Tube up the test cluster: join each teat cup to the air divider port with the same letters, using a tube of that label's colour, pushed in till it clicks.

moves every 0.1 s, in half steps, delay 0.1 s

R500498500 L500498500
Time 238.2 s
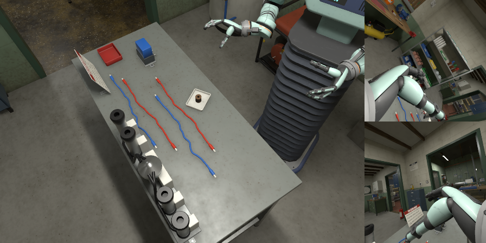C558 R520693471420538455441460570081t513490603i518589604m503590605e593709541 L589667391402484514518470594080t513510603i518411604m503411605e694711417

Lm500501500
Li498500500m500516499
Li496500500m500537488
Li496500500m501546468
Li497500500m502535463
Lm501515474
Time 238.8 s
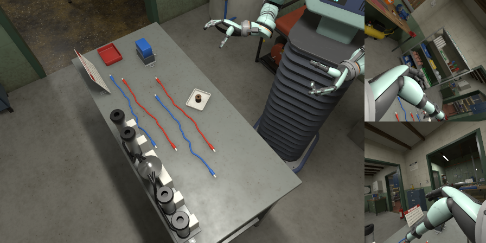C558 R520693471420538455441460570081t513490603i518589604m503590605e593709541 L589667391402484514518470594064t513510603i514411604m504455584e694711417

hold
Lm500501494
hold
Rm500499500
Ri498500500m500484499
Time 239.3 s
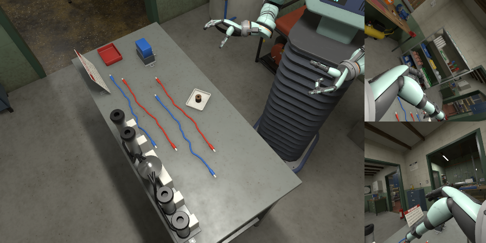C558 R520693471420538455441460570081t513490603i518589604m503590605e593709541 L589667391402484514518470594060t513511603i513411604m505464563e694711417

Ri496500500m500463488
Ri496500500m501453468
Ri497500500m502465463
Rm501485474
hold
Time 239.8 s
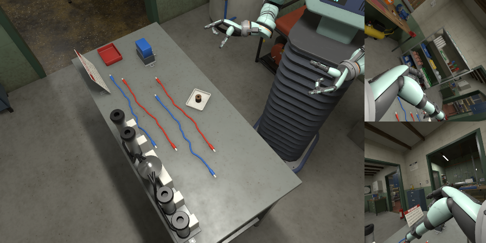C558 R520693471420538455441460570061t513490603i513589604m505538572e593709541 L589667391402484514518470594060t513511603i513411604m505464563e694711417

Rm500499495
Rm500500496
R501496498
R500492484499494504500
R498486461497484511500e478500496
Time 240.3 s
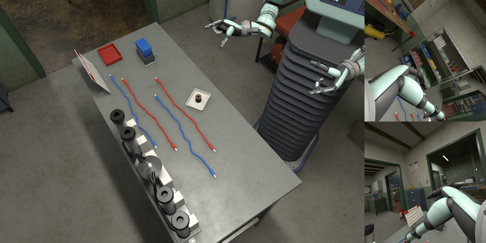C558 R520693471420538454441460570061t513489603i513589604m505537563e593709540 L589667391402484514518470594060t513511603i513411604m505464563e694711417

R498478438492476517500e466502490
R502472415489466522500e450500484
R508468392489454528500e435498482
R519464373489442530500e421492478
R532468359489430530500e410486473
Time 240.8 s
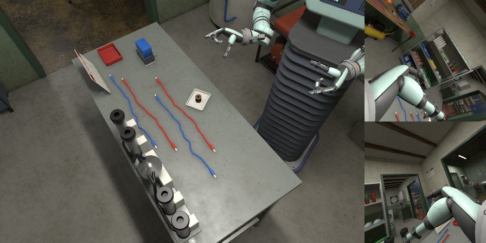C558 R521686447433518428430452553061t513489603i513589604m505537563e582710536 L589667391402484514518470594060t513511603i513411604m505464563e694711417

R549476352493420527500e400476467
R562490353498412523500e393464463
R567508364509408518500e388450460
R561530382522406513500e385436459
R547550404536408505500
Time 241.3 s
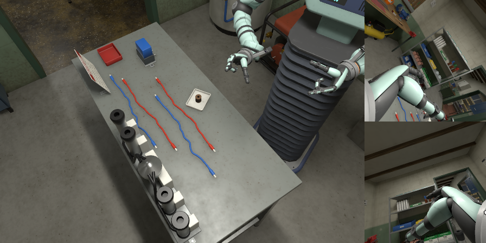C558 R538684407501509400423436493061t513489603i513589604m505537563e556703525 L589667390402484514518470594060t513511603i513411604m505464563e694711417

R529560430552416494500e387404452
R515550455562430485500e395388450 L502496501
R507528473565446478500e409380446
R498512486567464478500e425376446
R488512485572476499500e445382434
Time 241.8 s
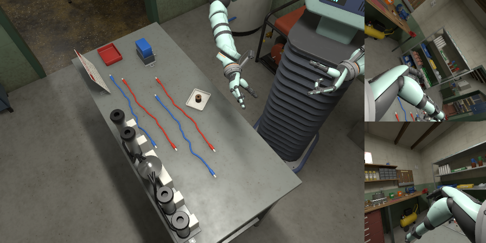C558 R546697392563545437445468423061t513489603i513589604m505537563e528678511 L588667390402484514518470594060t513511603i513411604m505464563e694711417

R487516468567476540500e470404411
R487516454556472576500e493428390
R469514453548474595500e508444392
R439506467545484598500e515450409
R412496491544498594500e516458429
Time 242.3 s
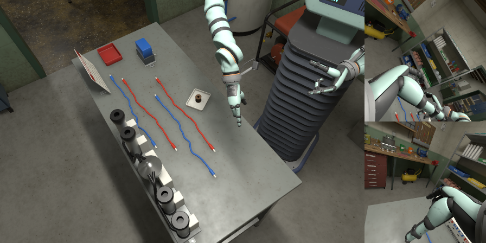C558 R538704384528595486471495404061t513489603i513589604m505537563e522654487 L589667390402484514518469593060t513511603i513411604m505464563e694711417

R396484514542510586500e514462451
R393472527537516575500e512466459
R400458529531518568500e511474470
R416450527524518560500
R435450522520516551500
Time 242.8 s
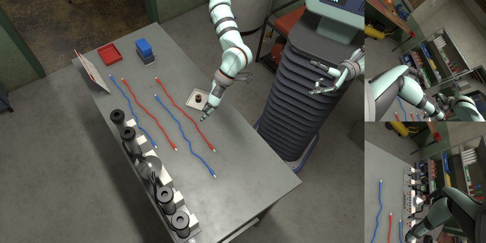C558 R505696390455586524458503409061t513489603i513589604m505537563e526643473 L589667391402484514518470594060t513511603i513411604m505464563e694711417

R453454517515512539500
R469464515510508528500
R484476510507504517500
R495490505502502508500
hold
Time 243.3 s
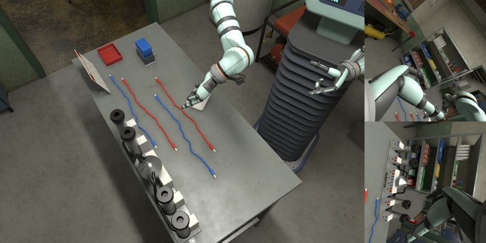C558 R496687393438571534452500412061t513489603i513589604m505537563e526640471 L589667390402484514518470593060t513511603i513411604m505464563e694711417

hold
hold
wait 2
R503496503
R505494503
R505494503
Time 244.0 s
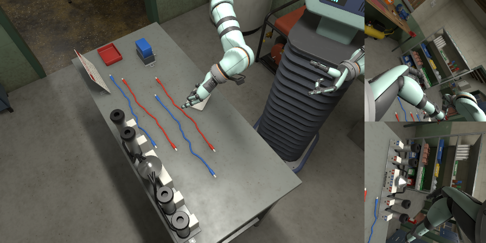C558 R496687393438571534452500412061t513489603i513589604m505537563e527640471 L589667390402484514518470593060t513511603i513411604m505464563e694711417

hold
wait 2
L499500502499500498500
L483510507495504489500
L459526515487508475500
L438544525476512457500
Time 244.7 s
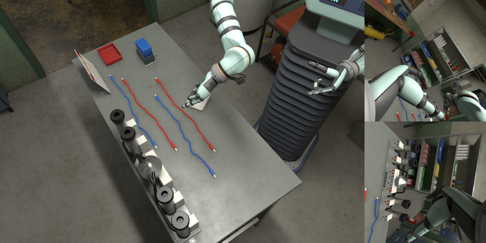C558 R497687393438571534452500412061t513489603i513589604m505537563e526640471 L587668391402488515518470594060t513511603i513411604m505464563e692711416

L424560533463518442500
L419572537450524429500
L428580532433530414500e408446428
L444576515418532404500e399426424
L464562489406530397500e394410429
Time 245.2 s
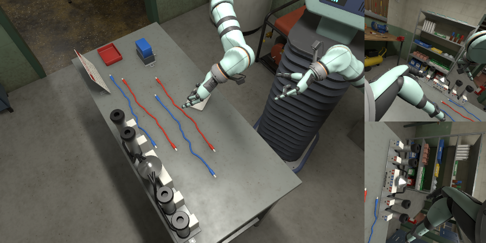C558 R496687393438571534452500412061t513489603i513589604m505537563e526640471 L566691399424562521529503596060t513511603i513411604m505464563e667698396

L482536457398528393500e395398439
L502510423400524392500e409388446
L521496385416516396500e436376441
L544490343445504405500e468366434
L569478318475488422500e495368435
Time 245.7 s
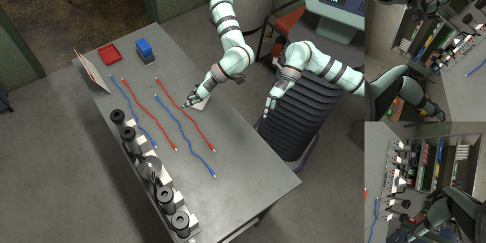C558 R496687393438571534452500412061t513489603i513589604m505537563e526640471 L566700380503591459567528569060t513511603i513411604m505464563e649674383

L582458322491476442500e511380447
L581446354498474461500e515398463
L563446398502478477500e515424477
L541460443503484489500e508454490
L519478478
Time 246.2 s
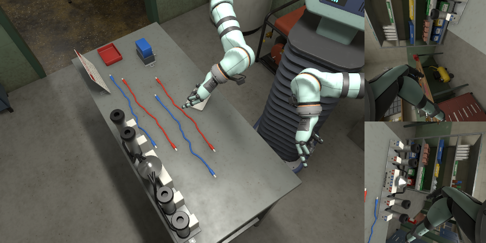C558 R497687393438571534452500412061t513489603i513589604m505537563e526640471 L587690337554571456562502578060t513511603i513411604m505464563e651644370

hold
L501498504500500500500
hold
hold
hold
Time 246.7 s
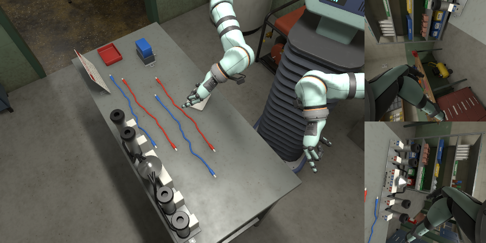C558 R496687393438571534452500412061t513489603i513589604m505537563e526640471 L589687335557571458559500580060t513511603i513411604m505464563e652641369

hold
L503496505
L505494505
hold
hold
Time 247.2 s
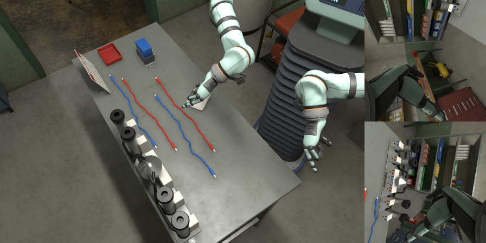C558 R496687393438571534452500412061t513489603i513589604m505537563e526640471 L589687335557571458560500580060t513511603i513411604m505464563e652641369

L502498501
R502500501e502512499 L502500501
R502506501e501526498 L502506501e497518503
R502514501e501536498 L503514503e499532502
R502524501e501546498 L503524503e498542501
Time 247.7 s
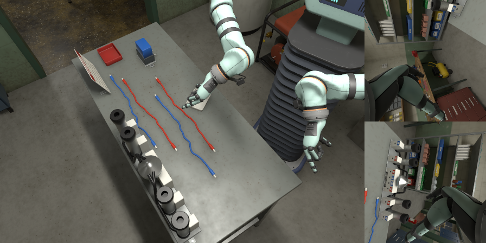C558 R496689393438571534452500412061t513489603i513589604m505537563e526642471 L589689335557571458559500580060t513511603i513411604m505464563e652643369

R502532501e501556498 L502532501e498552501
R502538501e501562498 L502540501e498558501
R502544501e501564498 L502542501e498560501
R502544501e501562498 L502546501e498560501
R503538503e501556498 L502540501e496554499
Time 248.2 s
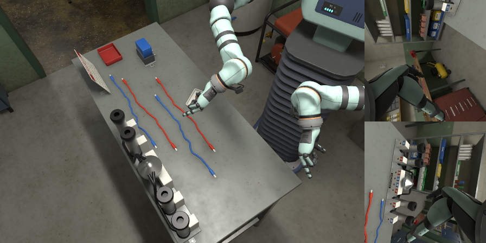C558 R496701393438571534452500412061t513489603i513589604m505537563e526657472 L589700335557571458559500580060t513511603i513411604m505464563e653657369

R502530501e499548496 L502530501e498546499
R502532501e499548496 L502532501e497548497
R503538503502500499500e499552496 L502538501e497552497
R501538502e499554496 L502538501499500498500e497552497
R502540499e499556496 L502538501e497554497
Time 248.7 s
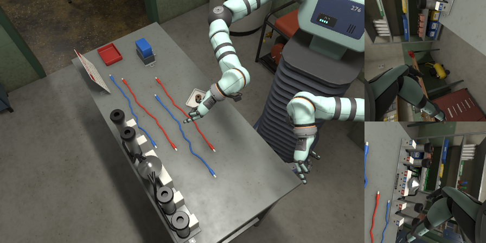C558 R496712393439571535452501412061t513489603i513589604m505537563e526672472 L589712335557571458559500580060t513511603i513411604m505464563e653671368

R502538501e497554497 L502538501e497554497
R503534503e497550497 L502536501500500500500e498550494
R502536501e497552497 L503536503e497550495
R502538501e497554495 L503538503e497552495
R502538501e497554495 L502540501e497556495
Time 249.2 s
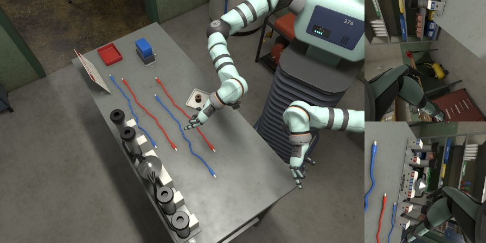C558 R496724393439571535452501412061t513489603i513589604m505537563e524687472 L589723335557571458560499580060t513511603i513411604m505464563e653686367

R501536502e497554495 L502536501e497554495
R501534502e497552495 L501534502e497552495
R502534501e495550495 L501534502e496550493
R502538501e496556493 L503540503e496556493
R502536501e496558493 L502536501e496558493
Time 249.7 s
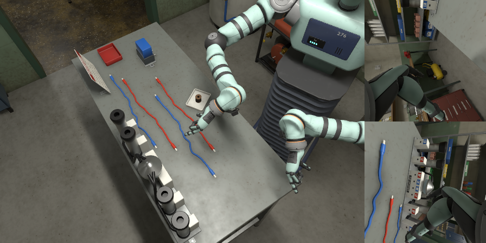C558 R496736393439571535452501412061t513489603i513589604m505537563e522705472 L589736335557571458560499580060t513511603i513411604m505464563e652704364

R502538501e496558493 L502536501e497560495
R502538501e496556493 L502538501e497560495
R502536501e496558493 L503536503e495560495
R502534501e496560493 L503534503e495562495
R502534501e496560493 L502534501500500500500e493566496
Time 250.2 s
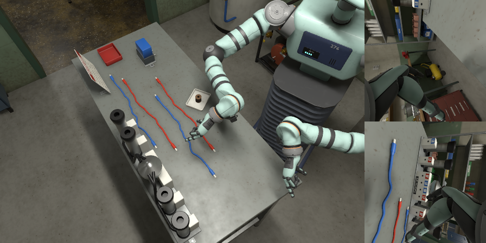C558 R496746393439571534452501412061t513489603i513589604m505537563e521718471 L589745335557571458560499580060t513511603i513411604m505464563e652718363

R502534501e498564492 L502536501e491570498
R503532503e499566490 L503534503e490576503
R503526503e499564490 L503524503e487578506
R502516501e501558487 L503516503e484576510
R502506501e505544488 L503508503e484560517
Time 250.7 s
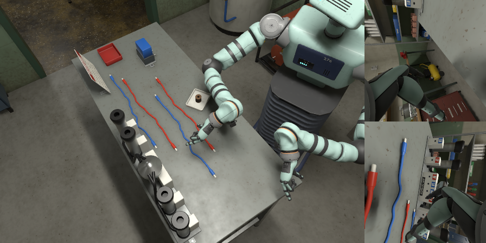C558 R496755393439571534452501412061t513489603i513589604m505537563e520736470 L589755335557571458560499580060t513511603i513411604m505464563e650739363

R503498503499500502500e509524494 L503498503498500501500e490532517
hold
hold
hold
hold
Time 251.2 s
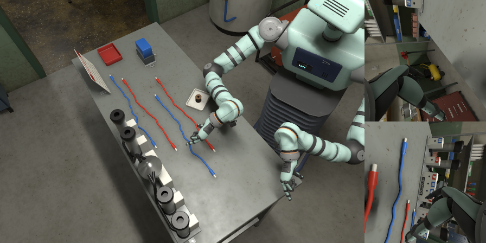C558 R497755393438571534452500412061t513489603i513589604m505537563e521742469 L590755335556571458560500580060t513511603i513411604m505464563e648748367

B501500499
B503499491
B507498476
B513497461
B517495448
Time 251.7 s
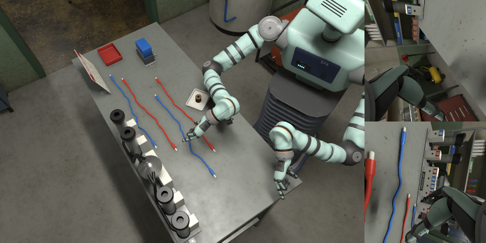C558 R491754399439570537447500415061t513489603i513589604m505537563e520742472 L581755336554571455564500577060t513511603i513411604m505464563e643748365

B520494439
R499500502 B522494433
B522494431
B521494433
B520494439
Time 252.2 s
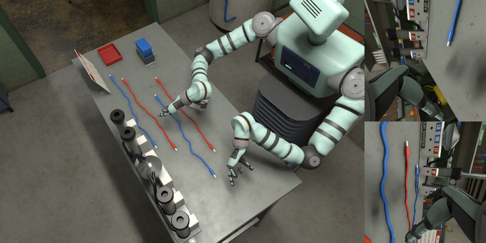C558 R464755436452571552427500432061t513489603i513589604m505537563e511742500 L534755351540571442582500557060t513511603i513411604m505464563e599748363

B517495448
B513496461
B508498476
hold
hold
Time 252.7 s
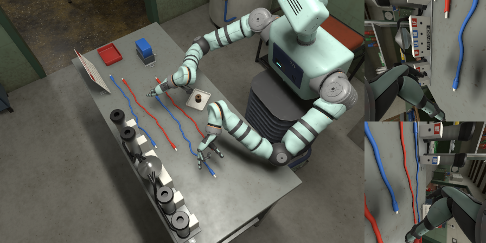C558 R454756456459571557419500442061t513489603i513589604m505537563e510742513 L513755363533571437589500546060t513511603i513411604m505464563e580748366

hold
hold
hold
hold
hold
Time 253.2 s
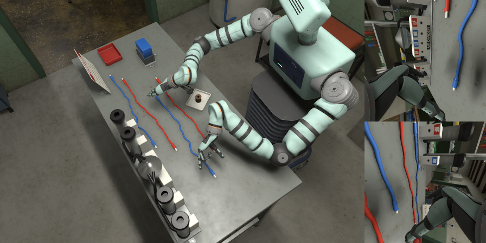C558 R455755455459571557419500442061t513489603i513589604m505537563e510742513 L514755363533571437589500547060t513511603i513411604m505464563e580748366

hold
L504496501
L502496501e495466474
Le494436454
Le493420452
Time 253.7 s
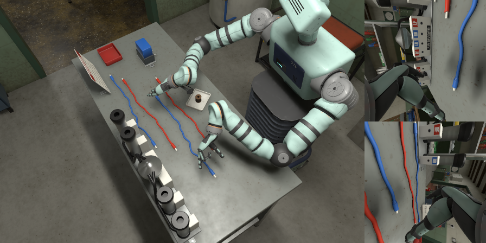C558 R455755455459571557419500442061t513489603i513589604m505537563e510742513 L514755363533570437589500546060t513511603i513411604m505464563e580742361

Le490412457
Le489406466
Le487404476
Le487406489
Le489416499
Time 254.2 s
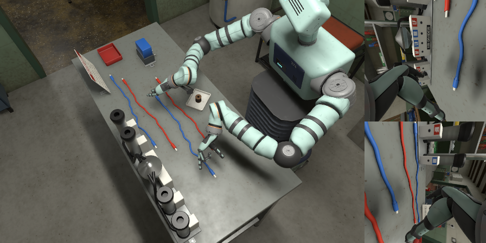C558 R455755455459571557419500442061t513489603i513589604m505537563e510742513 L514755362533570437589500547060t513511603i513411604m505464563e578721353

Le492450502
hold
L502498501
hold
hold
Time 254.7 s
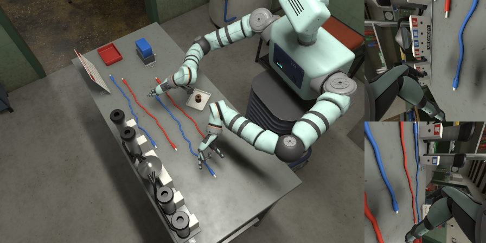C558 R455755455459571557419500442061t513489603i513589604m505537563e510743513 L514755362533571437588500547060t513511603i513411604m505464563e576709353

Re493482504
R502496499e481452513
Re474428517
R502496501e473420516
Re478420510
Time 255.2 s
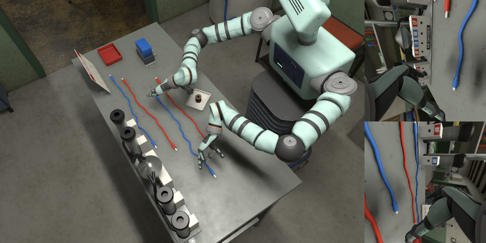C558 R455755455458570558419500442061t513489603i513589604m505537563e505729516 L514755363533571437588500547060t513511603i513411604m505464563e576709353

Re482420503
Re487420497
Re492422492
Re494430487
hold
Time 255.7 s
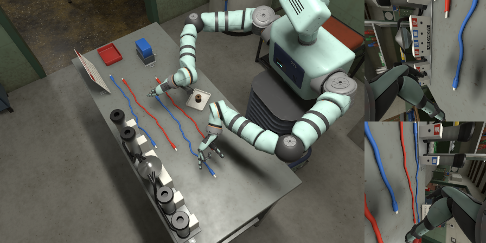C558 R455755455458570558419499442061t513489603i513589604m505537563e502711517 L514755363533571437589500547060t513511603i513411604m505464563e576709353

hold
hold
R502498501
hold
R502502501t500505501i500496501 L502502499t500495501i500504501
R501512502500502500500t500509500i500491499 L502512499500496500500t500491500i500509499
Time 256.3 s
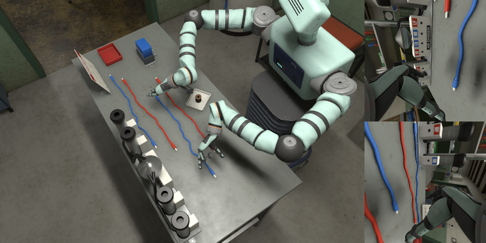C558 R455755455459571557419500442060t513490603i513589604m505537563e502707516 L514755363533571437589500547060t513510603i513411604m505464563e576709353

R501520502500504500500t500511496i500487493 L501520502500494500500t500489496i500513493
R501522502500504500500t500513489i500486486e499510488 L501522502500494500500t500487489i500514486
R501522502500504500500t500512487i500489488e499508490 L502522499t500488487i500511488
R502518501t500511491i500490494 L502520501501496502500t500489491i500510494
R502518501501502502500t501510495i501490499 L502518501501496502500t501490495i501510499
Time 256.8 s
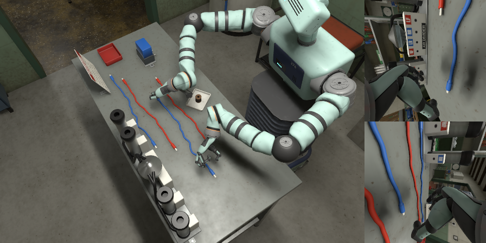C558 R454762456461571559417500445031t513509593i513568592m505537563e502709515 L513761362536571439586500550030t513491593i513432592m505464563e575712355

R501518502501502502500t501510498i501495500 L502518501500496500500t501490498i501505500
R502516501500502500500t501504499i501495500 L502518501t501496499i501505500
R502516501t500501500i500496500 L502516501500498500500t500499500i500504500
R502516501 L502516501
R502514501500502500500t500501500 L502514501t500499500
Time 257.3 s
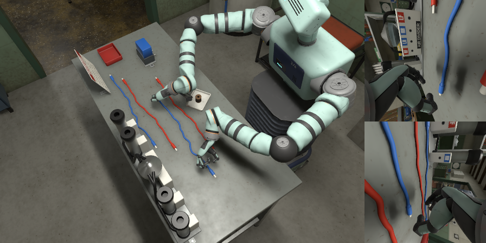C558 R454767456461570560416500446017t514518591i514558592m505537563e502712513 L513767363537571440585500553017t514482591i514442592m505464563e574716356

R502512499t500504500 L502512499t500496500
R502512499t500504499i501495498m500500499 L502514499t500496499i501505498m500500499
R502514499t500501500i500499500 L504514501t500499500i500501500
R502514501t500502499i500497499 L504512501t500498499i500503499
R502512501t500501501i499502501m500500501 L502512501t500499501i499498501
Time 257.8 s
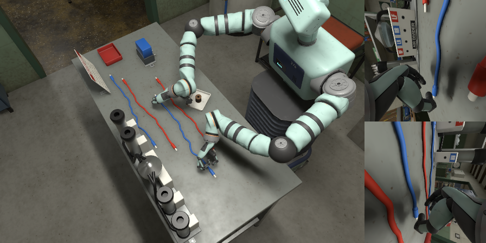C558 R454772456462570560415500447013t514521590i514556591m505537562e502715512 L513772363538571440585500553012t514479590i514445591m505464562e574719357

R502512501t500501500i500502500 L502514501t500499500i500498500
R502510501 L502510501
R504504499 Li500499500
R504498499
hold
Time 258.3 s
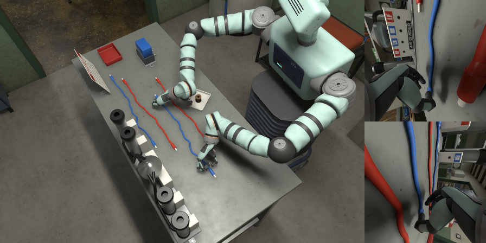C558 R454775456462570560416500447012t514522590i514557591m505536563e502717512 L513775363537571440585500553012t514478590i514443591m505464562e574721358

hold
hold
hold
R500496500
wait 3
R502506501t500505500i500495500 L504510499t501495500i501505500
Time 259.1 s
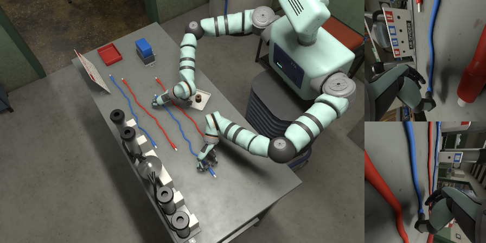C558 R454775456462571560416500447012t514522590i514557591m505536563e502717512 L513775363537571440585500553012t514478590i514443591m505464562e574721357

R502516501 L504520499
R502514499t501504500 L502514499i500505500
R504508499i501495500 L502506501i500505500
Li500505500
Rt501501500i501495500 Lt501499500
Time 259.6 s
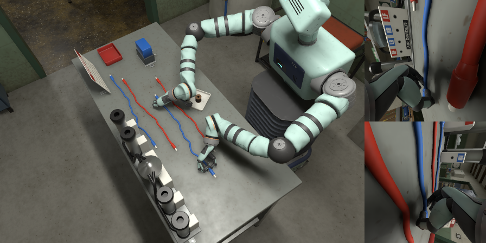C558 R454778456462570560415499447005t514527590i515553591m505536563e502719511 L513778363537571440585501553004t514473590i515448592m505464562e574723358

Rt500502500i500495500 Lt500498500i500505500
hold
Rt500503500i500495500 Lt500497500i500505500
Ri501495500 Lt501497500i501505500
Rt501503500i501495500 L504506501t501497500
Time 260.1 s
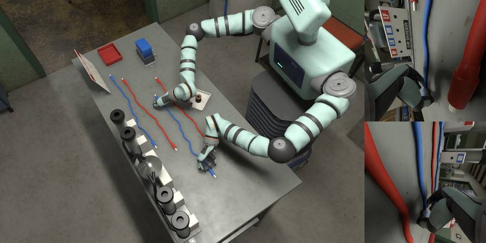C558 R454778456462571560415499447001t514529590i515549592m505536563e502719511 L513778362537571440585501553001t514471590i515451592m505464562e574723358

Rt501504500i501495500 Lt501495498i501506497
R503502503501498498500t500499500i500498500 L504502501t503483490i504517489m500499498
R504482501501490498500t502511493i503488492m500500498 L504482499501510498500t504474480i506524479m500500497
R508458500499480498500t504522484i505478483m500500497e499468525 L503458497502522499500t505472476i507527475
R514448496499474496500t504526480i506476479e500460531 L505448495502530499500t505473477i507526476m500500497
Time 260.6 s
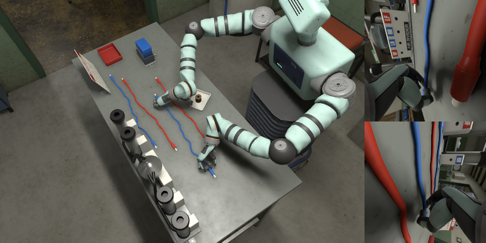C558 R454776455459571558419501442000t515530590i515548592m505536561e502718512 L513776362534571439588499548000t514470591i515451592m505464560e574722357

R517456493499470496500t504523484i506479483m500500497e500468531 L507456496504534499500t505476481i506524480
R516466491499468496500t503519488i504481487 L505466497506536498500t504479485i505522484m500500497
R513470488499468496500t503517490i504483489m500500497 L501470498504536499500t503482488i504519487
R513472486499468496500t502515492i503485491 L498472499504536499500t503484490i504518489m500500497
R517476485499466496500m500500497 L498476501504536499500t502485491i503516490
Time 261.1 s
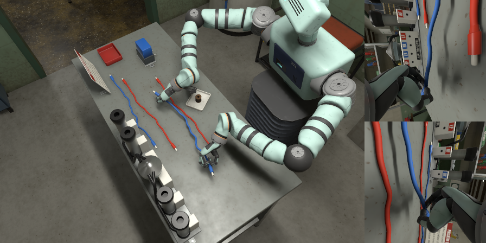C558 R458766452447573543439502421000t515531590i515547592m505536557e502709522 L513766361513573433599498517000t515469590i515452592m505464556e583714347

R519476485499466496500 L499476504504536499500m500500498
R518476483499468496500t502517490i503484489m500500498 L499478504506536498500m500499498e532478479
R518478481498468494500t502515491i503485490m500501498 L497480505506536498500
R520482480498468494500 L496482507504536499500t502483489i503517488
R519486478499468496500 L496484509504536499500t502484491i503516490
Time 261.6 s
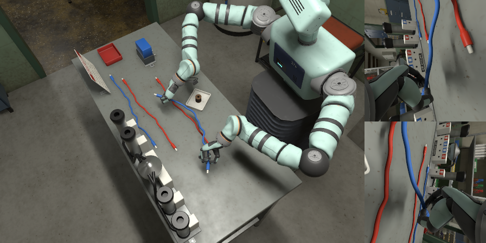C558 R462760447439576524467504406000t515531590i516547592m505537554e504704528 L511760362491576435598496482000t515469590i516452592m505463552e593709340

R518486476499468496500m500501499 L494486510506536498500
R520486476498468494500 L494488510506536498500
R522488475498468494500 L495488512504538501500
R522490473499468496500 L493490514504538501500
R524492473499466496500e499482488 L493490514504536499500t503482489i504517488
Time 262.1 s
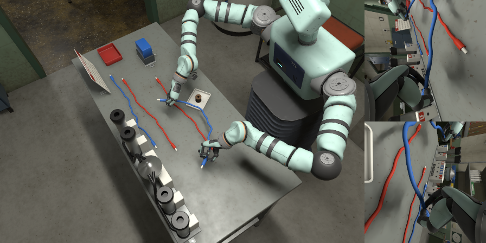C558 R467757438438578502501504400000t515531590i515547592m505538553e505701530 L508757366468579447584497445000t515470591i515452592m505463552e601706336

R523494471498466494500e498480484 L492492517506536498500t502484491i503516490
R523494471498468494500t503517490i504484489 L492494517506536498500
R525496468499468496500t502515491i503485490 L493496519504538499500
R525494468499466496500 L493496521504538499500
R525496468499466496500 L493496521504536499500
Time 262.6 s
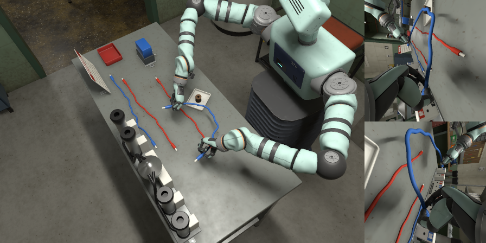C558 R473757430443581485529502404000t515531590i516547592m505538553e504697527 L505756371455581462562499422000t515470591i516453592m505463552e602703336

R523496469499470496500 L491496519504534499500
R514496482497482497500 L495496512502522499500
hold
R504498501500498500500 L503496503
hold
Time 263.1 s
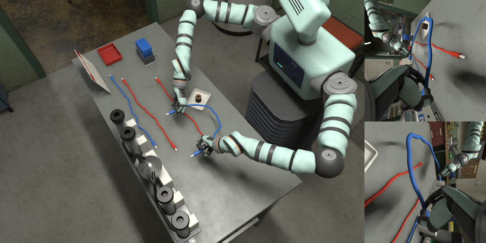C558 R476756424449582474546500411000t515531590i516547592m505538553e503696523 L503756374449582474546500411000t515470591i516453592m505463552e600701337

hold
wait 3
R503498503 L501498502
hold
hold
hold
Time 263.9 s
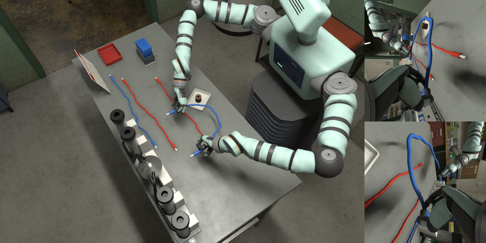C558 R477756425449582474546500411000t515531590i516547592m505538553e503696523 L502756374449582474546500411000t515470591i516453592m505463552e599701337

B501503501
B505514504
B510528509
B515540513
B518548516
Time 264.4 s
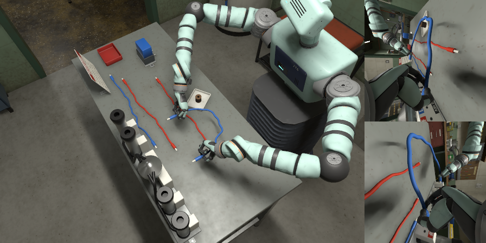C558 R478756414450582472548499412000t515531590i516547592m505538553e504697515 L505756364450582472548499412000t515470591i516453592m505463552e602701330

B519552517
L503494503 B519552517
B517547515
B514537512
B509525508
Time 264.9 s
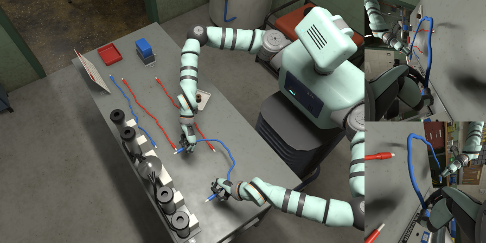C558 R486757375451582470553500415000t515531590i516547592m505538553e505696479 L516757326451582470553501415000t515470591i516453592m505463552e615701300

B504511504
hold
R501496510
hold
hold
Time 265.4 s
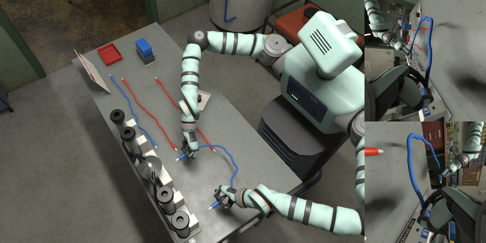C558 R488756370452582469554499416000t515531590i516547592m505538553e506696471 L518756322451582469554500416000t515470591i516453592m505463552e618701293

hold
hold
hold
hold
R479500491501504496500 L478500494499506502500
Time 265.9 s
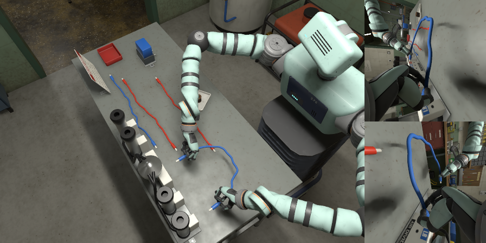C558 R488756369452582469554500416000t515531590i516547592m505538553e505696470 L518756321451582469554500416000t515470591i516453592m505463552e618701293

R459506478504508493500 L457508480497510505500
R465522478505506495500t502517490i503483489 L464524483499508502500t502482489i503517488
R480534489t503519487i504481486 L478534489t503480487i504520486
R490536494500502500500 L490538494m500499500
R495534497t502515491i503485490 L496534499t502484490i503516489
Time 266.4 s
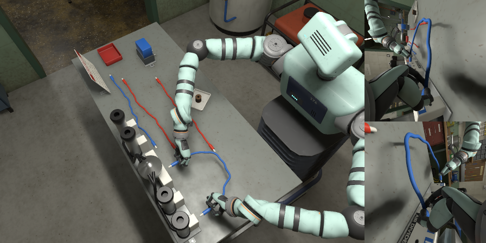C558 R480763365454585473550500414000t515531590i516547592m505538553e505702464 L510763317449581471549500413000t515470591i515453592m505463552e612708295

R497520497 L495520497t502484491
R495506497 L495508497
L498500499
R502496499
hold
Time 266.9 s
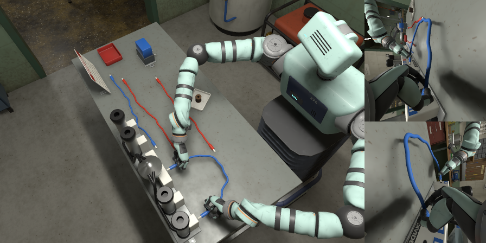C558 R478767364454585474550500413000t515531590i515547592m505538553e504706462 L508767316448581471549500413000t515470591i516453592m505462552e611713296

hold
hold
L501496502
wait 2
R504496499
hold
R502496501
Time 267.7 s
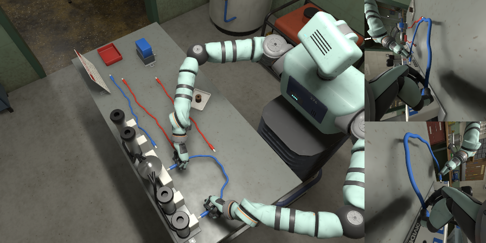C558 R478767364454585473550500413000t515531590i515547592m505538553e504706462 L508767316448581471549500413000t515470591i516453592m505462552e610713296

hold
L502496501
R502498499 L501496498
R499498496 L499496496
R497496497 L498496499
R495496497 L495498497
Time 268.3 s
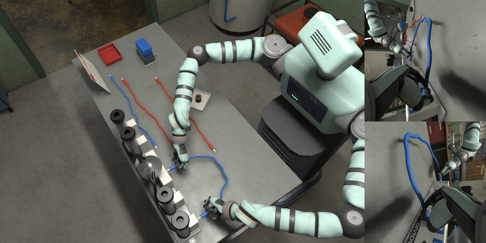C558 R477767363454585473550500413000t515531590i515547592m505538553e505707461 L507767315448581471549500413000t515470591i516453592m505462552e610713296

R493496498 L493498496
R496496499 L495496497
R500496500
R500496500t503518489i504482488 Lt503481488i504518487
Rt504521486i505480485
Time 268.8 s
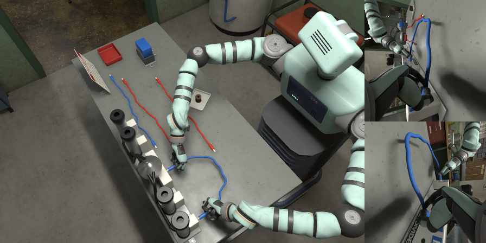C558 R476767363454585473550500413000t515531590i515547592m505538553e505708460 L506767315448581471549500413000t515470591i516453592m505462552e609714297

Rt504523483i506478482 Lt502482489i503517488
R499498498t505527479i507475477 L499498498t503478485i505521484
R497498497t505528476i507474474 L497498497t504476482i506523481
R493498498 L495498495t505474480i506525478
R491498496 L492500494t505472477i507526475
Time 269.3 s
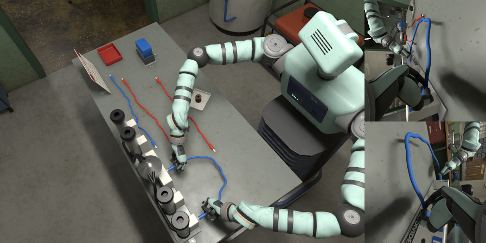C558 R476767362454585473550500413000t515531590i516548592m505538553e505708460 L506767314448581471549500413000t515469590i516453592m505462552e609715297

R491500496i507473475 L492502494t505471476i507527474
R488500495t505527477 L492502494
R490500494 L492500494
R489498497 L492498492
R486500495 L489500491
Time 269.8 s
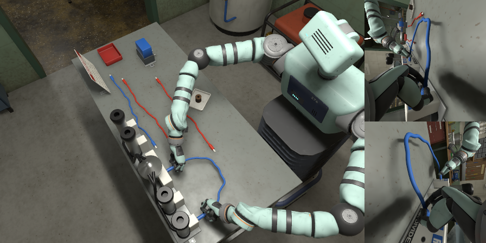C558 R475768362454585473550500413000t515532589i516548591m505538553e505710458 L505768313448580471549500413000t515468589i516452591m505462552e607716298

R485500492 L485500490i507528475
R483500490 L485500490
R481498491t505527478i507473476 L485500490t505473478i507528476
R481498493 L485500490
R483500492 L485500490t505473479i507528477
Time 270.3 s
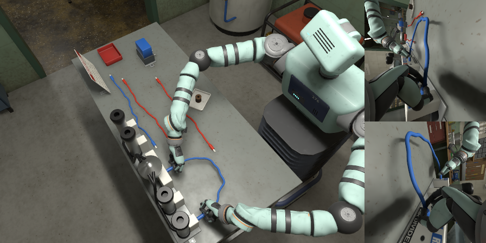C558 R473768361454585473550500413000t515532589i516548591m505538553e505712457 L504768313448580471549500413000t515467588i516451590m505462552e606717299

hold
hold
hold
hold
R495496497 L495496497
R501496502 L501496502
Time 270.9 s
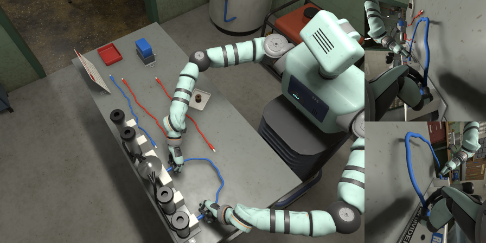C558 R473768361454585473550500414000t515532589i516548590m505538553e505712457 L503768313448580471549500413000t515468588i516451590m505462552e606718299

R503496503e499488504 L502496506
R503496503 L503496505
L503496505500500500500
hold
L501496504
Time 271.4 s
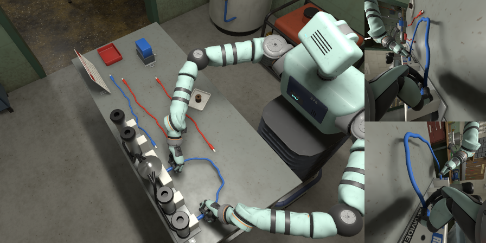C558 R474768361454585473550500413000t515532589i515548591m505538553e505709458 L504768313448580471549500413000t515468589i515451591m505462552e607716298

hold
Ri507473477
R503496503t503520486i505479485m500499502 Lt503480485i505522484m500501502
Rt501505497i501493496m500500505 L503496505t501495497i502507496m500500505
R505496505t500493502i499505500m500499508 L508490508498496501500t500507502i499495500m500502507e499484498
R508494506500502500500t500491502i499507500m500499507 L513484511498492501500t500508502i499493500m500500505e503470495
R518480512501510502500t500490502i499508500 L523472517498482501500t499508501i498492500m500500505
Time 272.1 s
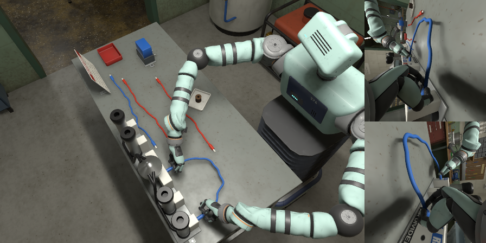C558 R474768362454585474550500413000t515531589i515549591m505537557e505709459 L504767313448580470550500414000t515470590i516451591m505463557e607714298

R526464518499518504500t500495500i500504500m500500502 L532464518498472499500t500504500i499496500m500500502
R527464522499524504500t500499499i500501500m500500501 L532468518496468501500i500499500m500500502
R521472523499528502500t500501499 L526480514496466501500i500501500
R509482525494528502500 L522488506495466503500m500500501
R499492525490528501500i500499500 L517492502491466506500
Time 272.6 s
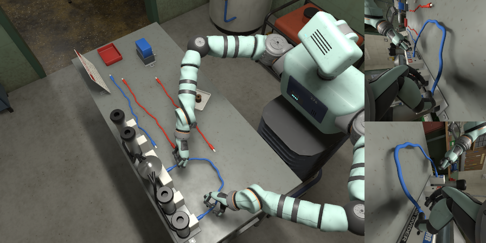C558 R478761367447583482534501406011t515523590i515556591m505537562e505695462 L511761317457579456570498429010t515477591i515444591m505463561e611702296

R494496524486530502500 L515492500491466506500
R492496525486530504500 L515492500491466505500t500499500
R490496525489530505500 L517494502491466505500
R490498525489530505500 L517494502491466505500e476508513
R490498525491530505500 L516496498490464503500
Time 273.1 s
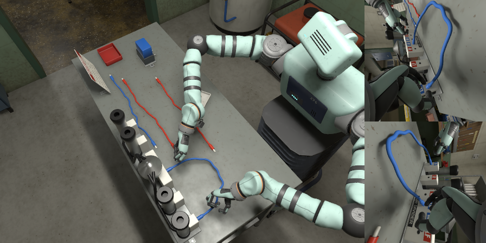C558 R476760373441580488507491401010t514523590i515555591m505536562e505703471 L516759316471572438589497455009t515476591i514445591m505463562e610707296

R490498525493530506500 L516496498492466502500
R490498525496530507500e500516500 L516496498492466502500
R490496523496530507500e499512496 L516496498494464502500
R490498523497532505500 L516494500494466502500
R490498523501530504500 L516494500496466501500
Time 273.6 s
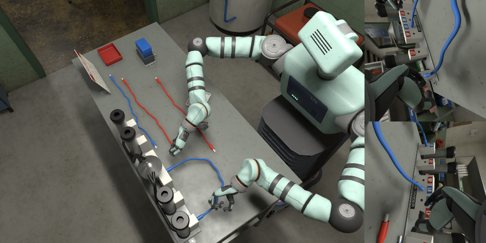C558 R473760381435576501479483404010t514523590i515555591m505536562e505709474 L520759315492567427599497487009t515476591i514445591m505463562e604709300

R490496523503530505500 L516494498498466501500
R492498525505530505500 L516496498498466501500
R490498525507530502500 L515496496498464501500
R490498523508530500500 L515496496500464500500
R490498523510530499500 L516496498502466501500e478498518
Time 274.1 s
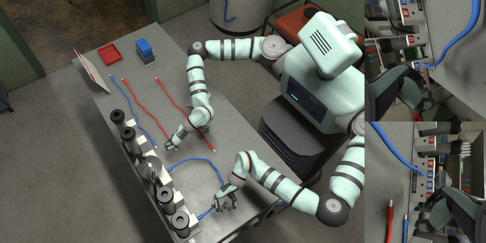C558 R469760388436574522452485413010t514523590i515555591m505536562e505711471 L525758314516566427598498520009t515476591i514445591m505463562e597712304

R488496524510530497500 L516494498503466503500
R490496523512530497500 L517494495503466503500
R490496523512530497500e498498469 L517496495503466503500
R488496524511530495500e500496469 L517496495503466505500
R489496522511528493500 L515494496503468505500
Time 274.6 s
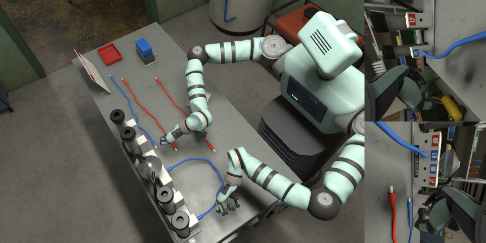C558 R466760396448572546429494429010t514523590i515555591m505536562e505711465 L530758313537569437586499550009t515476591i514445591m505463562e592711308

R495496514505516497500 L510494499501480504500
R502496506502506499500
R502496501
hold
hold
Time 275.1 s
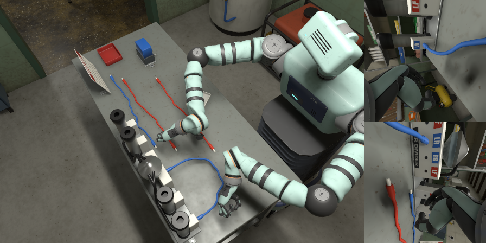C558 R464760399457571556420500440010t514523590i515555591m505536562e505711461 L532758313544570445578500563009t515476591i514445591m505463562e590709310

hold
L504496499
hold
L504496501
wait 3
B498494499
B493484497
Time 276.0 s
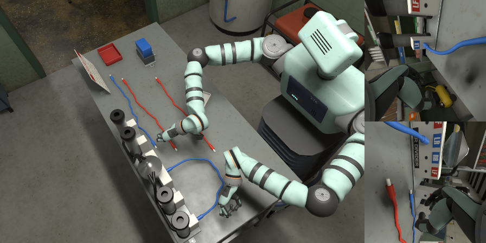C558 R464760399457571556420500440010t514523590i515555591m505536562e505711463 L532758313544571445578500563009t515476591i514445591m505463562e590708311

L502494508500500500500 B488473495
B484463493
B481454491
B478448489
L501498502 B476444488
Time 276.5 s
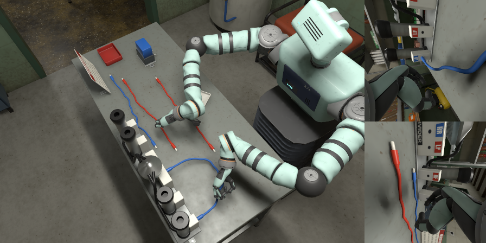C558 R461760420459571557419500441010t514523590i515555591m505536562e503711482 L527758333543571444579500561009t515476591i514445591m505463562e585708329

B475442488
B475442489
B477445489
B479450489
B482457491
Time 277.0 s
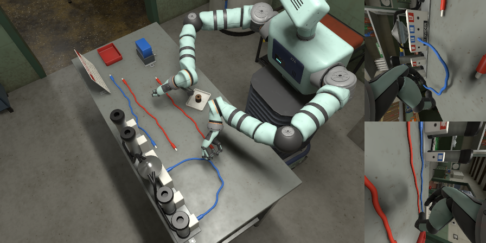C558 R456760462461571559416500445010t514523590i515555591m505536562e500711521 L517758372541570442582500558009t515476591i514445591m505463562e576708364

B485465493
B489475495
B494486497
hold
hold
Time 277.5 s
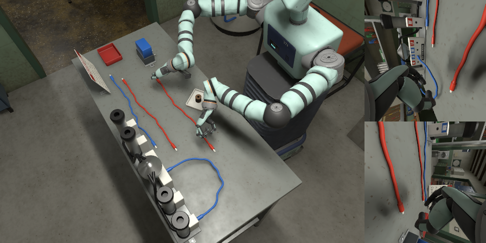C558 R454760485463571560415500447010t514523590i515555591m505536562e500711542 L513757393539570441583501556009t515476591i514445591m505463562e572709384

hold
hold
hold
hold
hold
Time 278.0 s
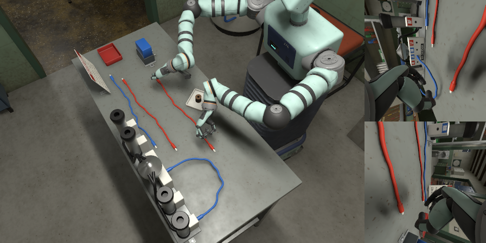C558 R453760484463571560415500447010t514523590i515555591m505536562e500711543 L513758392539571441583500556009t515476591i514445591m505463562e571708384

hold
R504530499500498500500t500498500i500502500 L507536496t500502500i500498500
R504560499500496500500 L509572495500502500500
R502566499 L507576496
R502554501 L504562499
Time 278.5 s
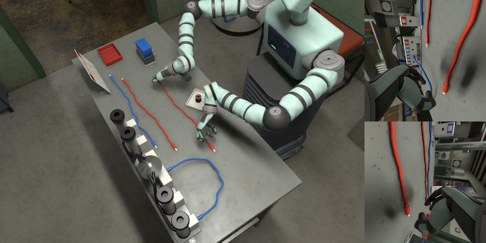C558 R454767484462571559416500446012t514522590i515556591m505536562e500715542 L514766392539571441583500555011t515477591i514443591m505463562e572714384

R504528501 L504534501
hold
hold
R502496501
hold
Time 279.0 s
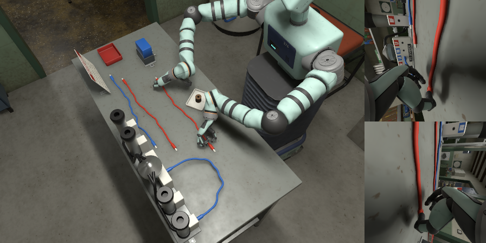C558 R454775484462571559416500446012t514522590i515557591m505537562e501719542 L514775392539571441584500555012t515478591i514443591m505463562e572720385

hold
hold
R500496500 L501496502
hold
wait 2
R504508499t500505500i500495500 L502508501t500495500i500505500
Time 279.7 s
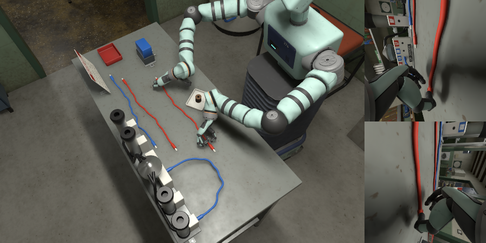C558 R453775484462571559416500446012t514522590i515557591m505537562e500719542 L514775392539571441584500555012t515478591i514443591m505463562e572720385

R506518498 L502518501
R504514499i500495500 L502516501i501505500
R502506501i500495500 L502506501i501505500
L504504501i501505500
Rt501502500i501495500 Lt501499500
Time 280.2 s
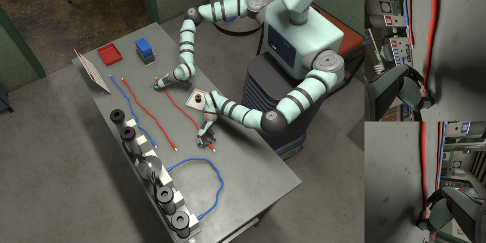C558 R454778484461571559416500446005t514526590i515552591m505536562e501721541 L514778392539571441584501555005t514473590i515447592m505463562e572722386

Ri501495500 Lt501498500i501505500
Rt500502500 L502506499
R502506501t500503500i500495500 L502506501t500497500i500505500
Rt500503500i500495500 Lt500497500
Rt500504500 Lt501496500i501505500
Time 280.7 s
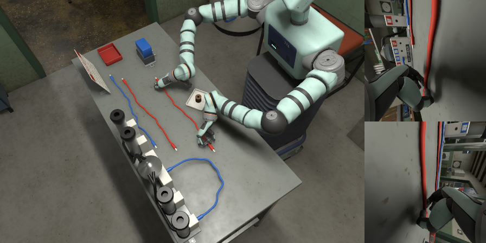C558 R454778484461571559416499446001t514529590i515549592m505536562e501721541 L514778392538571441584501555001t514471590i515451591m505463562e571722386

Ri501495500 Lt501501500i500501500
R503500503502498499500t500504500i500496500 L504500501501502498500t502488493i502512493m500500499
R505474503501490498500t502511494i503488493m500500499e497478513 L504474499503512497500t504478484i505521484m500500497
R506442500501480498500t504522484i505478483m500500497e495458526 L503442497504522499500t505472476i505526476
R511428495499474498500t506530473i508473472e497454534 L503428495502530499500t504474479i503524479m500500497
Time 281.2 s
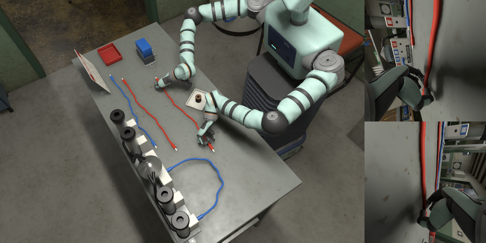C558 R454776484460571558418500443000t514530592i515548593m505536562e501719542 L514776392537571440586499552000t515469590i518453591m505463561e573720384

R517434493499470496500m500500497 L503434497504536499500t504477484i504522483m500500497
R516440491499468496500t505529475i507473474m500500497 L501440498504536499500t504476483i505523482
R513446488499468496500 L499448498504536499500t505474479i506525478m500500497
R513454486499468496500t505526479i507474477m500500497 L496454499504536499500t506472477i507526476
R515458486499468496500t504523482i506476481 L494458500504536499500m500500498
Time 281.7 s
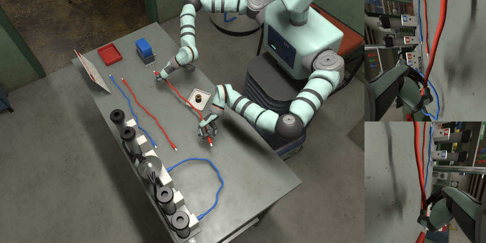C558 R457759481447573544438502422000t514531591i515548593m505537557e501708552 L513759391516573434598497521000t514469590i516452591m505463556e582711374

R516460483499468496500t503520486i504479485m500500498 L495460503504538499500m500500498
R518462483498468494500t503517489i504482488m500500498 L495462505504538499500
R520466480498468494500m500500498 L493466506504536499500m500499498
R519470478499468496500 L494470508506536498500
R519474478499470496500 L492474510506536498500
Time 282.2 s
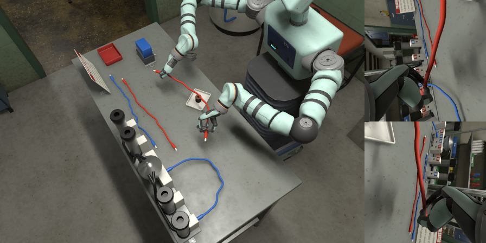C558 R461749475440576525465503406000t514531592i515548593m505537554e502702559 L510749392493575435599496485000t514468590i515452591m505463553e591706368

R520476476499470496500m500501499 L491476511504538499500
R522478473499468496500e502484501 L491480513504538499500
R522480473498468494500 L492482515504536501500
R521484471498468494500 L492484515506536500500
R523488469498468494500 L488488518506538498500
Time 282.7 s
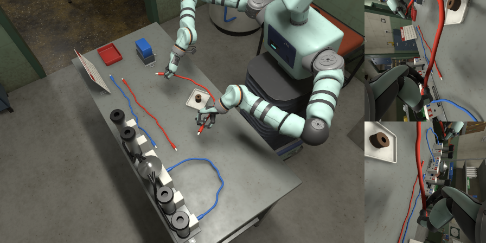C558 R466743468438578506495503400000t514530592i515547593m505538552e503698560 L506744395472578444587496452000t514468590i515452591m505462552e598703365

R525490468499468496500 L486488518504538499500
R523492469499468496500 L489490520504536499500
R524492467499466496500 L489492522504536499500
R524494465499466496500 L488494524504538499500
R524496465499468496500 L488494524504538499500
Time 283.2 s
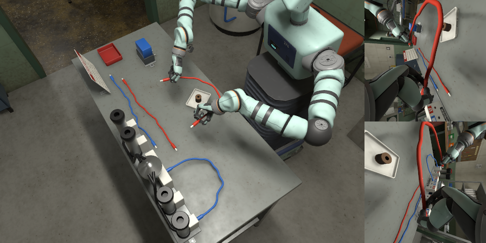C558 R472742458442581486526502403000t514530592i515547593m505538552e503697557 L502742401456581460565498424000t514468590i515452591m505462552e599702364

R522494467497470497500 L489496522504536499500
R515496479497482497500 L493498514502522501500
R507498494 L500498506
R504496501
hold
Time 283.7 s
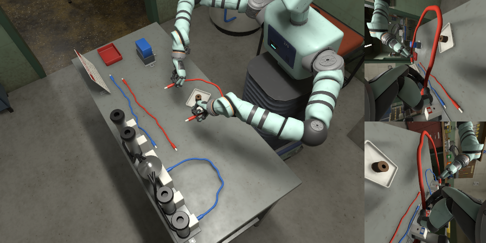C558 R476741451449582474545500411000t514530592i515547593m505538552e501699553 L498741405448582474545500411000t514468590i515452591m505462552e596704365

hold
hold
R502500501
R502500501 L502498501499500498500
hold
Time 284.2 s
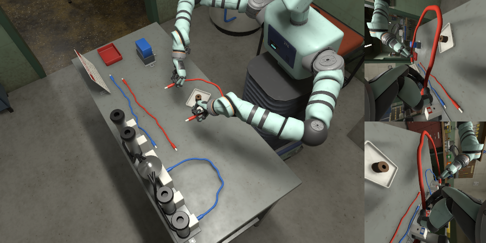C558 R476742451449582474545500411000t514530592i515547593m505538552e501699553 L499741405448582474545500411000t514468590i515452591m505462552e597704365

hold
hold
B504506502
B511517505
B519528509
B526538512
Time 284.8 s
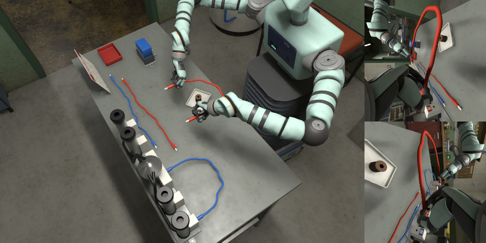C558 R476741448449582473545499411000t514530592i515547593m505538552e500699548 L499741403449582473546499411000t514468590i515452591m505462552e597704361

B530545515
R503498495502500501500 B532549516
B532549516
B531546515
B527541513
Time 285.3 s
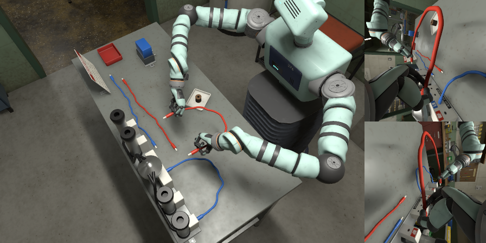C558 R476742404450582471551501414000t514530592i515547593m505538552e494699505 L502742361451582471551500414000t514468590i515452591m505462552e603704324

L502496506500500500500 B522533511
R502496508 B515523508
B508511504
hold
hold
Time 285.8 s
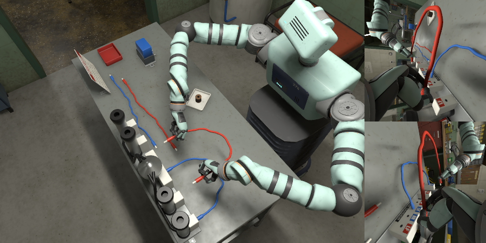C558 R477742383451582470553501415000t514530592i515547593m505538552e492699490 L504742340452582470554501416000t514468590i515452591m505462552e605704311

hold
hold
hold
hold
hold
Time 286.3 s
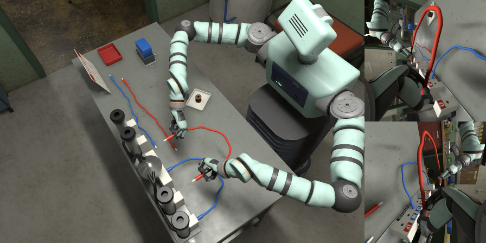C558 R477742385451582470553500415000t514530592i515547593m505538552e492699489 L504742342452582469554500416000t514468590i515452591m505462552e605704312

hold
R487534497494496508500 L486534495
R472572489490494515500 L472574487499502502500
R472582487491496513500t503519488i504481487 L467584486
R478574489492496508500t503522485i505479484 L474576486
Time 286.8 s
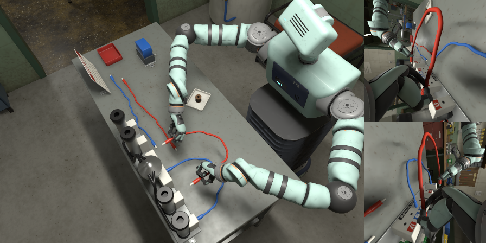C558 R473752383447577465556500417000t514530592i515547593m505538552e492708488 L500752340451582470553500415000t514468590i515452591m505462552e601713313

R486564493495498505500t504525482i506477481 L485568492499500502500
R493554496 L493558496
R495532495t503522485i505479484 L493534498
R495510495t503518489i504482488 L493510496
R497498497
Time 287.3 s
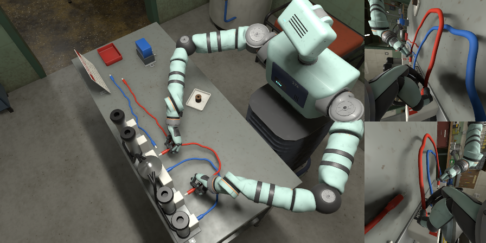C558 R469766381445574462557500418000t514530592i515547593m505538552e492716486 L496767338450581469553500415000t514468590i515452591m505462552e599721315

hold
Ri504483488
hold
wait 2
R504496501
R504494501 L502494501
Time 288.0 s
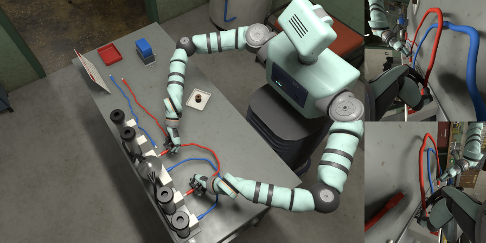C558 R468767380445574462556500417000t514530592i515547593m505538552e492717485 L495768337450581469553500415000t514468590i515452591m505462552e598721316

R504494501
hold
hold
R501498498 L499498498
R499500496 L499500496
R499498496 L498498499
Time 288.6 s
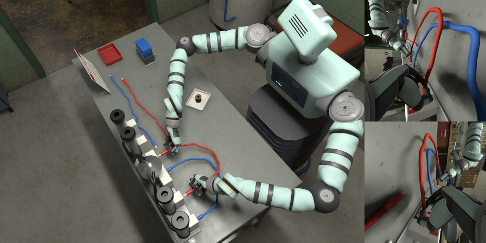C558 R468766380445574462556500417000t514530592i515547593m505538552e492717485 L495767337450581469553500415000t514468590i515452591m505462552e598721316

R499496496 L496496499
R495496497 L495496497
R493496498 L495496495
R498496499
Rt503519487i505481486 L500496500
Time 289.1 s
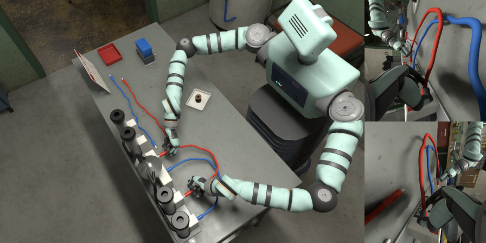C558 R467767379445574462557500418000t515530592i515547593m505538552e492717483 L493768336450581469553500415000t514468590i515452591m505462552e597722317

Rt503522484i505479483
Rt504525482i506477481
Rt505527478i507475477
R499498498t506530474i508473472 L499496498
R497498497t506531472i508472470 L497498497
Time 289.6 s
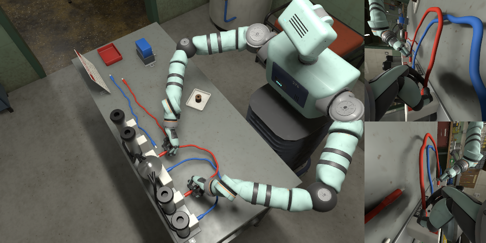C558 R467766379445574462556500417000t515530592i515547593m505538552e492717483 L493768336450581469553500415000t514468590i515452591m505462552e597722317

R495500495 L495498495
R491502496 L492500494
R490502494i508471471 L490500492
R490504492 L489502491
R490502494 L492502492
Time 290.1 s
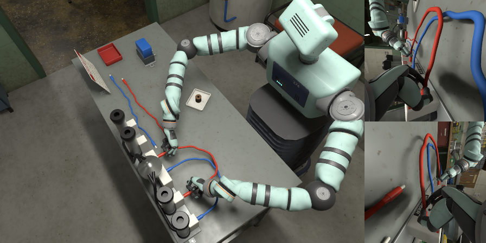C558 R465767378445574462556500417000t515532591i515548593m505538552e492718482 L492768335450581469552500415000t514468589i516452591m505462552e595723318

R490500494t506529474 L492500492
R488498493i508471473 L489500491i507527477
R486498493 L487500489
R485498492t505528476 L485500490
R485500490i507470475 L484500488t505473479i506527478
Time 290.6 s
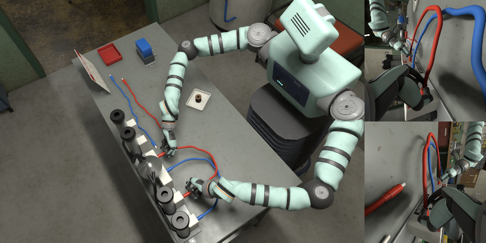C558 R464767378445574462557500418000t515533589i516549591m505538552e493719480 L491768334450581469552500415000t515468588i516452590m505462552e594723318

R483500490 L484500488
Rt505528477 L484502488
hold
R485500492500500500500
Li506526479
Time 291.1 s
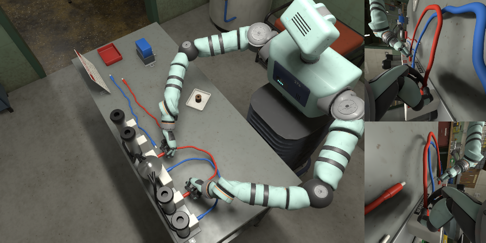C558 R464767377445574462557500418000t515533589i516549591m505538552e493720480 L491768334450581469552500415000t515468588i516452590m505462552e594724319

hold
R485498492
R483500492 L482500486t505474481
R483500492 L482502488
Li506526480
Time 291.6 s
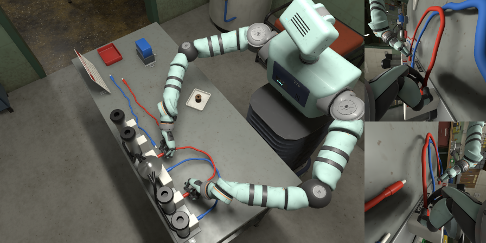C558 R463768377445574462557500418000t515533589i516549591m505538552e493720479 L490768333450581469552500415000t515468587i516452589m505462552e593724319

hold
hold
R493498496 L492498494
R500496500e497486505 L498496501
R503494503 L503494503
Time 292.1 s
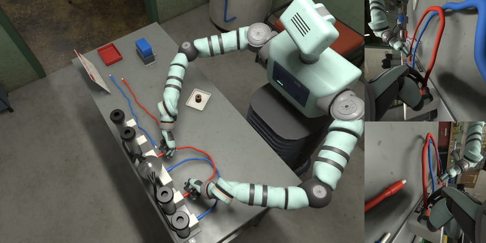C558 R463768377445574462557500418000t515533589i516549591m505538552e493720479 L490768334450581469552500415000t515468588i516452589m505462552e593724319

R505494503 L503494503
R505494503 L503494503t505473480
Ri507470474 Li506527478
Lt506473479
hold
Ri507472476 Li506527478
Rt503521484i505476483m500500502 Lt504480486i505521485m500501502
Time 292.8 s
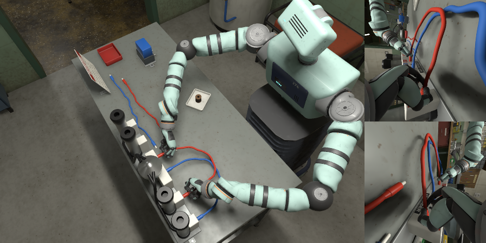C558 R464767377445574462557500418000t515533590i516549592m505538552e492718481 L490768334450581469553500415000t514468589i516452591m505462552e595723318

Rt501505496i502491495m500500505 L503496503t501495497i501507496m500502506
R505496503t500492501i499504499m500498507 L505492505t500507502i499495501m500501506e496490501
R505496505t500491502i499507500m500499507 L508484506498498501500t500508502i499492501m500501505e499484498
R510492506500502500500t499491501i498508500m500500505 L510466508498494501500t500508502i499492501m500500502
R512484507500504500500t500496500 L515448510500490500500t500504500i499496500m500500502
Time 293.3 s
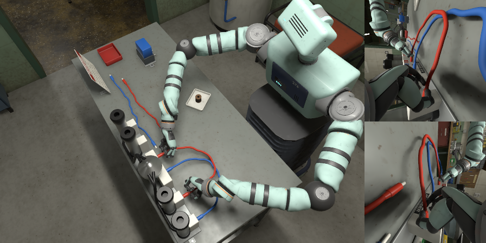C558 R464767378445574462557500417006t515526591i515553591m505536560e492717482 L491766335450581468554500416006t514474591i515446592m505464559e595720317

R517472510500508500500t500499499i500501500 L518438512500488500500m500499503
R522464513501512498500i500499500m500500501 L516436512498488501500t500499500i500501500
R521462515504516493500 L515436510498486501500
R513464519508518490500 L515440510500484500500
R504474524507520488500 L512452507498478499500
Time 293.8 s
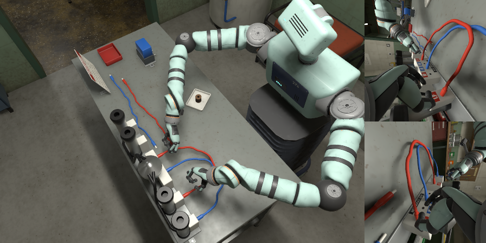C558 R468759381444577470547500412010t515523590i515555591m505536562e492711485 L495749337454580461564499423009t514476591i514445592m505463562e598710315

R496482524505522488500 L509464502496472499500
R490488525505524488500 L506472498496468501500
R485492527504524491500 L503480495498468501500
R484494525504524491500 L503484495498468501500
R484494525502522491500 L503486495496468501500
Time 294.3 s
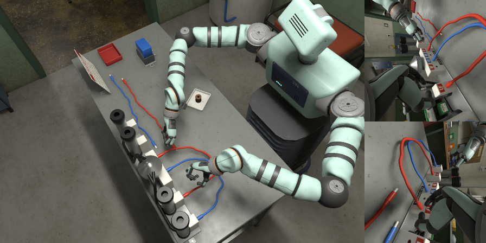C558 R465757389448584486527500404010t515523590i515555591m505536562e492706488 L497742336467579448582497444009t514476591i514445592m505463562e597703315

R484492525502522493500 L502486493496466501500
R485494527503524495500 L502486493496466501500
R484494525501524498500 L502488493496468501500
R484494525499522498500 L502490493496468501500
R484494525500522500500 L502490493496466501500
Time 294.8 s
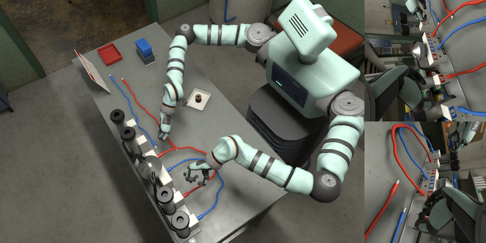C558 R460756396450587498505501400010t515523590i515555591m505536562e492705491 L497739334485577438596496472009t514476591i514445592m505463562e592701318

R482494526501524502500 L502488493496466501500e470486520
R484492525499524504500 L502488493496468501500
R484492525500522506500 L502488493496468501500
R484492525502522506500 L502488491496468501500
R484494525502524508500 L502490493496468501500
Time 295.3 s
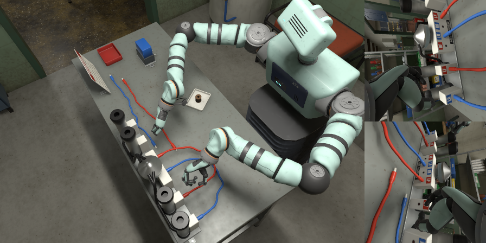C558 R455755403449585509483500401010t515523590i515555591m505536562e492704494 L498737331505575434600497504009t514476591i514445592m505463562e584698323

R484494525503524510500 L502490493496468501500
R484494525503522512500 L504490491496468501500
R484492525503522512500 L504488491496468501500
R484492525506524513500 L502488491496466501500
R484494525506524513500e498498486 L502490491496466499500
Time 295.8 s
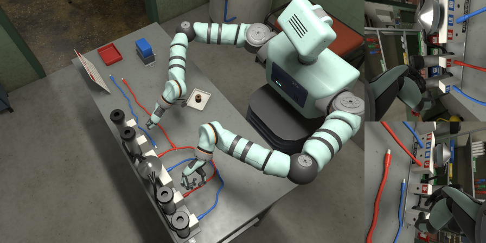C558 R449754412444579525459500409010t515523590i515555591m505536562e493705494 L499734328527572437593498538009t514476591i514445592m505463562e575696332

R483494523506522515500 L504490491496468501500
R485492523508522514500 L504488491496468501500
R485494523508522512500 L503490489496470501500
R492494515506514509500 L502492493498482501500
hold
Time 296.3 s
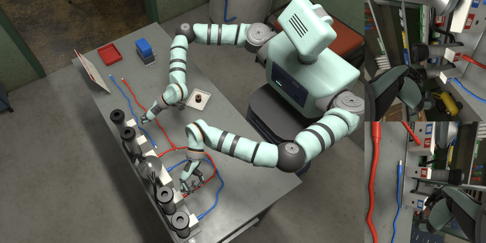C558 R444753418442571540443499418010t515523590i515555591m505536562e492704492 L499733326543571444580500561009t514476591i514445592m505463562e570695339

hold
hold
hold
L504498501
L506498498
L506498498
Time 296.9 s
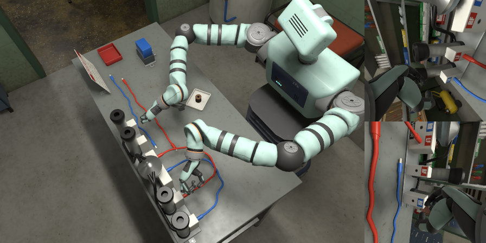C558 R444753418442570541443500418010t515523590i515555591m505536562e492705492 L499733326543571444579500561009t514476591i514445592m505463562e569695340

hold
hold
B499497500
B498489500
B496478500
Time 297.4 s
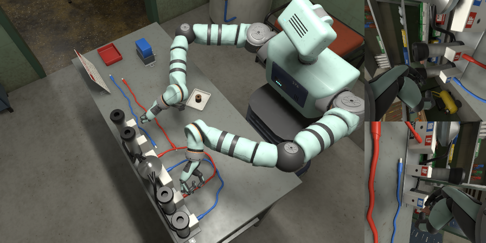C558 R444752418442570541443500418010t515523590i515555591m505536562e492705492 L499733326543571444579500561009t514476591i514445592m505463562e569695340

B493466500
R497500511498500499500 B491456499
B489448499
B488442499
B487439499
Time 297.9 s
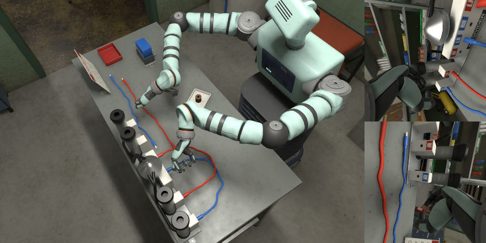C558 R434753444442571541442500418010t515523590i515555591m505536562e482705518 L489733352543571444579500561009t514476591i514445592m505463562e559695365

B487438499
B488440499
B489444499
B489450499
B491458499
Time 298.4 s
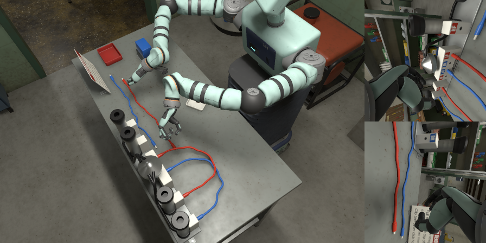C558 R423753473442571540442500418010t515523590i515555591m505536562e473705543 L478733381543570444579500561009t514476591i514445592m505463562e549695391

B494468500
B496480500
R505496495 B498491500
hold
hold
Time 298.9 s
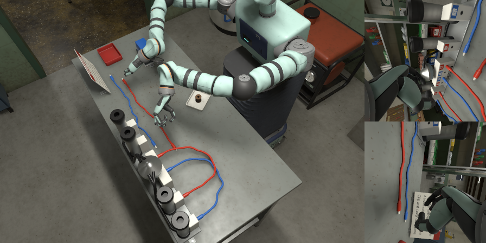C558 R419753485442571541442500418010t515523590i515555591m505536562e467705558 L473733392543571444580500561009t514476591i514445592m505463562e544695405

hold
hold
hold
hold
hold
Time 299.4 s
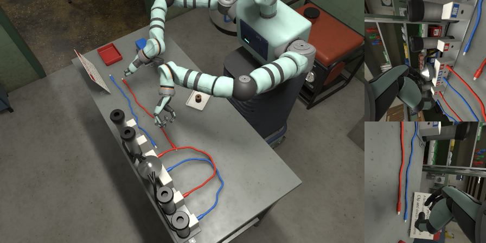C558 R419753485442571541442500418010t515523590i515555591m505536562e467705558 L473733393543571444580500561009t514476591i514445592m505463562e544695405

hold
L502534501t500503500i500498500
L501572502500502500500
L501586502500504500500
L501586502501504502500
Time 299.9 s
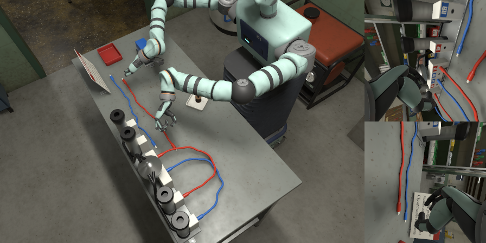C558 R419753485442571541442500418010t515523590i515555591m505536562e467705558 L473746392543570443580500560012t514478591i514443592m505463562e543702405

L501584502501504502500
L501582502
L502574501
L502566501500502500500
L502560501
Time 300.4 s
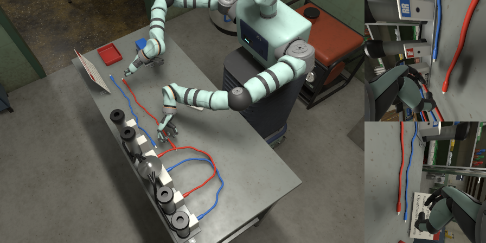C558 R419753485442571541442500418010t515523590i515555591m505536562e467705558 L472766393541571442581500558013t514479591i514443592m505463562e542713407

L504554501
L504530501
hold
hold
hold
hold
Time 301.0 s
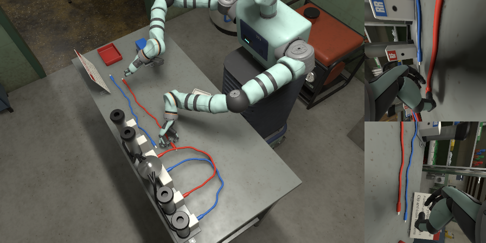C558 R419753485442571541442500418010t515523590i515555591m505536562e467705558 L472776393541571442582500558013t514479591i514443592m505463562e541719410

hold
hold
L502496501
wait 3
L503504503t500495500i500505500
L504510507
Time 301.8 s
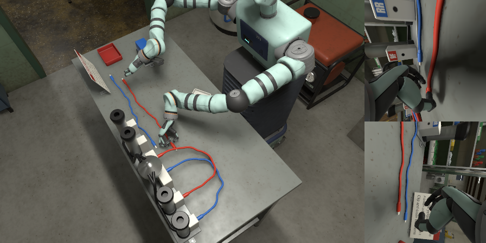C558 R419753485442571541442500418010t515523590i515555591m505536562e467705558 L472776393541571442582500558013t514479591i514443592m505463562e541719410

L503508505i500505500e496502509
L502504501i501505500
Lt501498500i501505500
L504504501i501505500
Lt501498500i501505500
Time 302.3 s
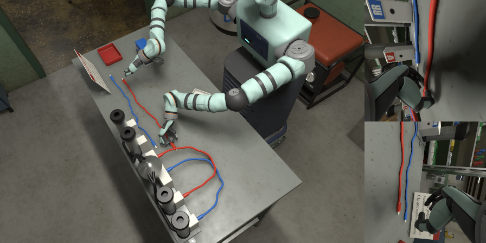C558 R419753485442571541442500418010t515523590i515555591m505536562e467705558 L472778394541571442582500558004t514473591i515450592m505463562e540720412

Lt501497500i501505500
Lt501496500i501505500
Lt500496500i500505500
Lt501495497i501506497
Lt503483489i504517488m500500498
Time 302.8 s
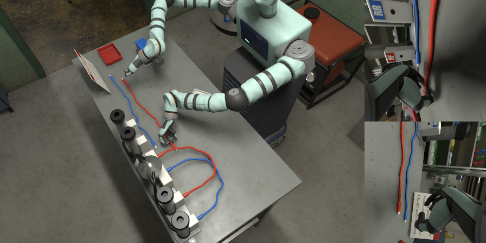C558 R419753485442571541442500418010t515523590i515555591m505536562e467705558 L472777394541571442582500558001t514471591i515452592m505463562e540720412

R503496497t500498500i500502500 L508500500t505473479i507525478m500500497
R512496484 L517474502499502498500t506471475i508527474
R521496471 L527442501497502497500m500500497
R525494464 L531424500495500497500t505472477i507526476
R527494464 L534422501495498497500t506471474i508528473m500500497
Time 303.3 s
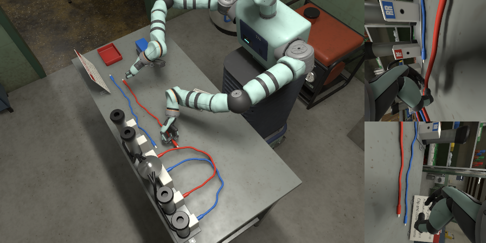C558 R421753481442571541442500418012t515522590i515557591m505537562e467705555 L475770394541569441582500557000t514470591i515452592m505463558e542716407

R528496465 L540426502495498495500t506470473i508528472e516454475
R526498466 L549432503495500495500i508529472m500500497
R524502467 L557444503492498494500
R524508467 L567456503490498492500
R523514469 L571462503489498491500i508529471m500499498
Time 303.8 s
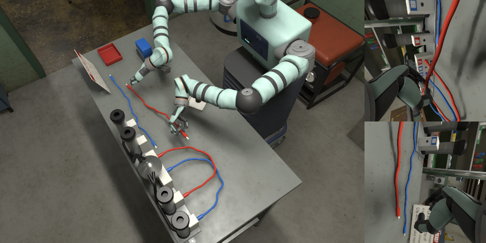C558 R428753471442571541442500418013t515522590i515557591m505537562e467707546 L487753395544564436582501557000t514469592i515452593m505463555e548704399

R521520471 L574466505489498491500
R518526476 L574468507489498491500e517432495
R516526481500500500500 L572472505489498491500e514426505
R509514489 L547480504e507462504
R505502497 Le501492502
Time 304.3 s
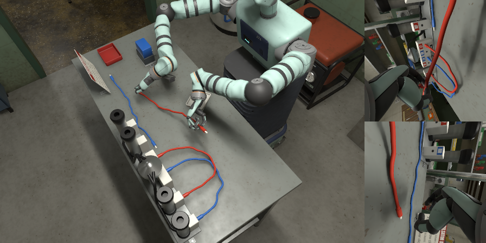C558 R432760464443571541442500419013t515522590i515557591m505537562e467712538 L506745396548554430582500557000t514469592i515452593m505462553e554687395

Lt506471474i508529472
Lt505474479i506527477m500500499
L502496501t504477482i505524481m500499498
Lt504481486i505521485
L503496503t503483489i504519488m500500499
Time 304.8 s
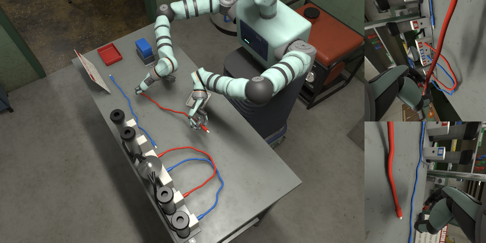C558 R433760464442571541442500419013t515522590i515557591m505537562e467712538 L507745396549553431582500557000t514470592i516452593m505461551e554685396

R501496504e501494496 Lm500501500
Lm500501501
L503498503
R504498499
hold
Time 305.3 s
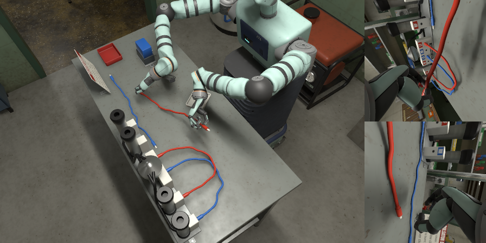C558 R432760464442571541442500419013t515522590i515557591m505537562e467711538 L507745396549553431582500558000t514471592i515454593m505462552e554685396

R502500501
R503524510500504500500
R501552520500506500500
R500562516500504500500
R502556508 Lm500500501
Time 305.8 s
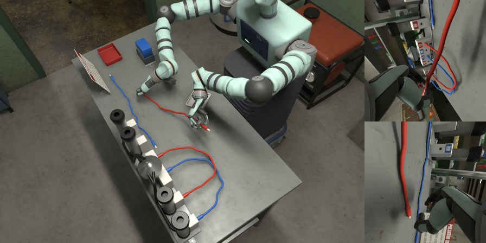C558 R432768467444571543440500420013t515522590i515557591m505537562e468715538 L507745396549553431582500557000t514471592i515454593m505462552e554685396

R503532503
R502508501
hold
R502496501
R502498501t500502500i500498500
R502508499t500505500i500495500
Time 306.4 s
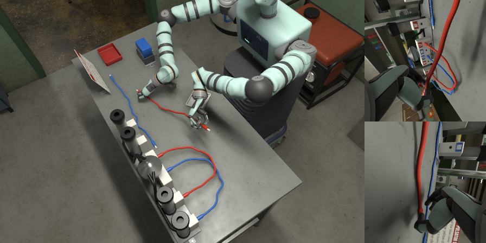C558 R432775467444571543440500420013t515522590i515557591m505537562e468720538 L507745396549553431582500557000t514471592i515454593m505462553e554685396

R502516499
R502514501i500495500
R504506501t500502500i501495500
R504502501i500495500
Rt500502500i500495500
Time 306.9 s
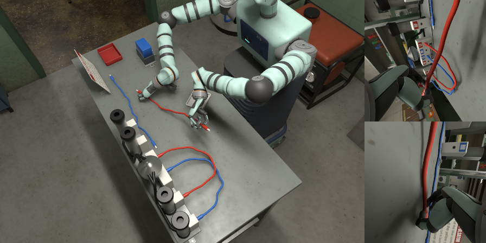C558 R432778467444571543440500420004t514527590i515551592m505537562e469721537 L507745396549553431582500557000t514471592i515454593m505462553e554685396

R502504501t500502500i500495500
Rt501503500i501495500
Rt501504500i501495500
Ri501495500
Rt501510495i502489494m500500499
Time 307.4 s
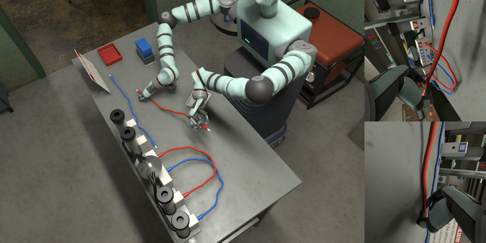C558 R432777467443571543440500420001t514529591i515548592m505537562e469721537 L507745396549554431582500557000t514471592i515454593m505462553e554685396

Rt504522485i505479484m500500497
R503504503t506529475i507473473 L500496500500502500500
R503482505501492498500m500500497e496482509 L503500495502510499500
R503456510501484498500m500500497e490464525 L504504491504520499500
R505444509499480498500t505527478i507473476e490460534 L501504489506528498500
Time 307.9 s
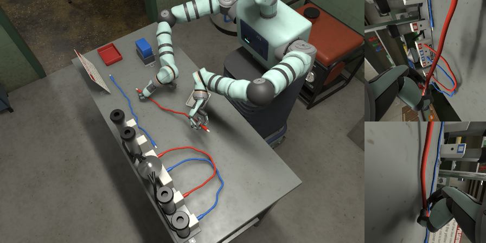C558 R432775467443571540443501418000t515531590i516547592m505537559e468720538 L507746395545554429585499553000t514471592i515454593m505462553e555687394

R506452507499476496500t504524482i506476480m500500497 L499506490510532499500
R507458504499474496500t503521485i505478483 L494506493510534499500t503480488i504518487
R507464504501474496500t503518488i504481487m500500498 L491508496508536498500t504477485i505521484
R509466502501474496500t502515491i503483490m500500498 L487508499510536499500t503480488i504518487
R510468499499472496500m500500498 L485506500510536499500t504478485i505521484
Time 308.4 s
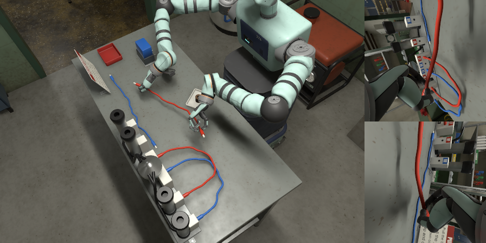C558 R434764468437573526464502407000t515531591i516547592m505537555e467710549 L504748393522560423597494524000t514470591i515454593m505462553e567696384

R514472496499472496500m500500498 L486504502510536497500t504475482i505523481
R515474496501474496500m500501498 L485502504510536497500t505473479i506525478
R515476494501474496500i503484489 L483504507510536499500t506471476i507526474
R514478492499474496500 L481504507510536499500t506469473i507528471
R518482491499474496500 L480502510510536497500
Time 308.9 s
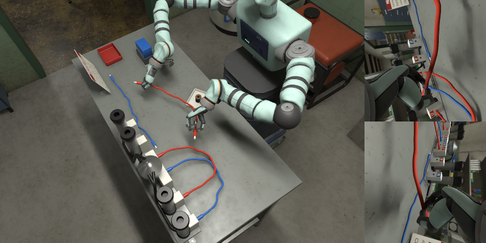C558 R437757466435576509489503401000t515530591i516547593m505538552e467704556 L498751394497567426599492489000t514470591i516453592m505462553e577699379

R520484488498474494500 L478500512510534499500
R519484487500472494500 L479502514510534499500
R519486487501472496500 L479502514510536499500
R521488484499474496500e501482496 L477500515510536499500
R520490482499474496500 L476498517510536497500
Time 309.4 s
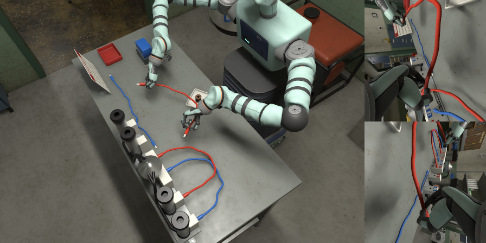C558 R442754462438578493515503401000t515530591i515546593m505538552e468701559 L491752398475573437589492456000t514469591i516453593m505462553e582700376

R521492480501474496500 L477498521512536497500
R523494479500474494500 L475498523512536499500t506472477i507527475e489488505
R521494478498472494500 L475498523510536499500t505474480i506526478
R521494478499472496500 L477498523510536497500t504477483i505524481m500500499
R522494475501474496500 L478498525510536497500t504479486i505521485
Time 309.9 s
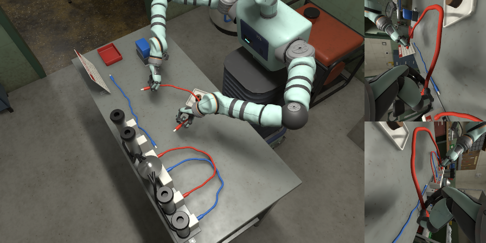C558 R448753454447581476542501409000t515530591i515546593m505538552e468696555 L482753404457580458567497426000t514469591i516453593m505462553e581696377

R522496475501474496500 L476496525508534500500t503483489i504518488
R515496486499482498500 L485496514506522500500
L496496507t504480487i505520486
R504496501 Lt503482489i504518488
hold
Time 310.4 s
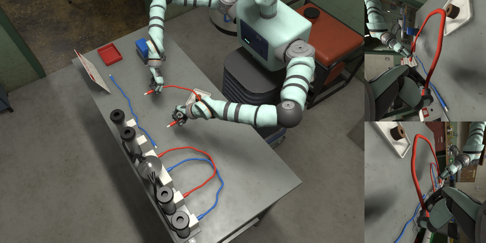C558 R451752450452582469554500416000t515530591i515546593m505538552e467697553 L478752408451582470554500416000t514470591i515453593m505462552e577696379

hold
Lm500500501
R502500499 L502498501
L502500501
R502498501
hold
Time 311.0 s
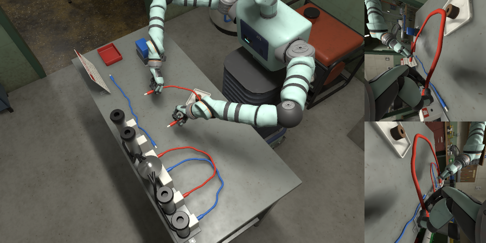C558 R451753450452582470554500416000t515530591i515546593m505538552e467697552 L478753408451582469554500416000t514470591i515453593m505462553e577697379

hold
B501503500
B503512500
B506525500
B510538500
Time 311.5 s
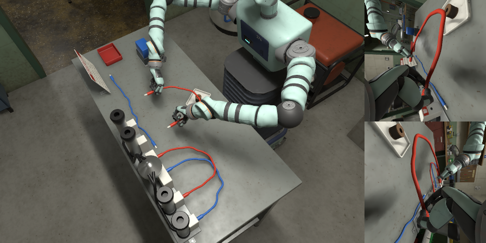C558 R452753447452582469554499416000t515530591i515546593m505538552e469697547 L479752404452582469554499416000t514470591i515453593m505462553e579697373

B512548500
B514554500
B515556500
B514554500
B512548499
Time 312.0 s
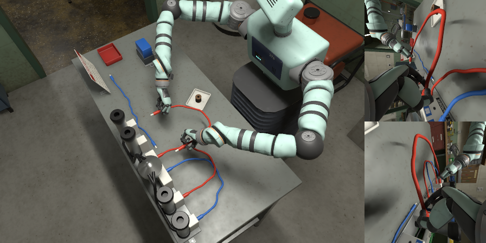C558 R461753419452582470554500416000t515530591i515546593m505538552e476697524 L488753376451582470554501416000t514470591i515453593m505462553e586697351

B510540500
B507528500
B504514500
hold
hold
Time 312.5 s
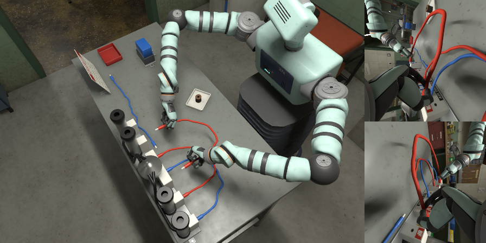C558 R466753403451582470553501415000t515530591i515546593m505538552e482697507 L493753360451582470554501416000t514470591i515453593m505462553e592697332

hold
hold
L505498495
hold
hold
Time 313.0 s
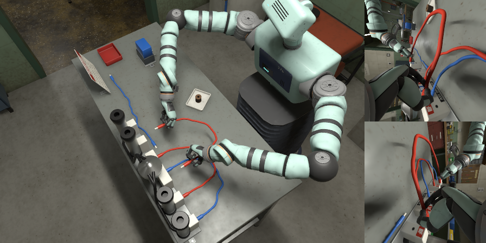C558 R466753404452582470554500416000t515530591i515546593m505538552e482697506 L493753361451582470554500416000t514470591i515453593m505462553e592697332

hold
R479510491503498495500 L479510493500504500500
R461526477506496490500 L458526482499506498500
R467540478504496493500t503518489i504483488 L462540481499504498500t503481488i504519487
R480544487501498498500t503521486i505480485 L478544487500502500500t504478485i505521484
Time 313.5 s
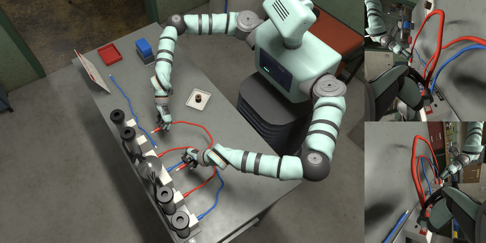C558 R460757401456585471555500417000t515530591i515546593m505538552e482701502 L487757359452582471551500414000t514470591i515453593m505462553e588701334

R490542494t504523483i506478481 L490542494t504475482i505523481
R497536497500500500500t503520487i505481486 L496538499t503478486i504520485m500500499
R495520497t502516490i503484489 L497522497t503482490i504517489
R495508497 L495508497
R498500499
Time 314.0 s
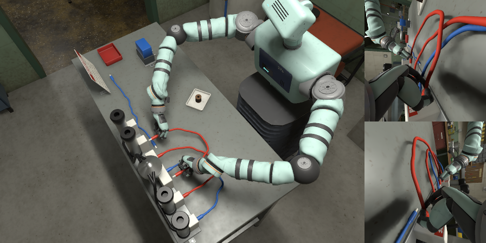C558 R457767399457586471556500417000t515530591i516546593m505538552e482710497 L483767357451582471551500414000t514470591i515453593m505462552e584710336

Ri503484489 L500496500t503482489i504517488
Lm500500501
hold
hold
hold
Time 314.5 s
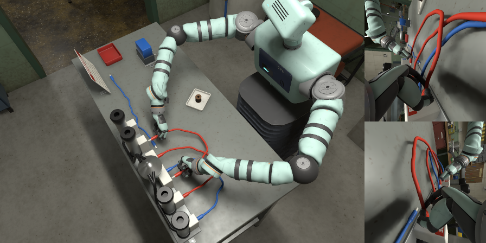C558 R457767399457586471556500417000t515530591i516546593m505538552e482711497 L483767356451582471551500414000t514470591i515453593m505462553e584710336

hold
L502496501
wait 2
R502496499 L500496500
R499496496
R497496497 L498496499
R497496497 L497496497
R495496495 L495496497
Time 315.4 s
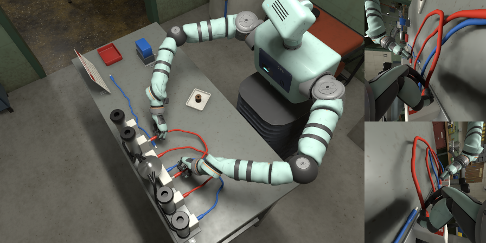C558 R456767398457586471556500417000t515530591i516546593m505538552e482711496 L482767356451582471551500414000t514470591i515453593m505462553e583711336

R493496496 L495496497
L498496499
Rt502518489i504483488
Rt503521486i505480485 Lt503479487i504520486
Rt504523484i506478482 Lt504476484i505522483
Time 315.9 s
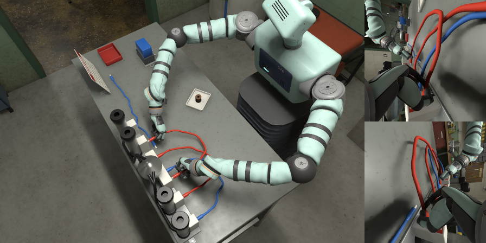C558 R454767397457586471556500417000t515530591i515546592m505538552e482712495 L481767355451582471551500414000t514470591i515453593m505462553e583712336

Rt504526481i506476479 Lt505474481i506524480
R500498500t505529476i507474474 L500498500t506471476i507527475
R497498497t506530474i508473472 L495498497t506469473i507528471
R495498495 L493498496i508528472
R491498496t505529475i507473473 L492498494t506470474
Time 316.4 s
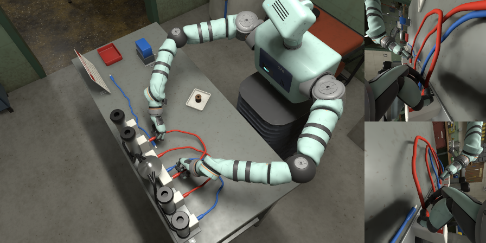C558 R454767397457586471556500417000t515531590i516547592m505538552e482712494 L481767355451582471551500414000t514470591i516453592m505462553e582712337

R488500495 L492500494
R488502495 L490502494
R489500497 L490500492
R488498495t505528476 L490500492t506471475
R485500492i507472474 L487500491
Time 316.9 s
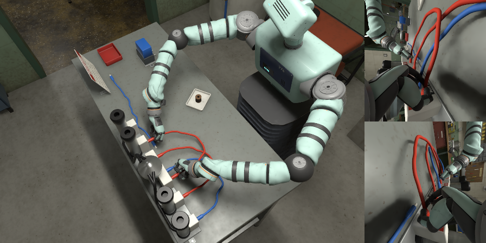C558 R453768396457586471556500417000t515532590i516548592m505538552e483714493 L480767354451582471551500414000t514468590i516452592m505462553e581714338

R483500490 L485502490i508529474
R483500490 L482502488
R483500490 L482500488t506472477
R485498492 L485498490
Rt505527478i507472476 L487498491i507529475
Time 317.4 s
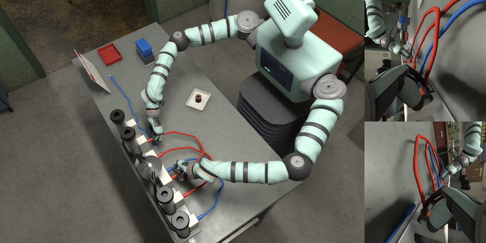C558 R451768395457586471556500417000t515532589i516548591m505538552e483715491 L478768353451582471550500414000t515468589i516452591m505462553e580715339

hold
hold
R493498496 L493496498
R498498501 L498496501
R503496503 L501496504e501488498
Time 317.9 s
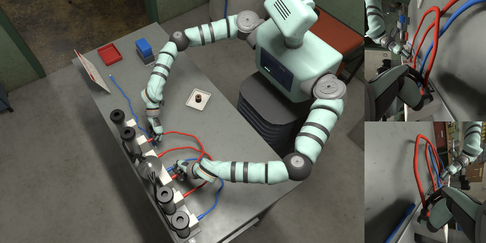C558 R451768396457585471556500417000t515532589i516548591m505538552e483715491 L478768353451582471551500414000t515468589i516452591m505462553e580715339

R503496505e499490502 L503496505
Ri507472475
L503494503
Rt505527477
hold
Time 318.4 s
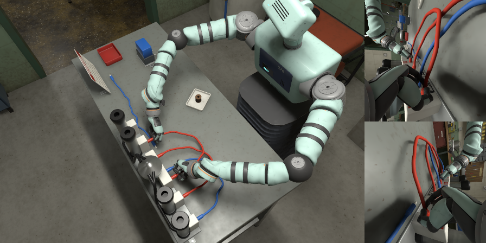C558 R452768396457586471556500417000t515532590i516548591m505538552e482713493 L479768353451582471551500414000t515468590i516452591m505462553e581713338

Ri507472475 Li507528476
R503496503t503521485i505478484m500500503 Lt504478484i505523483m500501502
R505496505t501506496i501493495m500498506 L503496505t501494496i501508495m500500505
R508494506500502500500t500493501i499506499m500499506 L508494506500498500500t500506500i499495500m500501508
R511488509501506502500t500492502i499508500 L513488509498494501500t500508500i499492500
R521472515501514504500t500491501i499508500m500500502 L523472515496486501500t500508501i499491500m500500504
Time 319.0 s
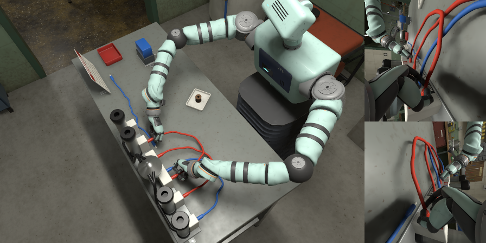C558 R452767396457586472554500416002t515529590i515550591m505536558e482712494 L479767353452582471552500415002t514471590i515450591m505463559e581712337

R528456519501522504500t500496500i500504501m500500504 L530460521496476501500t500504501i499496500m500500502
R522460521499528504500t500499499i500501500 L534466518496472501500
R510472522497532503500i500499500 L534478511494470502500t500499500i500501500
R498484523494532502500t500501500e503468510 L531488506489470507500
R489492522490530501500 L526492503487470512500e514524490
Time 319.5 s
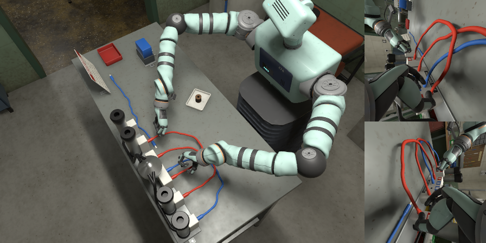C558 R456759402448583482533500406010t515523590i515556591m505536562e482697498 L487760357458579455570497429010t514477591i514444591m505464562e585698336

R487494520488530501500 L523492500485468512500
R485494523488532503500 L523492500484468510500
R484494525489532505500 L525494500486470508500
R482494526489532505500 L525496500486470508500
R483494523489534507500 L524496498485468506500
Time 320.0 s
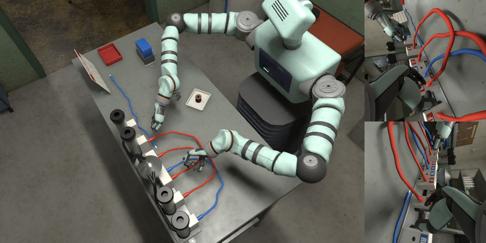C558 R450758409441580491501490401009t515524591i515555591m505536562e482703507 L495759356469566432589496455009t514476591i514445591m505464562e587705334

R483494521492534508500 L526496497487466506500
R483494521496534507500 L526496497488466503500
R483494521498534507500 L526496497490468503500
R482494524498532507500 L526496497492468502500
R482494524500532506500 L524496498494468500500e475510515
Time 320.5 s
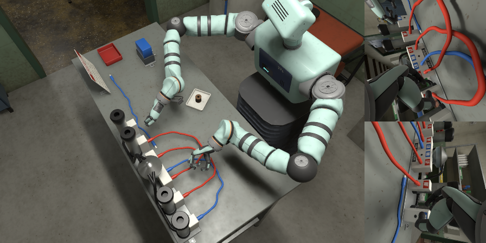C558 R445757415436576506473485405009t515524591i515555591m505536562e482708507 L501758354487559420598497482009t514476591i514445591m505464562e583709336

R483494521503534505500 L524496496496468499500e477506515
R483496521505534503500 L526496495498466501500
R481494522507534502500e500498469 L526496497502466501500
R481494522508534500500 L526494495505468503500
R481494522510532499500 L526494495507468502500
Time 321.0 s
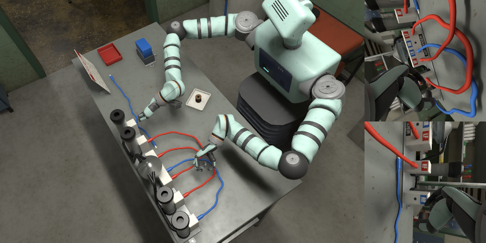C558 R439757422439574529445487418009t515524591i515555591m505536562e482709502 L508758353512559420599497513009t514476591i514445591m505464562e578712340

R481494522510532497500 L526496495509466504500
R481492522510534497500 L526496495510466506500
R482494524509534495500 L526496495510468506500
R482494524511532493500 L526494495510468508500
R481494522511528495500 L524494496511470509500
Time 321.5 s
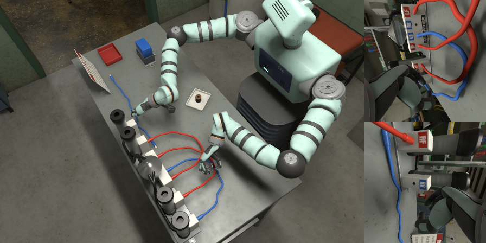C558 R434756429455572553421496439009t515524591i515555591m505536562e482709494 L516758352533567433590499543009t514476591i514445591m505464562e576713341

R489494513506518498500 L516496498505482505500
L506496500502494501500
L503496503500498500500
R502496501500500500500
L502496501
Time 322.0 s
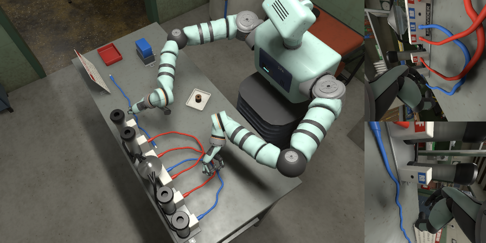C558 R432756431463571560415500448009t515524591i515555591m505536562e483709490 L518758351538570440585500553009t514476591i514445591m505464562e576710341

B500499500
B501490500
B503475501
B504463502
B505459501
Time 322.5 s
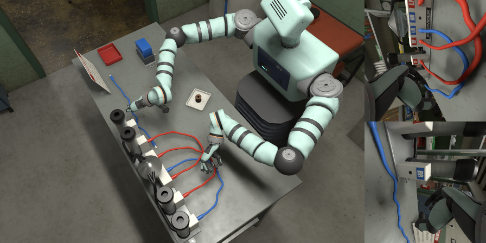C558 R428755435462570561415500447009t515524591i515555591m505536562e479709493 L515758355538571440584500553009t514476591i514445591m505464562e572710345

B504464500
B502478500
hold
hold
hold
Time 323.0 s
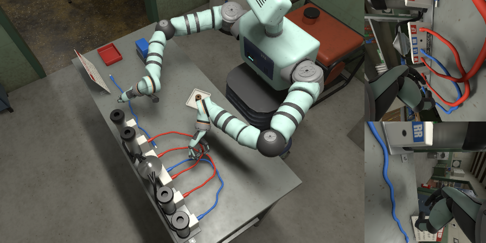C558 R420755446462571560415500447009t515524591i515555591m505536562e470709504 L507758366538570440584500554009t514476591i514445591m505464562e564710356

hold
hold
hold
hold
hold
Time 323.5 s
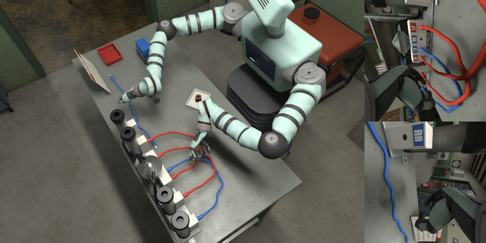C558 R419756447463571560415500447009t515524591i515555591m505536562e470709505 L506758367538570440584500553009t514476591i514445591m505464562e564710356

hold
hold
R501530502500516500500t500498500i500502500
R501562504500528500500
R502570501500524500500
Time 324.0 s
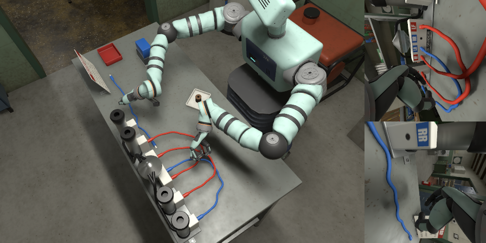C558 R420760446468571563411500454010t515523591i515556591m505536562e471711502 L507758367538570440584500554009t514476591i514445591m505464562e564710356

R504562501500512500500
R504536501500504500500
hold
R503498503
hold
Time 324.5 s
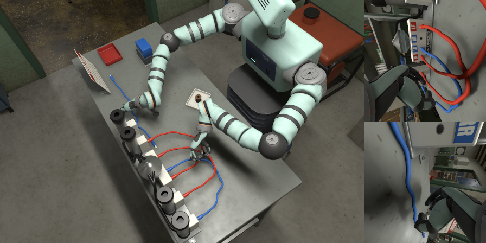C558 R420772446474571566407500462012t515522591i515557591m505536562e473719496 L506758367538570440584500554009t514476591i514445591m505464562e564710356

R501498502t500503500i500497500
R502508501t500505500i500495500
R502520501
R502524501i501495500
R504522501i501495500
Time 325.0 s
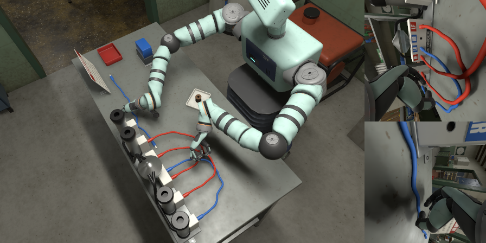C558 R420776447474571566407500462005t515527591i515552592m505536562e474722496 L506758367538570440584500554009t514476591i514445591m505464562e564710356

R502514501t500501500i501495500
R502506501t500502500i500495500
Ri500495500
R502506501500500500500t500504500
Rt501504500i501495500
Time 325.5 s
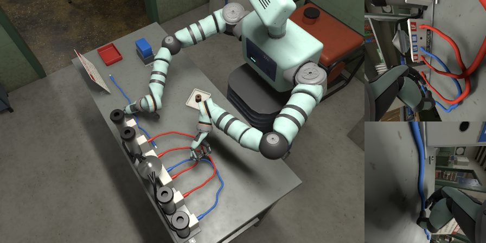C558 R420778446473571566407500462001t514528591i515547592m505536562e474723495 L507758367538570440584500554009t514476591i514445591m505464562e564710356

Rt501504500
R503506503t500501499i500499499
Rt502513492i503488492m500500499
Rt504523483i505478482m500500497
Rt506529476i507474475
Ri507474476m500500497
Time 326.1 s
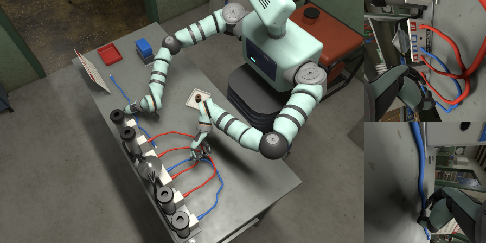C558 R420778447473571565407499462000t514531590i516547591m505536561e474723495 L507758367538570440584500554009t514476591i514445591m505464562e564710356

R505498503m500500497
R505478503
R510462508m500500497e492478510
R530466519t505526478i507474477e490478523
R547478529t504523482i506476481m500500497
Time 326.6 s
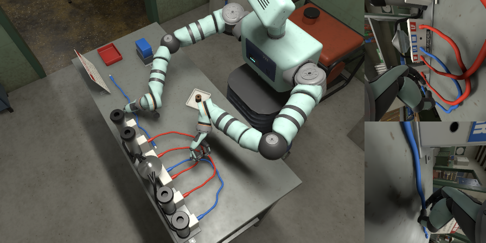C558 R420774447473571565407500462000t514532590i515547592m506537557e473720497 L506758366538570440584500554009t514476591i514445591m505464562e564710356

R555490535t504521485i505478484
R557496534t504524482i506476481m500500498
R557498534t505526478i507474477m500501499
R555498535t506528475i508473474m500501499
R557498534i508472473
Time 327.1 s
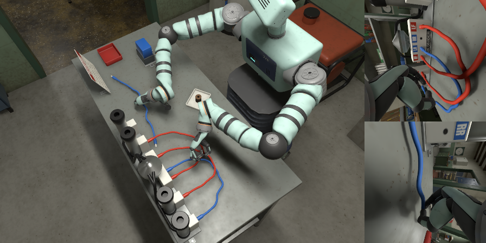C558 R434772456473571565408499462000t514531591i515547592m506537553e471719508 L506758367538570440584500554009t514476591i514445591m505464562e564710356

R557498534
R555502535e498492517
R547510529
R527524515
R512530505t505527477i507473476
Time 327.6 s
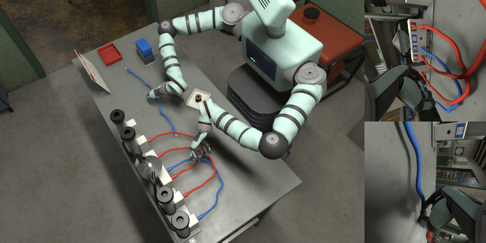C558 R448773465472571565408499462000t514532591i515547592m506538553e470717515 L506758367538570440584500554009t514476591i514445591m505464562e564710356

R504518501t504524481i506476480m500501498
Rt504521485i505478484
Rt503517489i504482488
Rt503519487i504480486
Rt504522484i505478483m500500501
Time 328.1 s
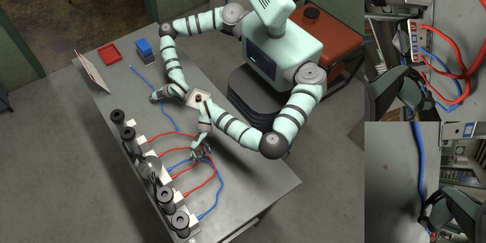C558 R449778465473571566407500462000t514531591i515547592m506539551e471720514 L507758367538570440584500554009t514476591i514445591m505464562e564710356

Rt503519487i504481486m500499502
R502498501t502508494i502493494m500499505
Rt500495500i499506499m500499508
Rt499491500i498511500m500500506
R502496501t499490501i498512501m500500505
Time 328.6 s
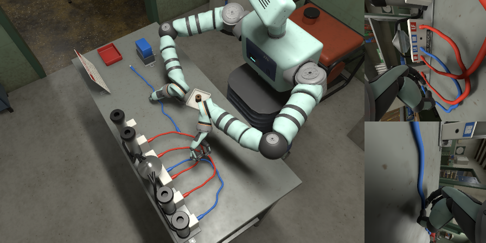C558 R449778465473571566407500462000t515530590i517547591m506537556e471720515 L506758367538570440584500554009t514476591i514445591m505464562e564710356

Rt500492500i498510500m500499504
Rt500497500i499503500
Rt501500500i500499500
Rt500501500
R502494501i500498500
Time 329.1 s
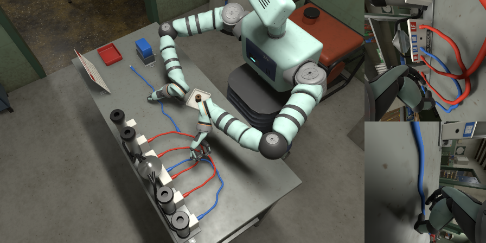C558 R449777465473571566407500462014t514521590i514559592m506536562e471719515 L506758367538570440584500554009t514476591i514445591m505464562e564710356

R502474501
R502446499
R504428499
R504422501
R502440501
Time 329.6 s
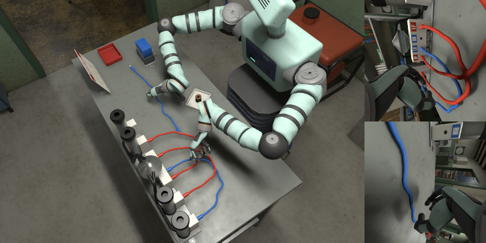C558 R449766465473571565407500462013t514521590i514557592m506536562e469710516 L506758367538570440584500554009t514476591i514445591m505464562e564710356

R502472499
R502492499
hold
Lt500501500i500499500
R485496490500490500500 L497496505t500502500i500498500
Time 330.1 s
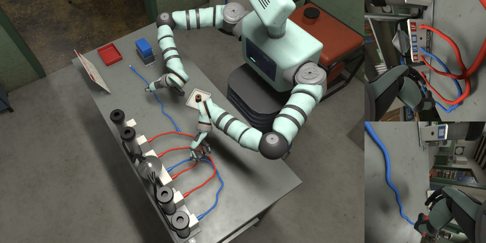C558 R449760465473571566407500462013t514521590i514557592m506536562e469708516 L506758367538570440584500554009t514476591i514445591m505464562e564710356

R453496473500476500500 L489496511
R432498464500468500500 L481498515500498500500
R427498462500464500500 L478498516t500501500
R427498462499462502500 L479498516501498502500
R429496461499462502500 L481498515
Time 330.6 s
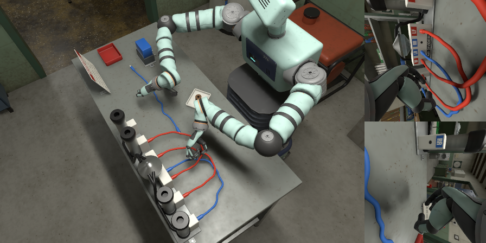C558 R436760458461571559417501444013t514521590i514557592m506536562e470714518 L502758369539570440584500554012t514478591i514443591m505464562e560710360

R449496472499472502500 L487498512
R478496489499486502500
R498496499 L502496501
hold
hold
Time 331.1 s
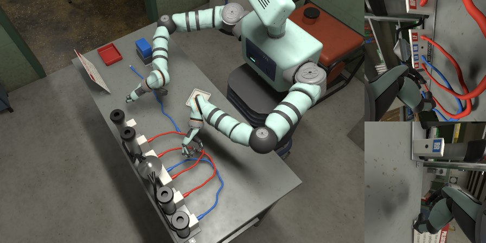C558 R424760451449571550430500428013t514521590i514557592m506536562e470714519 L499758371539571441584500555012t514478591i514443591m505464562e557711362

B498495495
B494482482
B489468468
B485459458
B484456455
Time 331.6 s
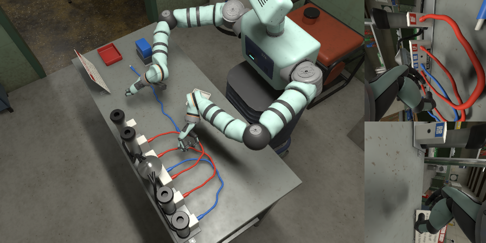C558 R422760466452570553426500432013t514521590i514557592m506536562e470714534 L492759382535571439586500550012t514478591i514443591m505464562e549710372

B486460460
B490472472
B495488487
hold
hold
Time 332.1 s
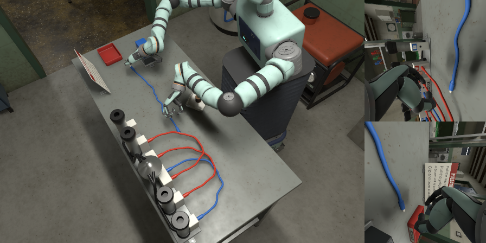C558 R418761510459571557419499442013t514521590i514557592m506536562e474714566 L477757418528570434592501540012t514478591i514443591m505464562e533711396

hold
hold
hold
hold
hold
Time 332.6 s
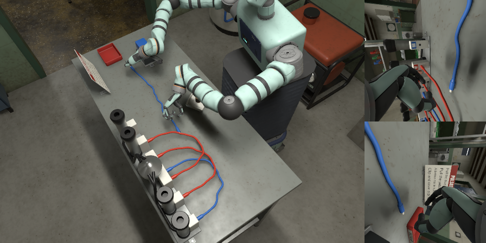C558 R418760508459571557419500442013t514521590i514557592m506536562e474714567 L477758416528570435592501539012t514478591i514443591m505464562e533711396

hold
R502528499500496500500 L503534495500494500500
R499560504500494500500 L501570496500490500500
R499566504500494500500 L500576500
R502554499 L502562499502498499500
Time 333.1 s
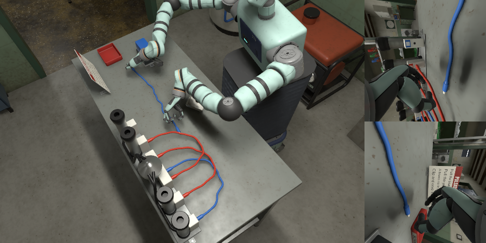C558 R418767508457570557420500440013t514521590i514557592m506536562e475717567 L477766415531571436590500543012t514478591i514443591m505464562e532716398

R504528499 L504534499
L504508501501500502500
hold
L504496501
R500500500t500502500i500497500 L502498499t500497500i500503500
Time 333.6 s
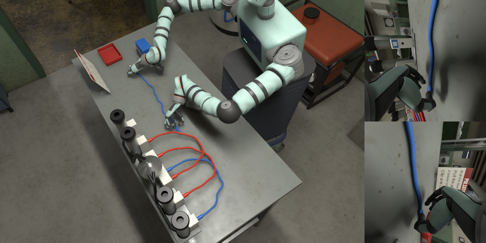C558 R418775508456571556421500439013t514521590i514557592m506536562e475721566 L477775415531571437590500544012t514478591i514443591m505464562e532721399

R502508499t501504500i501495500 L502508499t500495500i500505500
R502516499i501495500 L504518501
R502512499t500503500i500495500 L504514501i500505500
R502504501t500503500i500495500 L502506499i500505500
R502504501i500495500 Lt501499500i501505500
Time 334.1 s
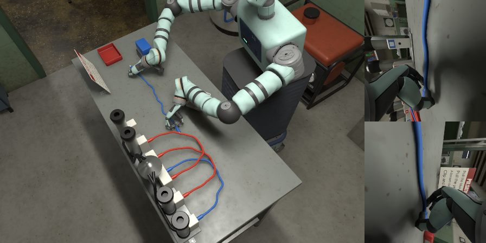C558 R417778508456571556421500439007t514525590i515552592m506536562e476723565 L477778415531571437590500544005t514474590i515447592m505464562e533723400

Rt501502500i501495500 L504506501t501498500i501505500
Rt500503500i500495500 Lt501497500i501505500
Lt501497500
R502506501t500504500i500495500 Lt501497500i501505500
Ri501495500 Lt501496500
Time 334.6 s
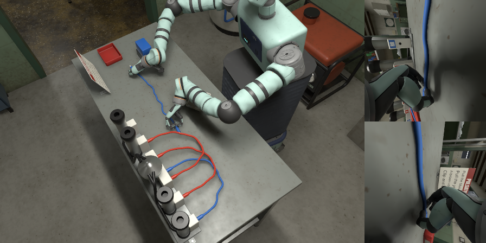C558 R417778507456571556421499439001t514528591i515548592m506536562e476723565 L477778415530571437590501544001t514471590i515451592m505464562e533723400

Rt501499500 Lt501501500i500501500
Rt502512494i503488493m500500499 L504508499t502489493i502512493m500500499
R502502501t504523484i505479483m500500497 L503504497499502498500t504478485i505521484m500500497
R506482500501492498500t505530475i507474473 L503482497501510498500t505472477i506526476
R510458497499482496500m500500497e498466521 L503462495503522497500t504474479i504525478m500500497
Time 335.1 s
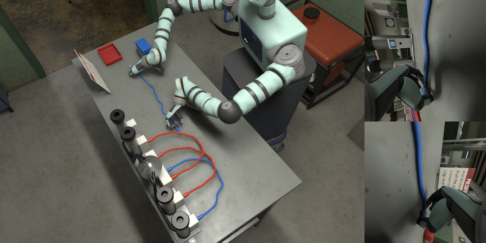C558 R418777507456571555422500438000t515529591i515547592m506536560e476722566 L477777415530571436590500543000t515469589i517452590m505463560e533723398

R512448492499476498500t505529476i507474474m500500497 L500450492503530497500t504475481i505524480m500500497
R518456491499474498500i507473474 L501456489504534499500t504478485i505522484
R520464488499472496500t504526479i506474477m500500497 L501464489504536499500t503480487i504521486m500500497
R517470487498472494500t504523483i506477481 L497470490504536499500t503483489i504518488
R515472486498472494500t503520487i504479485m500500497 L494474493504536499500t502486492i503515491m500500498
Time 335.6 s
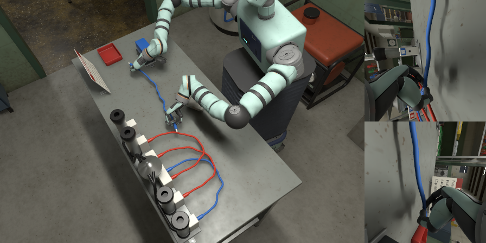C558 R420768505447572545437501423000t514530591i516547593m506536557e476715573 L476768412513573433599498517000t515468589i516452591m505463556e540717389

R516474483499472496500t503517489i504482488 L493476496504536499500i503515492m500500498
R518476483499470496500m500500498 L493476498504536499500t502486492
R520478480499470496500 L496478499504536499500m500499498
R521480478499472496500 L494480502504536499500
R521482478499472496500m500501499 L492482502504536499500
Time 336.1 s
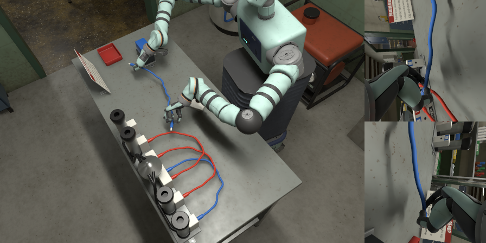C558 R425761499440575527463503407000t515529592i515546593m506536553e478708579 L473761411488575435598497478000t515469590i515452591m505463553e550711380

R520484476499472496500 L490484503504536499500
R520486476498472494500 L491486505505536497500
R522488473498472494500e499482496 L491486506506536498500
R521488471499470496500 L490488509504536499500
R523490469499470496500t502520488i504482487m500501500 L490490509504536499500
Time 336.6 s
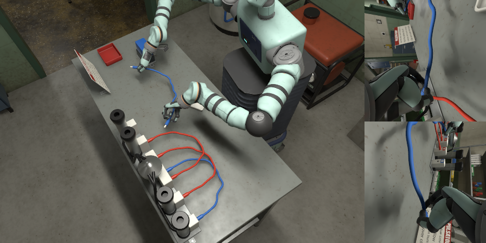C558 R430758492438578511487503401000t515529591i515546593m506537552e478705579 L469758413471578445586496449000t515469590i515452591m505462553e556708376

R523492469499472496500t503518490i504483489 L491492511506536498500
R523494469498472494500 L489492513506536498500
R522494467498472494500i504483488 L490494515504536499500
R524494465499472496500 L492496515504536499500
R524494465499470496500 L490494515504538499500
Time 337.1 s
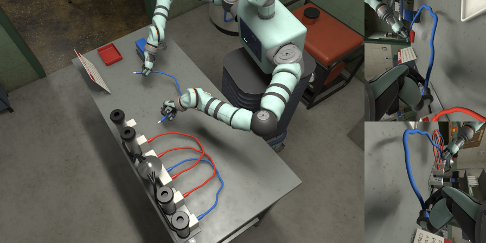C558 R435757483441580493514502401000t515529591i515546593m506538552e477702576 L465757417455580461564498423000t515469590i515452591m505462552e558704375

R524496465499470496500 L490496517503538497500
R522496465499474496500 L492496517504534499500
R513496478499484496500 L494496510502520501500
Le493500504
R504498501 L503496503500502500500
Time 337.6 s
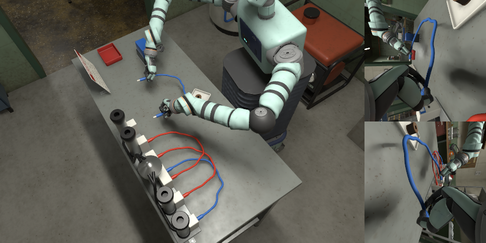C558 R440756473447582479537500407000t515529591i515546593m506538552e475701571 L462756420447582478538500408000t515469590i515452591m505462552e556702376

R505498503 L505496503
hold
hold
hold
L503498503
L501498504
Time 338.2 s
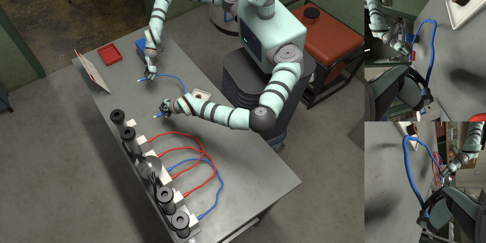C558 R441756473447582479537500407000t515529591i515546593m506538552e475701571 L462756421446582479538500407000t515469590i515452591m505462552e556701376

hold
hold
hold
B501504505
B505516518
B509530535
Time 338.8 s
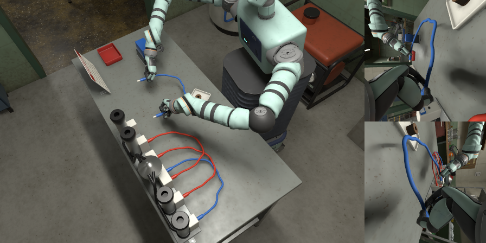C558 R441756472447582478538500407000t515529591i515546593m506538552e475701569 L462756420447582478538500408000t515469590i515452591m505462552e557701376

L507502486502500499500 B511540547
B511542549
R505494497501500502500 B510536541
B506522525
hold
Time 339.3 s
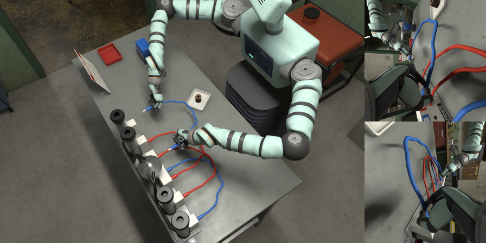C558 R451757426451582471552501415000t515529591i515546593m506538552e469701531 L481758378451582471552501415000t515469590i515452591m505462552e580701352

hold
hold
hold
hold
hold
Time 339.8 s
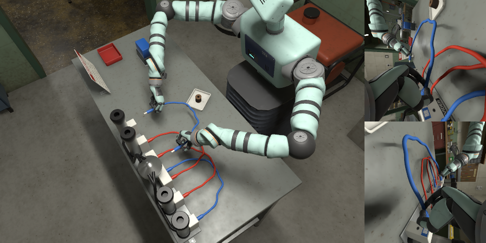C558 R452756426451582469553500415000t515529591i515546593m506538552e469701527 L482756379452582469553500415000t515469590i515452591m505462552e583701350

hold
hold
hold
hold
hold
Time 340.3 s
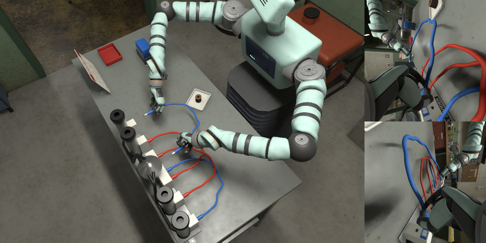C558 R452756425451582470553500415000t515529591i515546593m506538552e469701527 L483756378451582469553500415000t515469590i515452591m505462552e583701350

R482500486501502496500 L485498490493506489500
R462506475504504493500 L469498484487512476500
R466522480t503520488i504482487 L464512483487514476500t502484490i503516490
R480534489t503523486i505480484 L469528486488512480500t503481488i504518488
R490538494500500500500 L480542489t504478485i505520485
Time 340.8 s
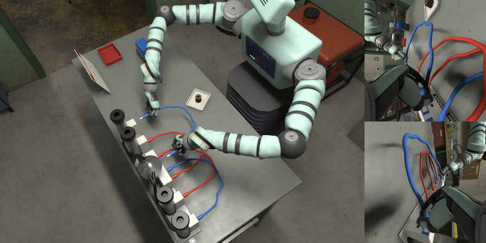C558 R446759421454584472552500415000t515529591i515546593m506538552e469704522 L477758374460586467546488412000t515469590i516452591m505462552e574702354

R497534497t503518489i504483488 L490546494t504476483i505522482
R497520495 L493530496498500501500
R495506495 L495510495t504479486i505520485
Lt503483489i504517489m500499499
L500496500t502486492i503514492
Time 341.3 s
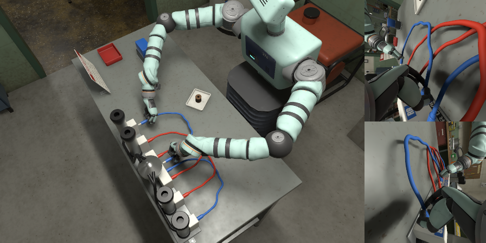C558 R444767419454584472552500415000t515529591i515546593m506538552e469710519 L473768372463586465543483411000t515469590i516453591m505462552e568708357

hold
Li503514491
Lm500501501
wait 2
R502494499 L502496499
hold
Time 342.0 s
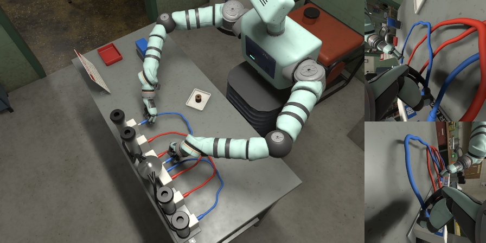C558 R444767419454584472552500415000t515529591i515546593m506538552e469710519 L473768372463586465543483411000t515469590i516453591m505462552e568708357

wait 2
R502498501
R501498502 L500496500
R499498498 L498496499
R497496497 L496498499
R495496497 L493498498
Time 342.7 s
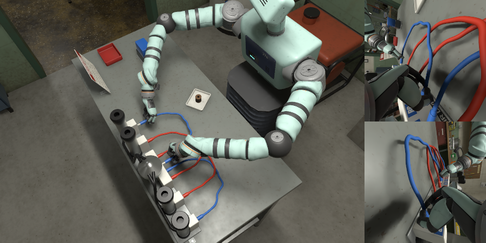C558 R443767419454584472552500415000t515529591i515546593m506538552e469711518 L472768371463586465543483411000t515469590i516453591m505462553e567708357

R493496496 L493496496
hold
Lt502484490i503516490
Rt503521487i505481485 Lt503481488i504518488
Rt503524484i505479482 Lt503478485i504520485
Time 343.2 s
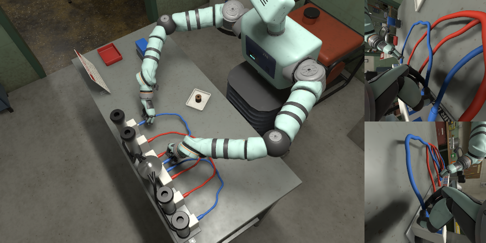C558 R442767418454584472552500415000t515529591i515546593m506538552e469712517 L471768370463586465543483411000t515469590i516453591m505462553e566709358

R500498500t505527480i507476478 L500498500t504475481i505523480
R498498499t505529477i507474475 L497498497t505473478i506525477
R493498498t506531473i508473471 L495500495t505472477i506526476
R491500496t506531474i508473472 L492500494i506526477
R490500494 L490502494t505473478
R488500495 L490502492
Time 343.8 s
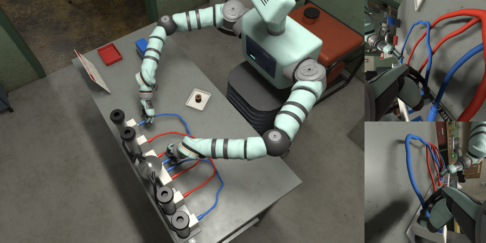C558 R441767418454584472552500415000t515531590i516547592m506538552e470713516 L470768370463586465543483411000t515468589i516452591m505462553e565710359

R486502493t506529476 L489504491
R488502493 L489502491
R488498493 L487502491
R483498492i507472474 L485502490
R481500493 L484502488t505474479i506526478
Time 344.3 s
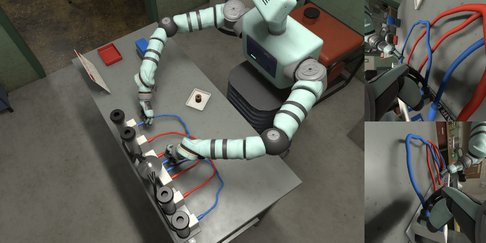C558 R440768417454584472552500415000t515531589i516547591m506538552e470714514 L469768369463586466543483411000t515468588i516452590m505462553e563712361

R481500491 L482502486t505474480i506526479
R478500489t505528478i507471476 L480502487
Li506526480
hold
hold
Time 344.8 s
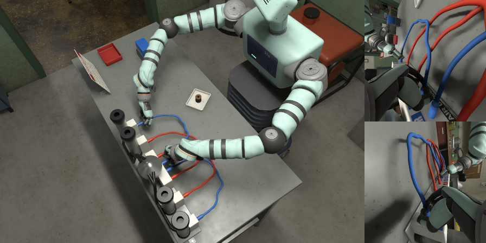C558 R439768417454584472552500415000t515532588i516547590m506538552e470715513 L468768368462586466542483411000t515468588i516452589m505462553e562712362

R479500491 L492498494
R477502492 L498496499
R477502492t505528479 L498498499
R483500490 Li506527478
R485496492500502500500
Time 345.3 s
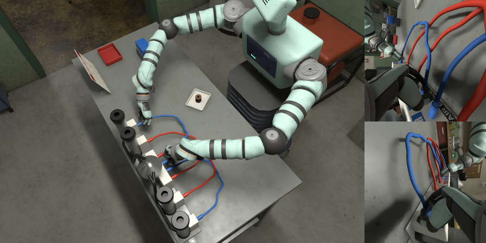C558 R437768416454584472552500415000t516532588i516547590m506538552e470716512 L468768368463586465543483411000t515468588i516452590m505462553e563712361

L495498497
Lt505474479
hold
Le496492501
R491496496 L498496499
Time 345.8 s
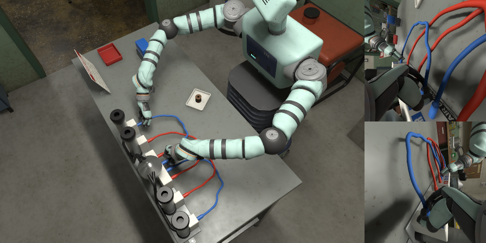C558 R437768416454584472552500415000t516532588i516547590m506538552e470716512 L468768368463586465543483411000t515468589i516452590m505462553e563712361

R498496499 L502496501
R502496499e500490500
R502496501e499492498 L505496503
Re501498496 Lt505476482i506525481
Rt505528477 Lt505474479i506527478
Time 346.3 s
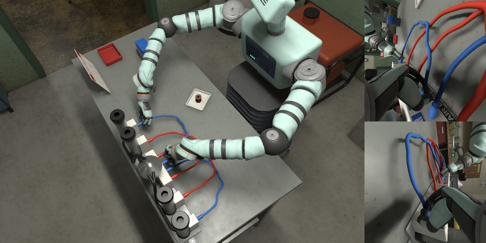C558 R438768417454584472552500414000t515532589i516547591m506538552e470713514 L469768368463586465543483411000t515468589i516452591m505462553e564710360

L502496501t505475480i506526479
Ri507471475 Lt504478484i505523483m500499499
Rt505528478i507472477 Lt504480486i505522485
R502498499t503522485i505478484m500499502 L504496501t502485491i503516490m500500501
R504496501t500506496i501493496m500499505 L505496503t501497498i501504497m500502506
R505492503t499494501i499506500m500498507 L507492504t500507501i499494500m500502509
R507484504t500493501i499509500m500500505 L512484505t500508502i499493501
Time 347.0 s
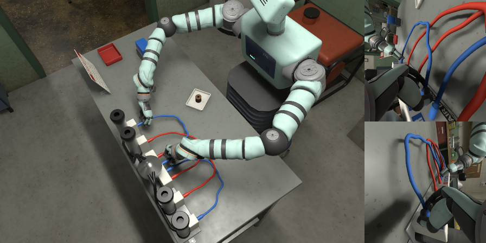C558 R438768417454584472552500414000t515530589i516547591m506537556e470713514 L469768369463586465543483411000t515469590i516451591m505463556e564709360

R515464508t500492502i499509501m500500503 L517462510t500508501i499493501m500500505
R520444513t500495501i499504501m499500504 L520444513t499504500i499497500
R522434513t500499500 L522436513t500501500
R520440513i500499500m500500502 L520438513t500499500
R514462507 L512462507
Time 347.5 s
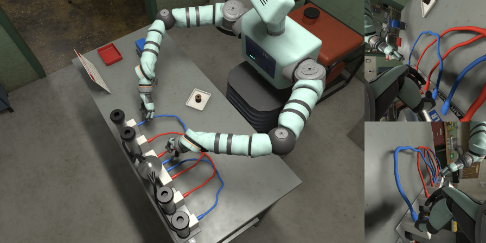C558 R443755420454584472552500414010t515523591i514556592m505536562e469704520 L474754372463586465543483412010t514477591i514444591m505464562e570700356

L505488503
hold
R501498502
R505494505t500497500i500503500 L505494503t500504500i500497500
R520482513t499491502i499509500 L520482511t499509501i499491500
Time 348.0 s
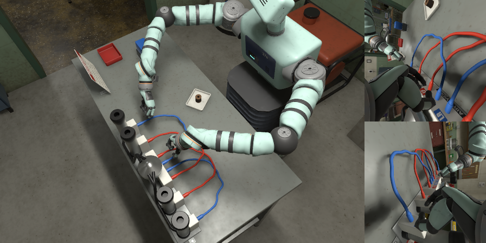C558 R443753420454584472552500414010t515524590i514555592m505536562e469703520 L474753372463586465543483411009t514476591i514444591m505464562e570700356

R535470522t498486502i498513500e501472520 L535470522t497514501i498487500
R540464524t498484506i498516506e502466524 L542466526t498516506i498484507e525468491
R542466524t499484509i499517512 L542466524t499516510i499483513
R540466524t500484511i500515512 L540466524t500516511i500484511
R540466524t502485506i501511505 L538468525t502516506i501489505
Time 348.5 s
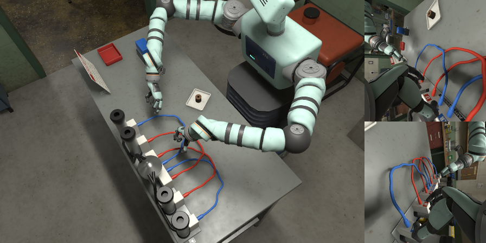C558 R452746426453584472552500414042t513503599i512579602m505536563e470696527 L483745377463586465543483412042t512497600i512421602m505464562e577693353

R540468524t500491502i501507500 L538466525t501510501i501493500
R540466524t500495499 L540466524t500505499
R540466524 L540466526
R537468523 L537468523
R525480514 L523480515
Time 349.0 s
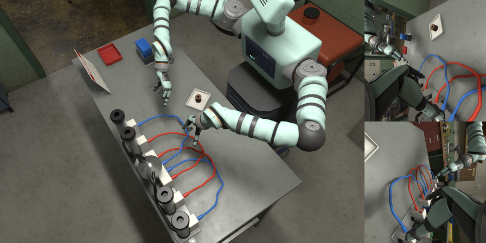C558 R463737432454584472551500414058t513490603i513586605m505536563e472689535 L494737384463586465543483411058t513510603i513414605m505464562e585686352

L508492506
hold
L500498500
hold
hold
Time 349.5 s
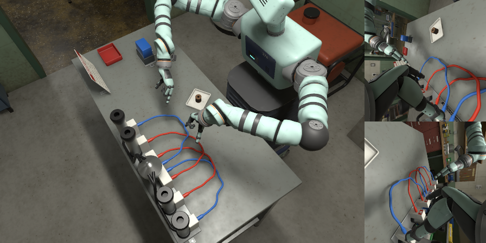C558 R464736433454584472552500414059t513490603i513586605m505536563e473688536 L495735385463586465543483411058t513510603i513414605m505464562e586685352

hold
R502496501 L502496501
R502496501 L502496501
hold
hold
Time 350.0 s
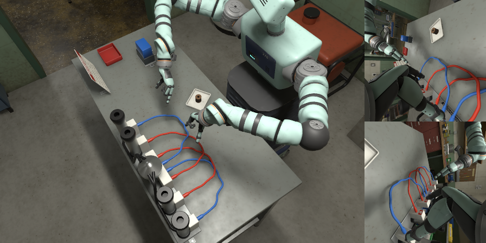C558 R464736433454584472552500414059t513490603i513587605m505536563e473688537 L495735385463586465543483411059t513510603i513414605m505464562e587685352

hold
hold
hold
hold
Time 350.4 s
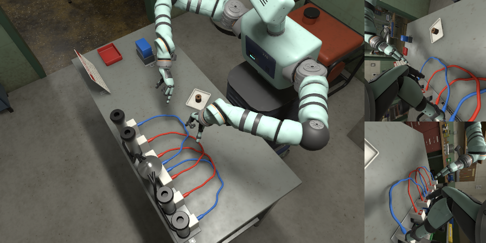C558 R465735433454584472552500414059t513490603i513587605m505536563e473688537 L495735385463586465543483411059t513510603i513414605m505464562e587685352

hold
hold
hold
hold
hold
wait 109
done
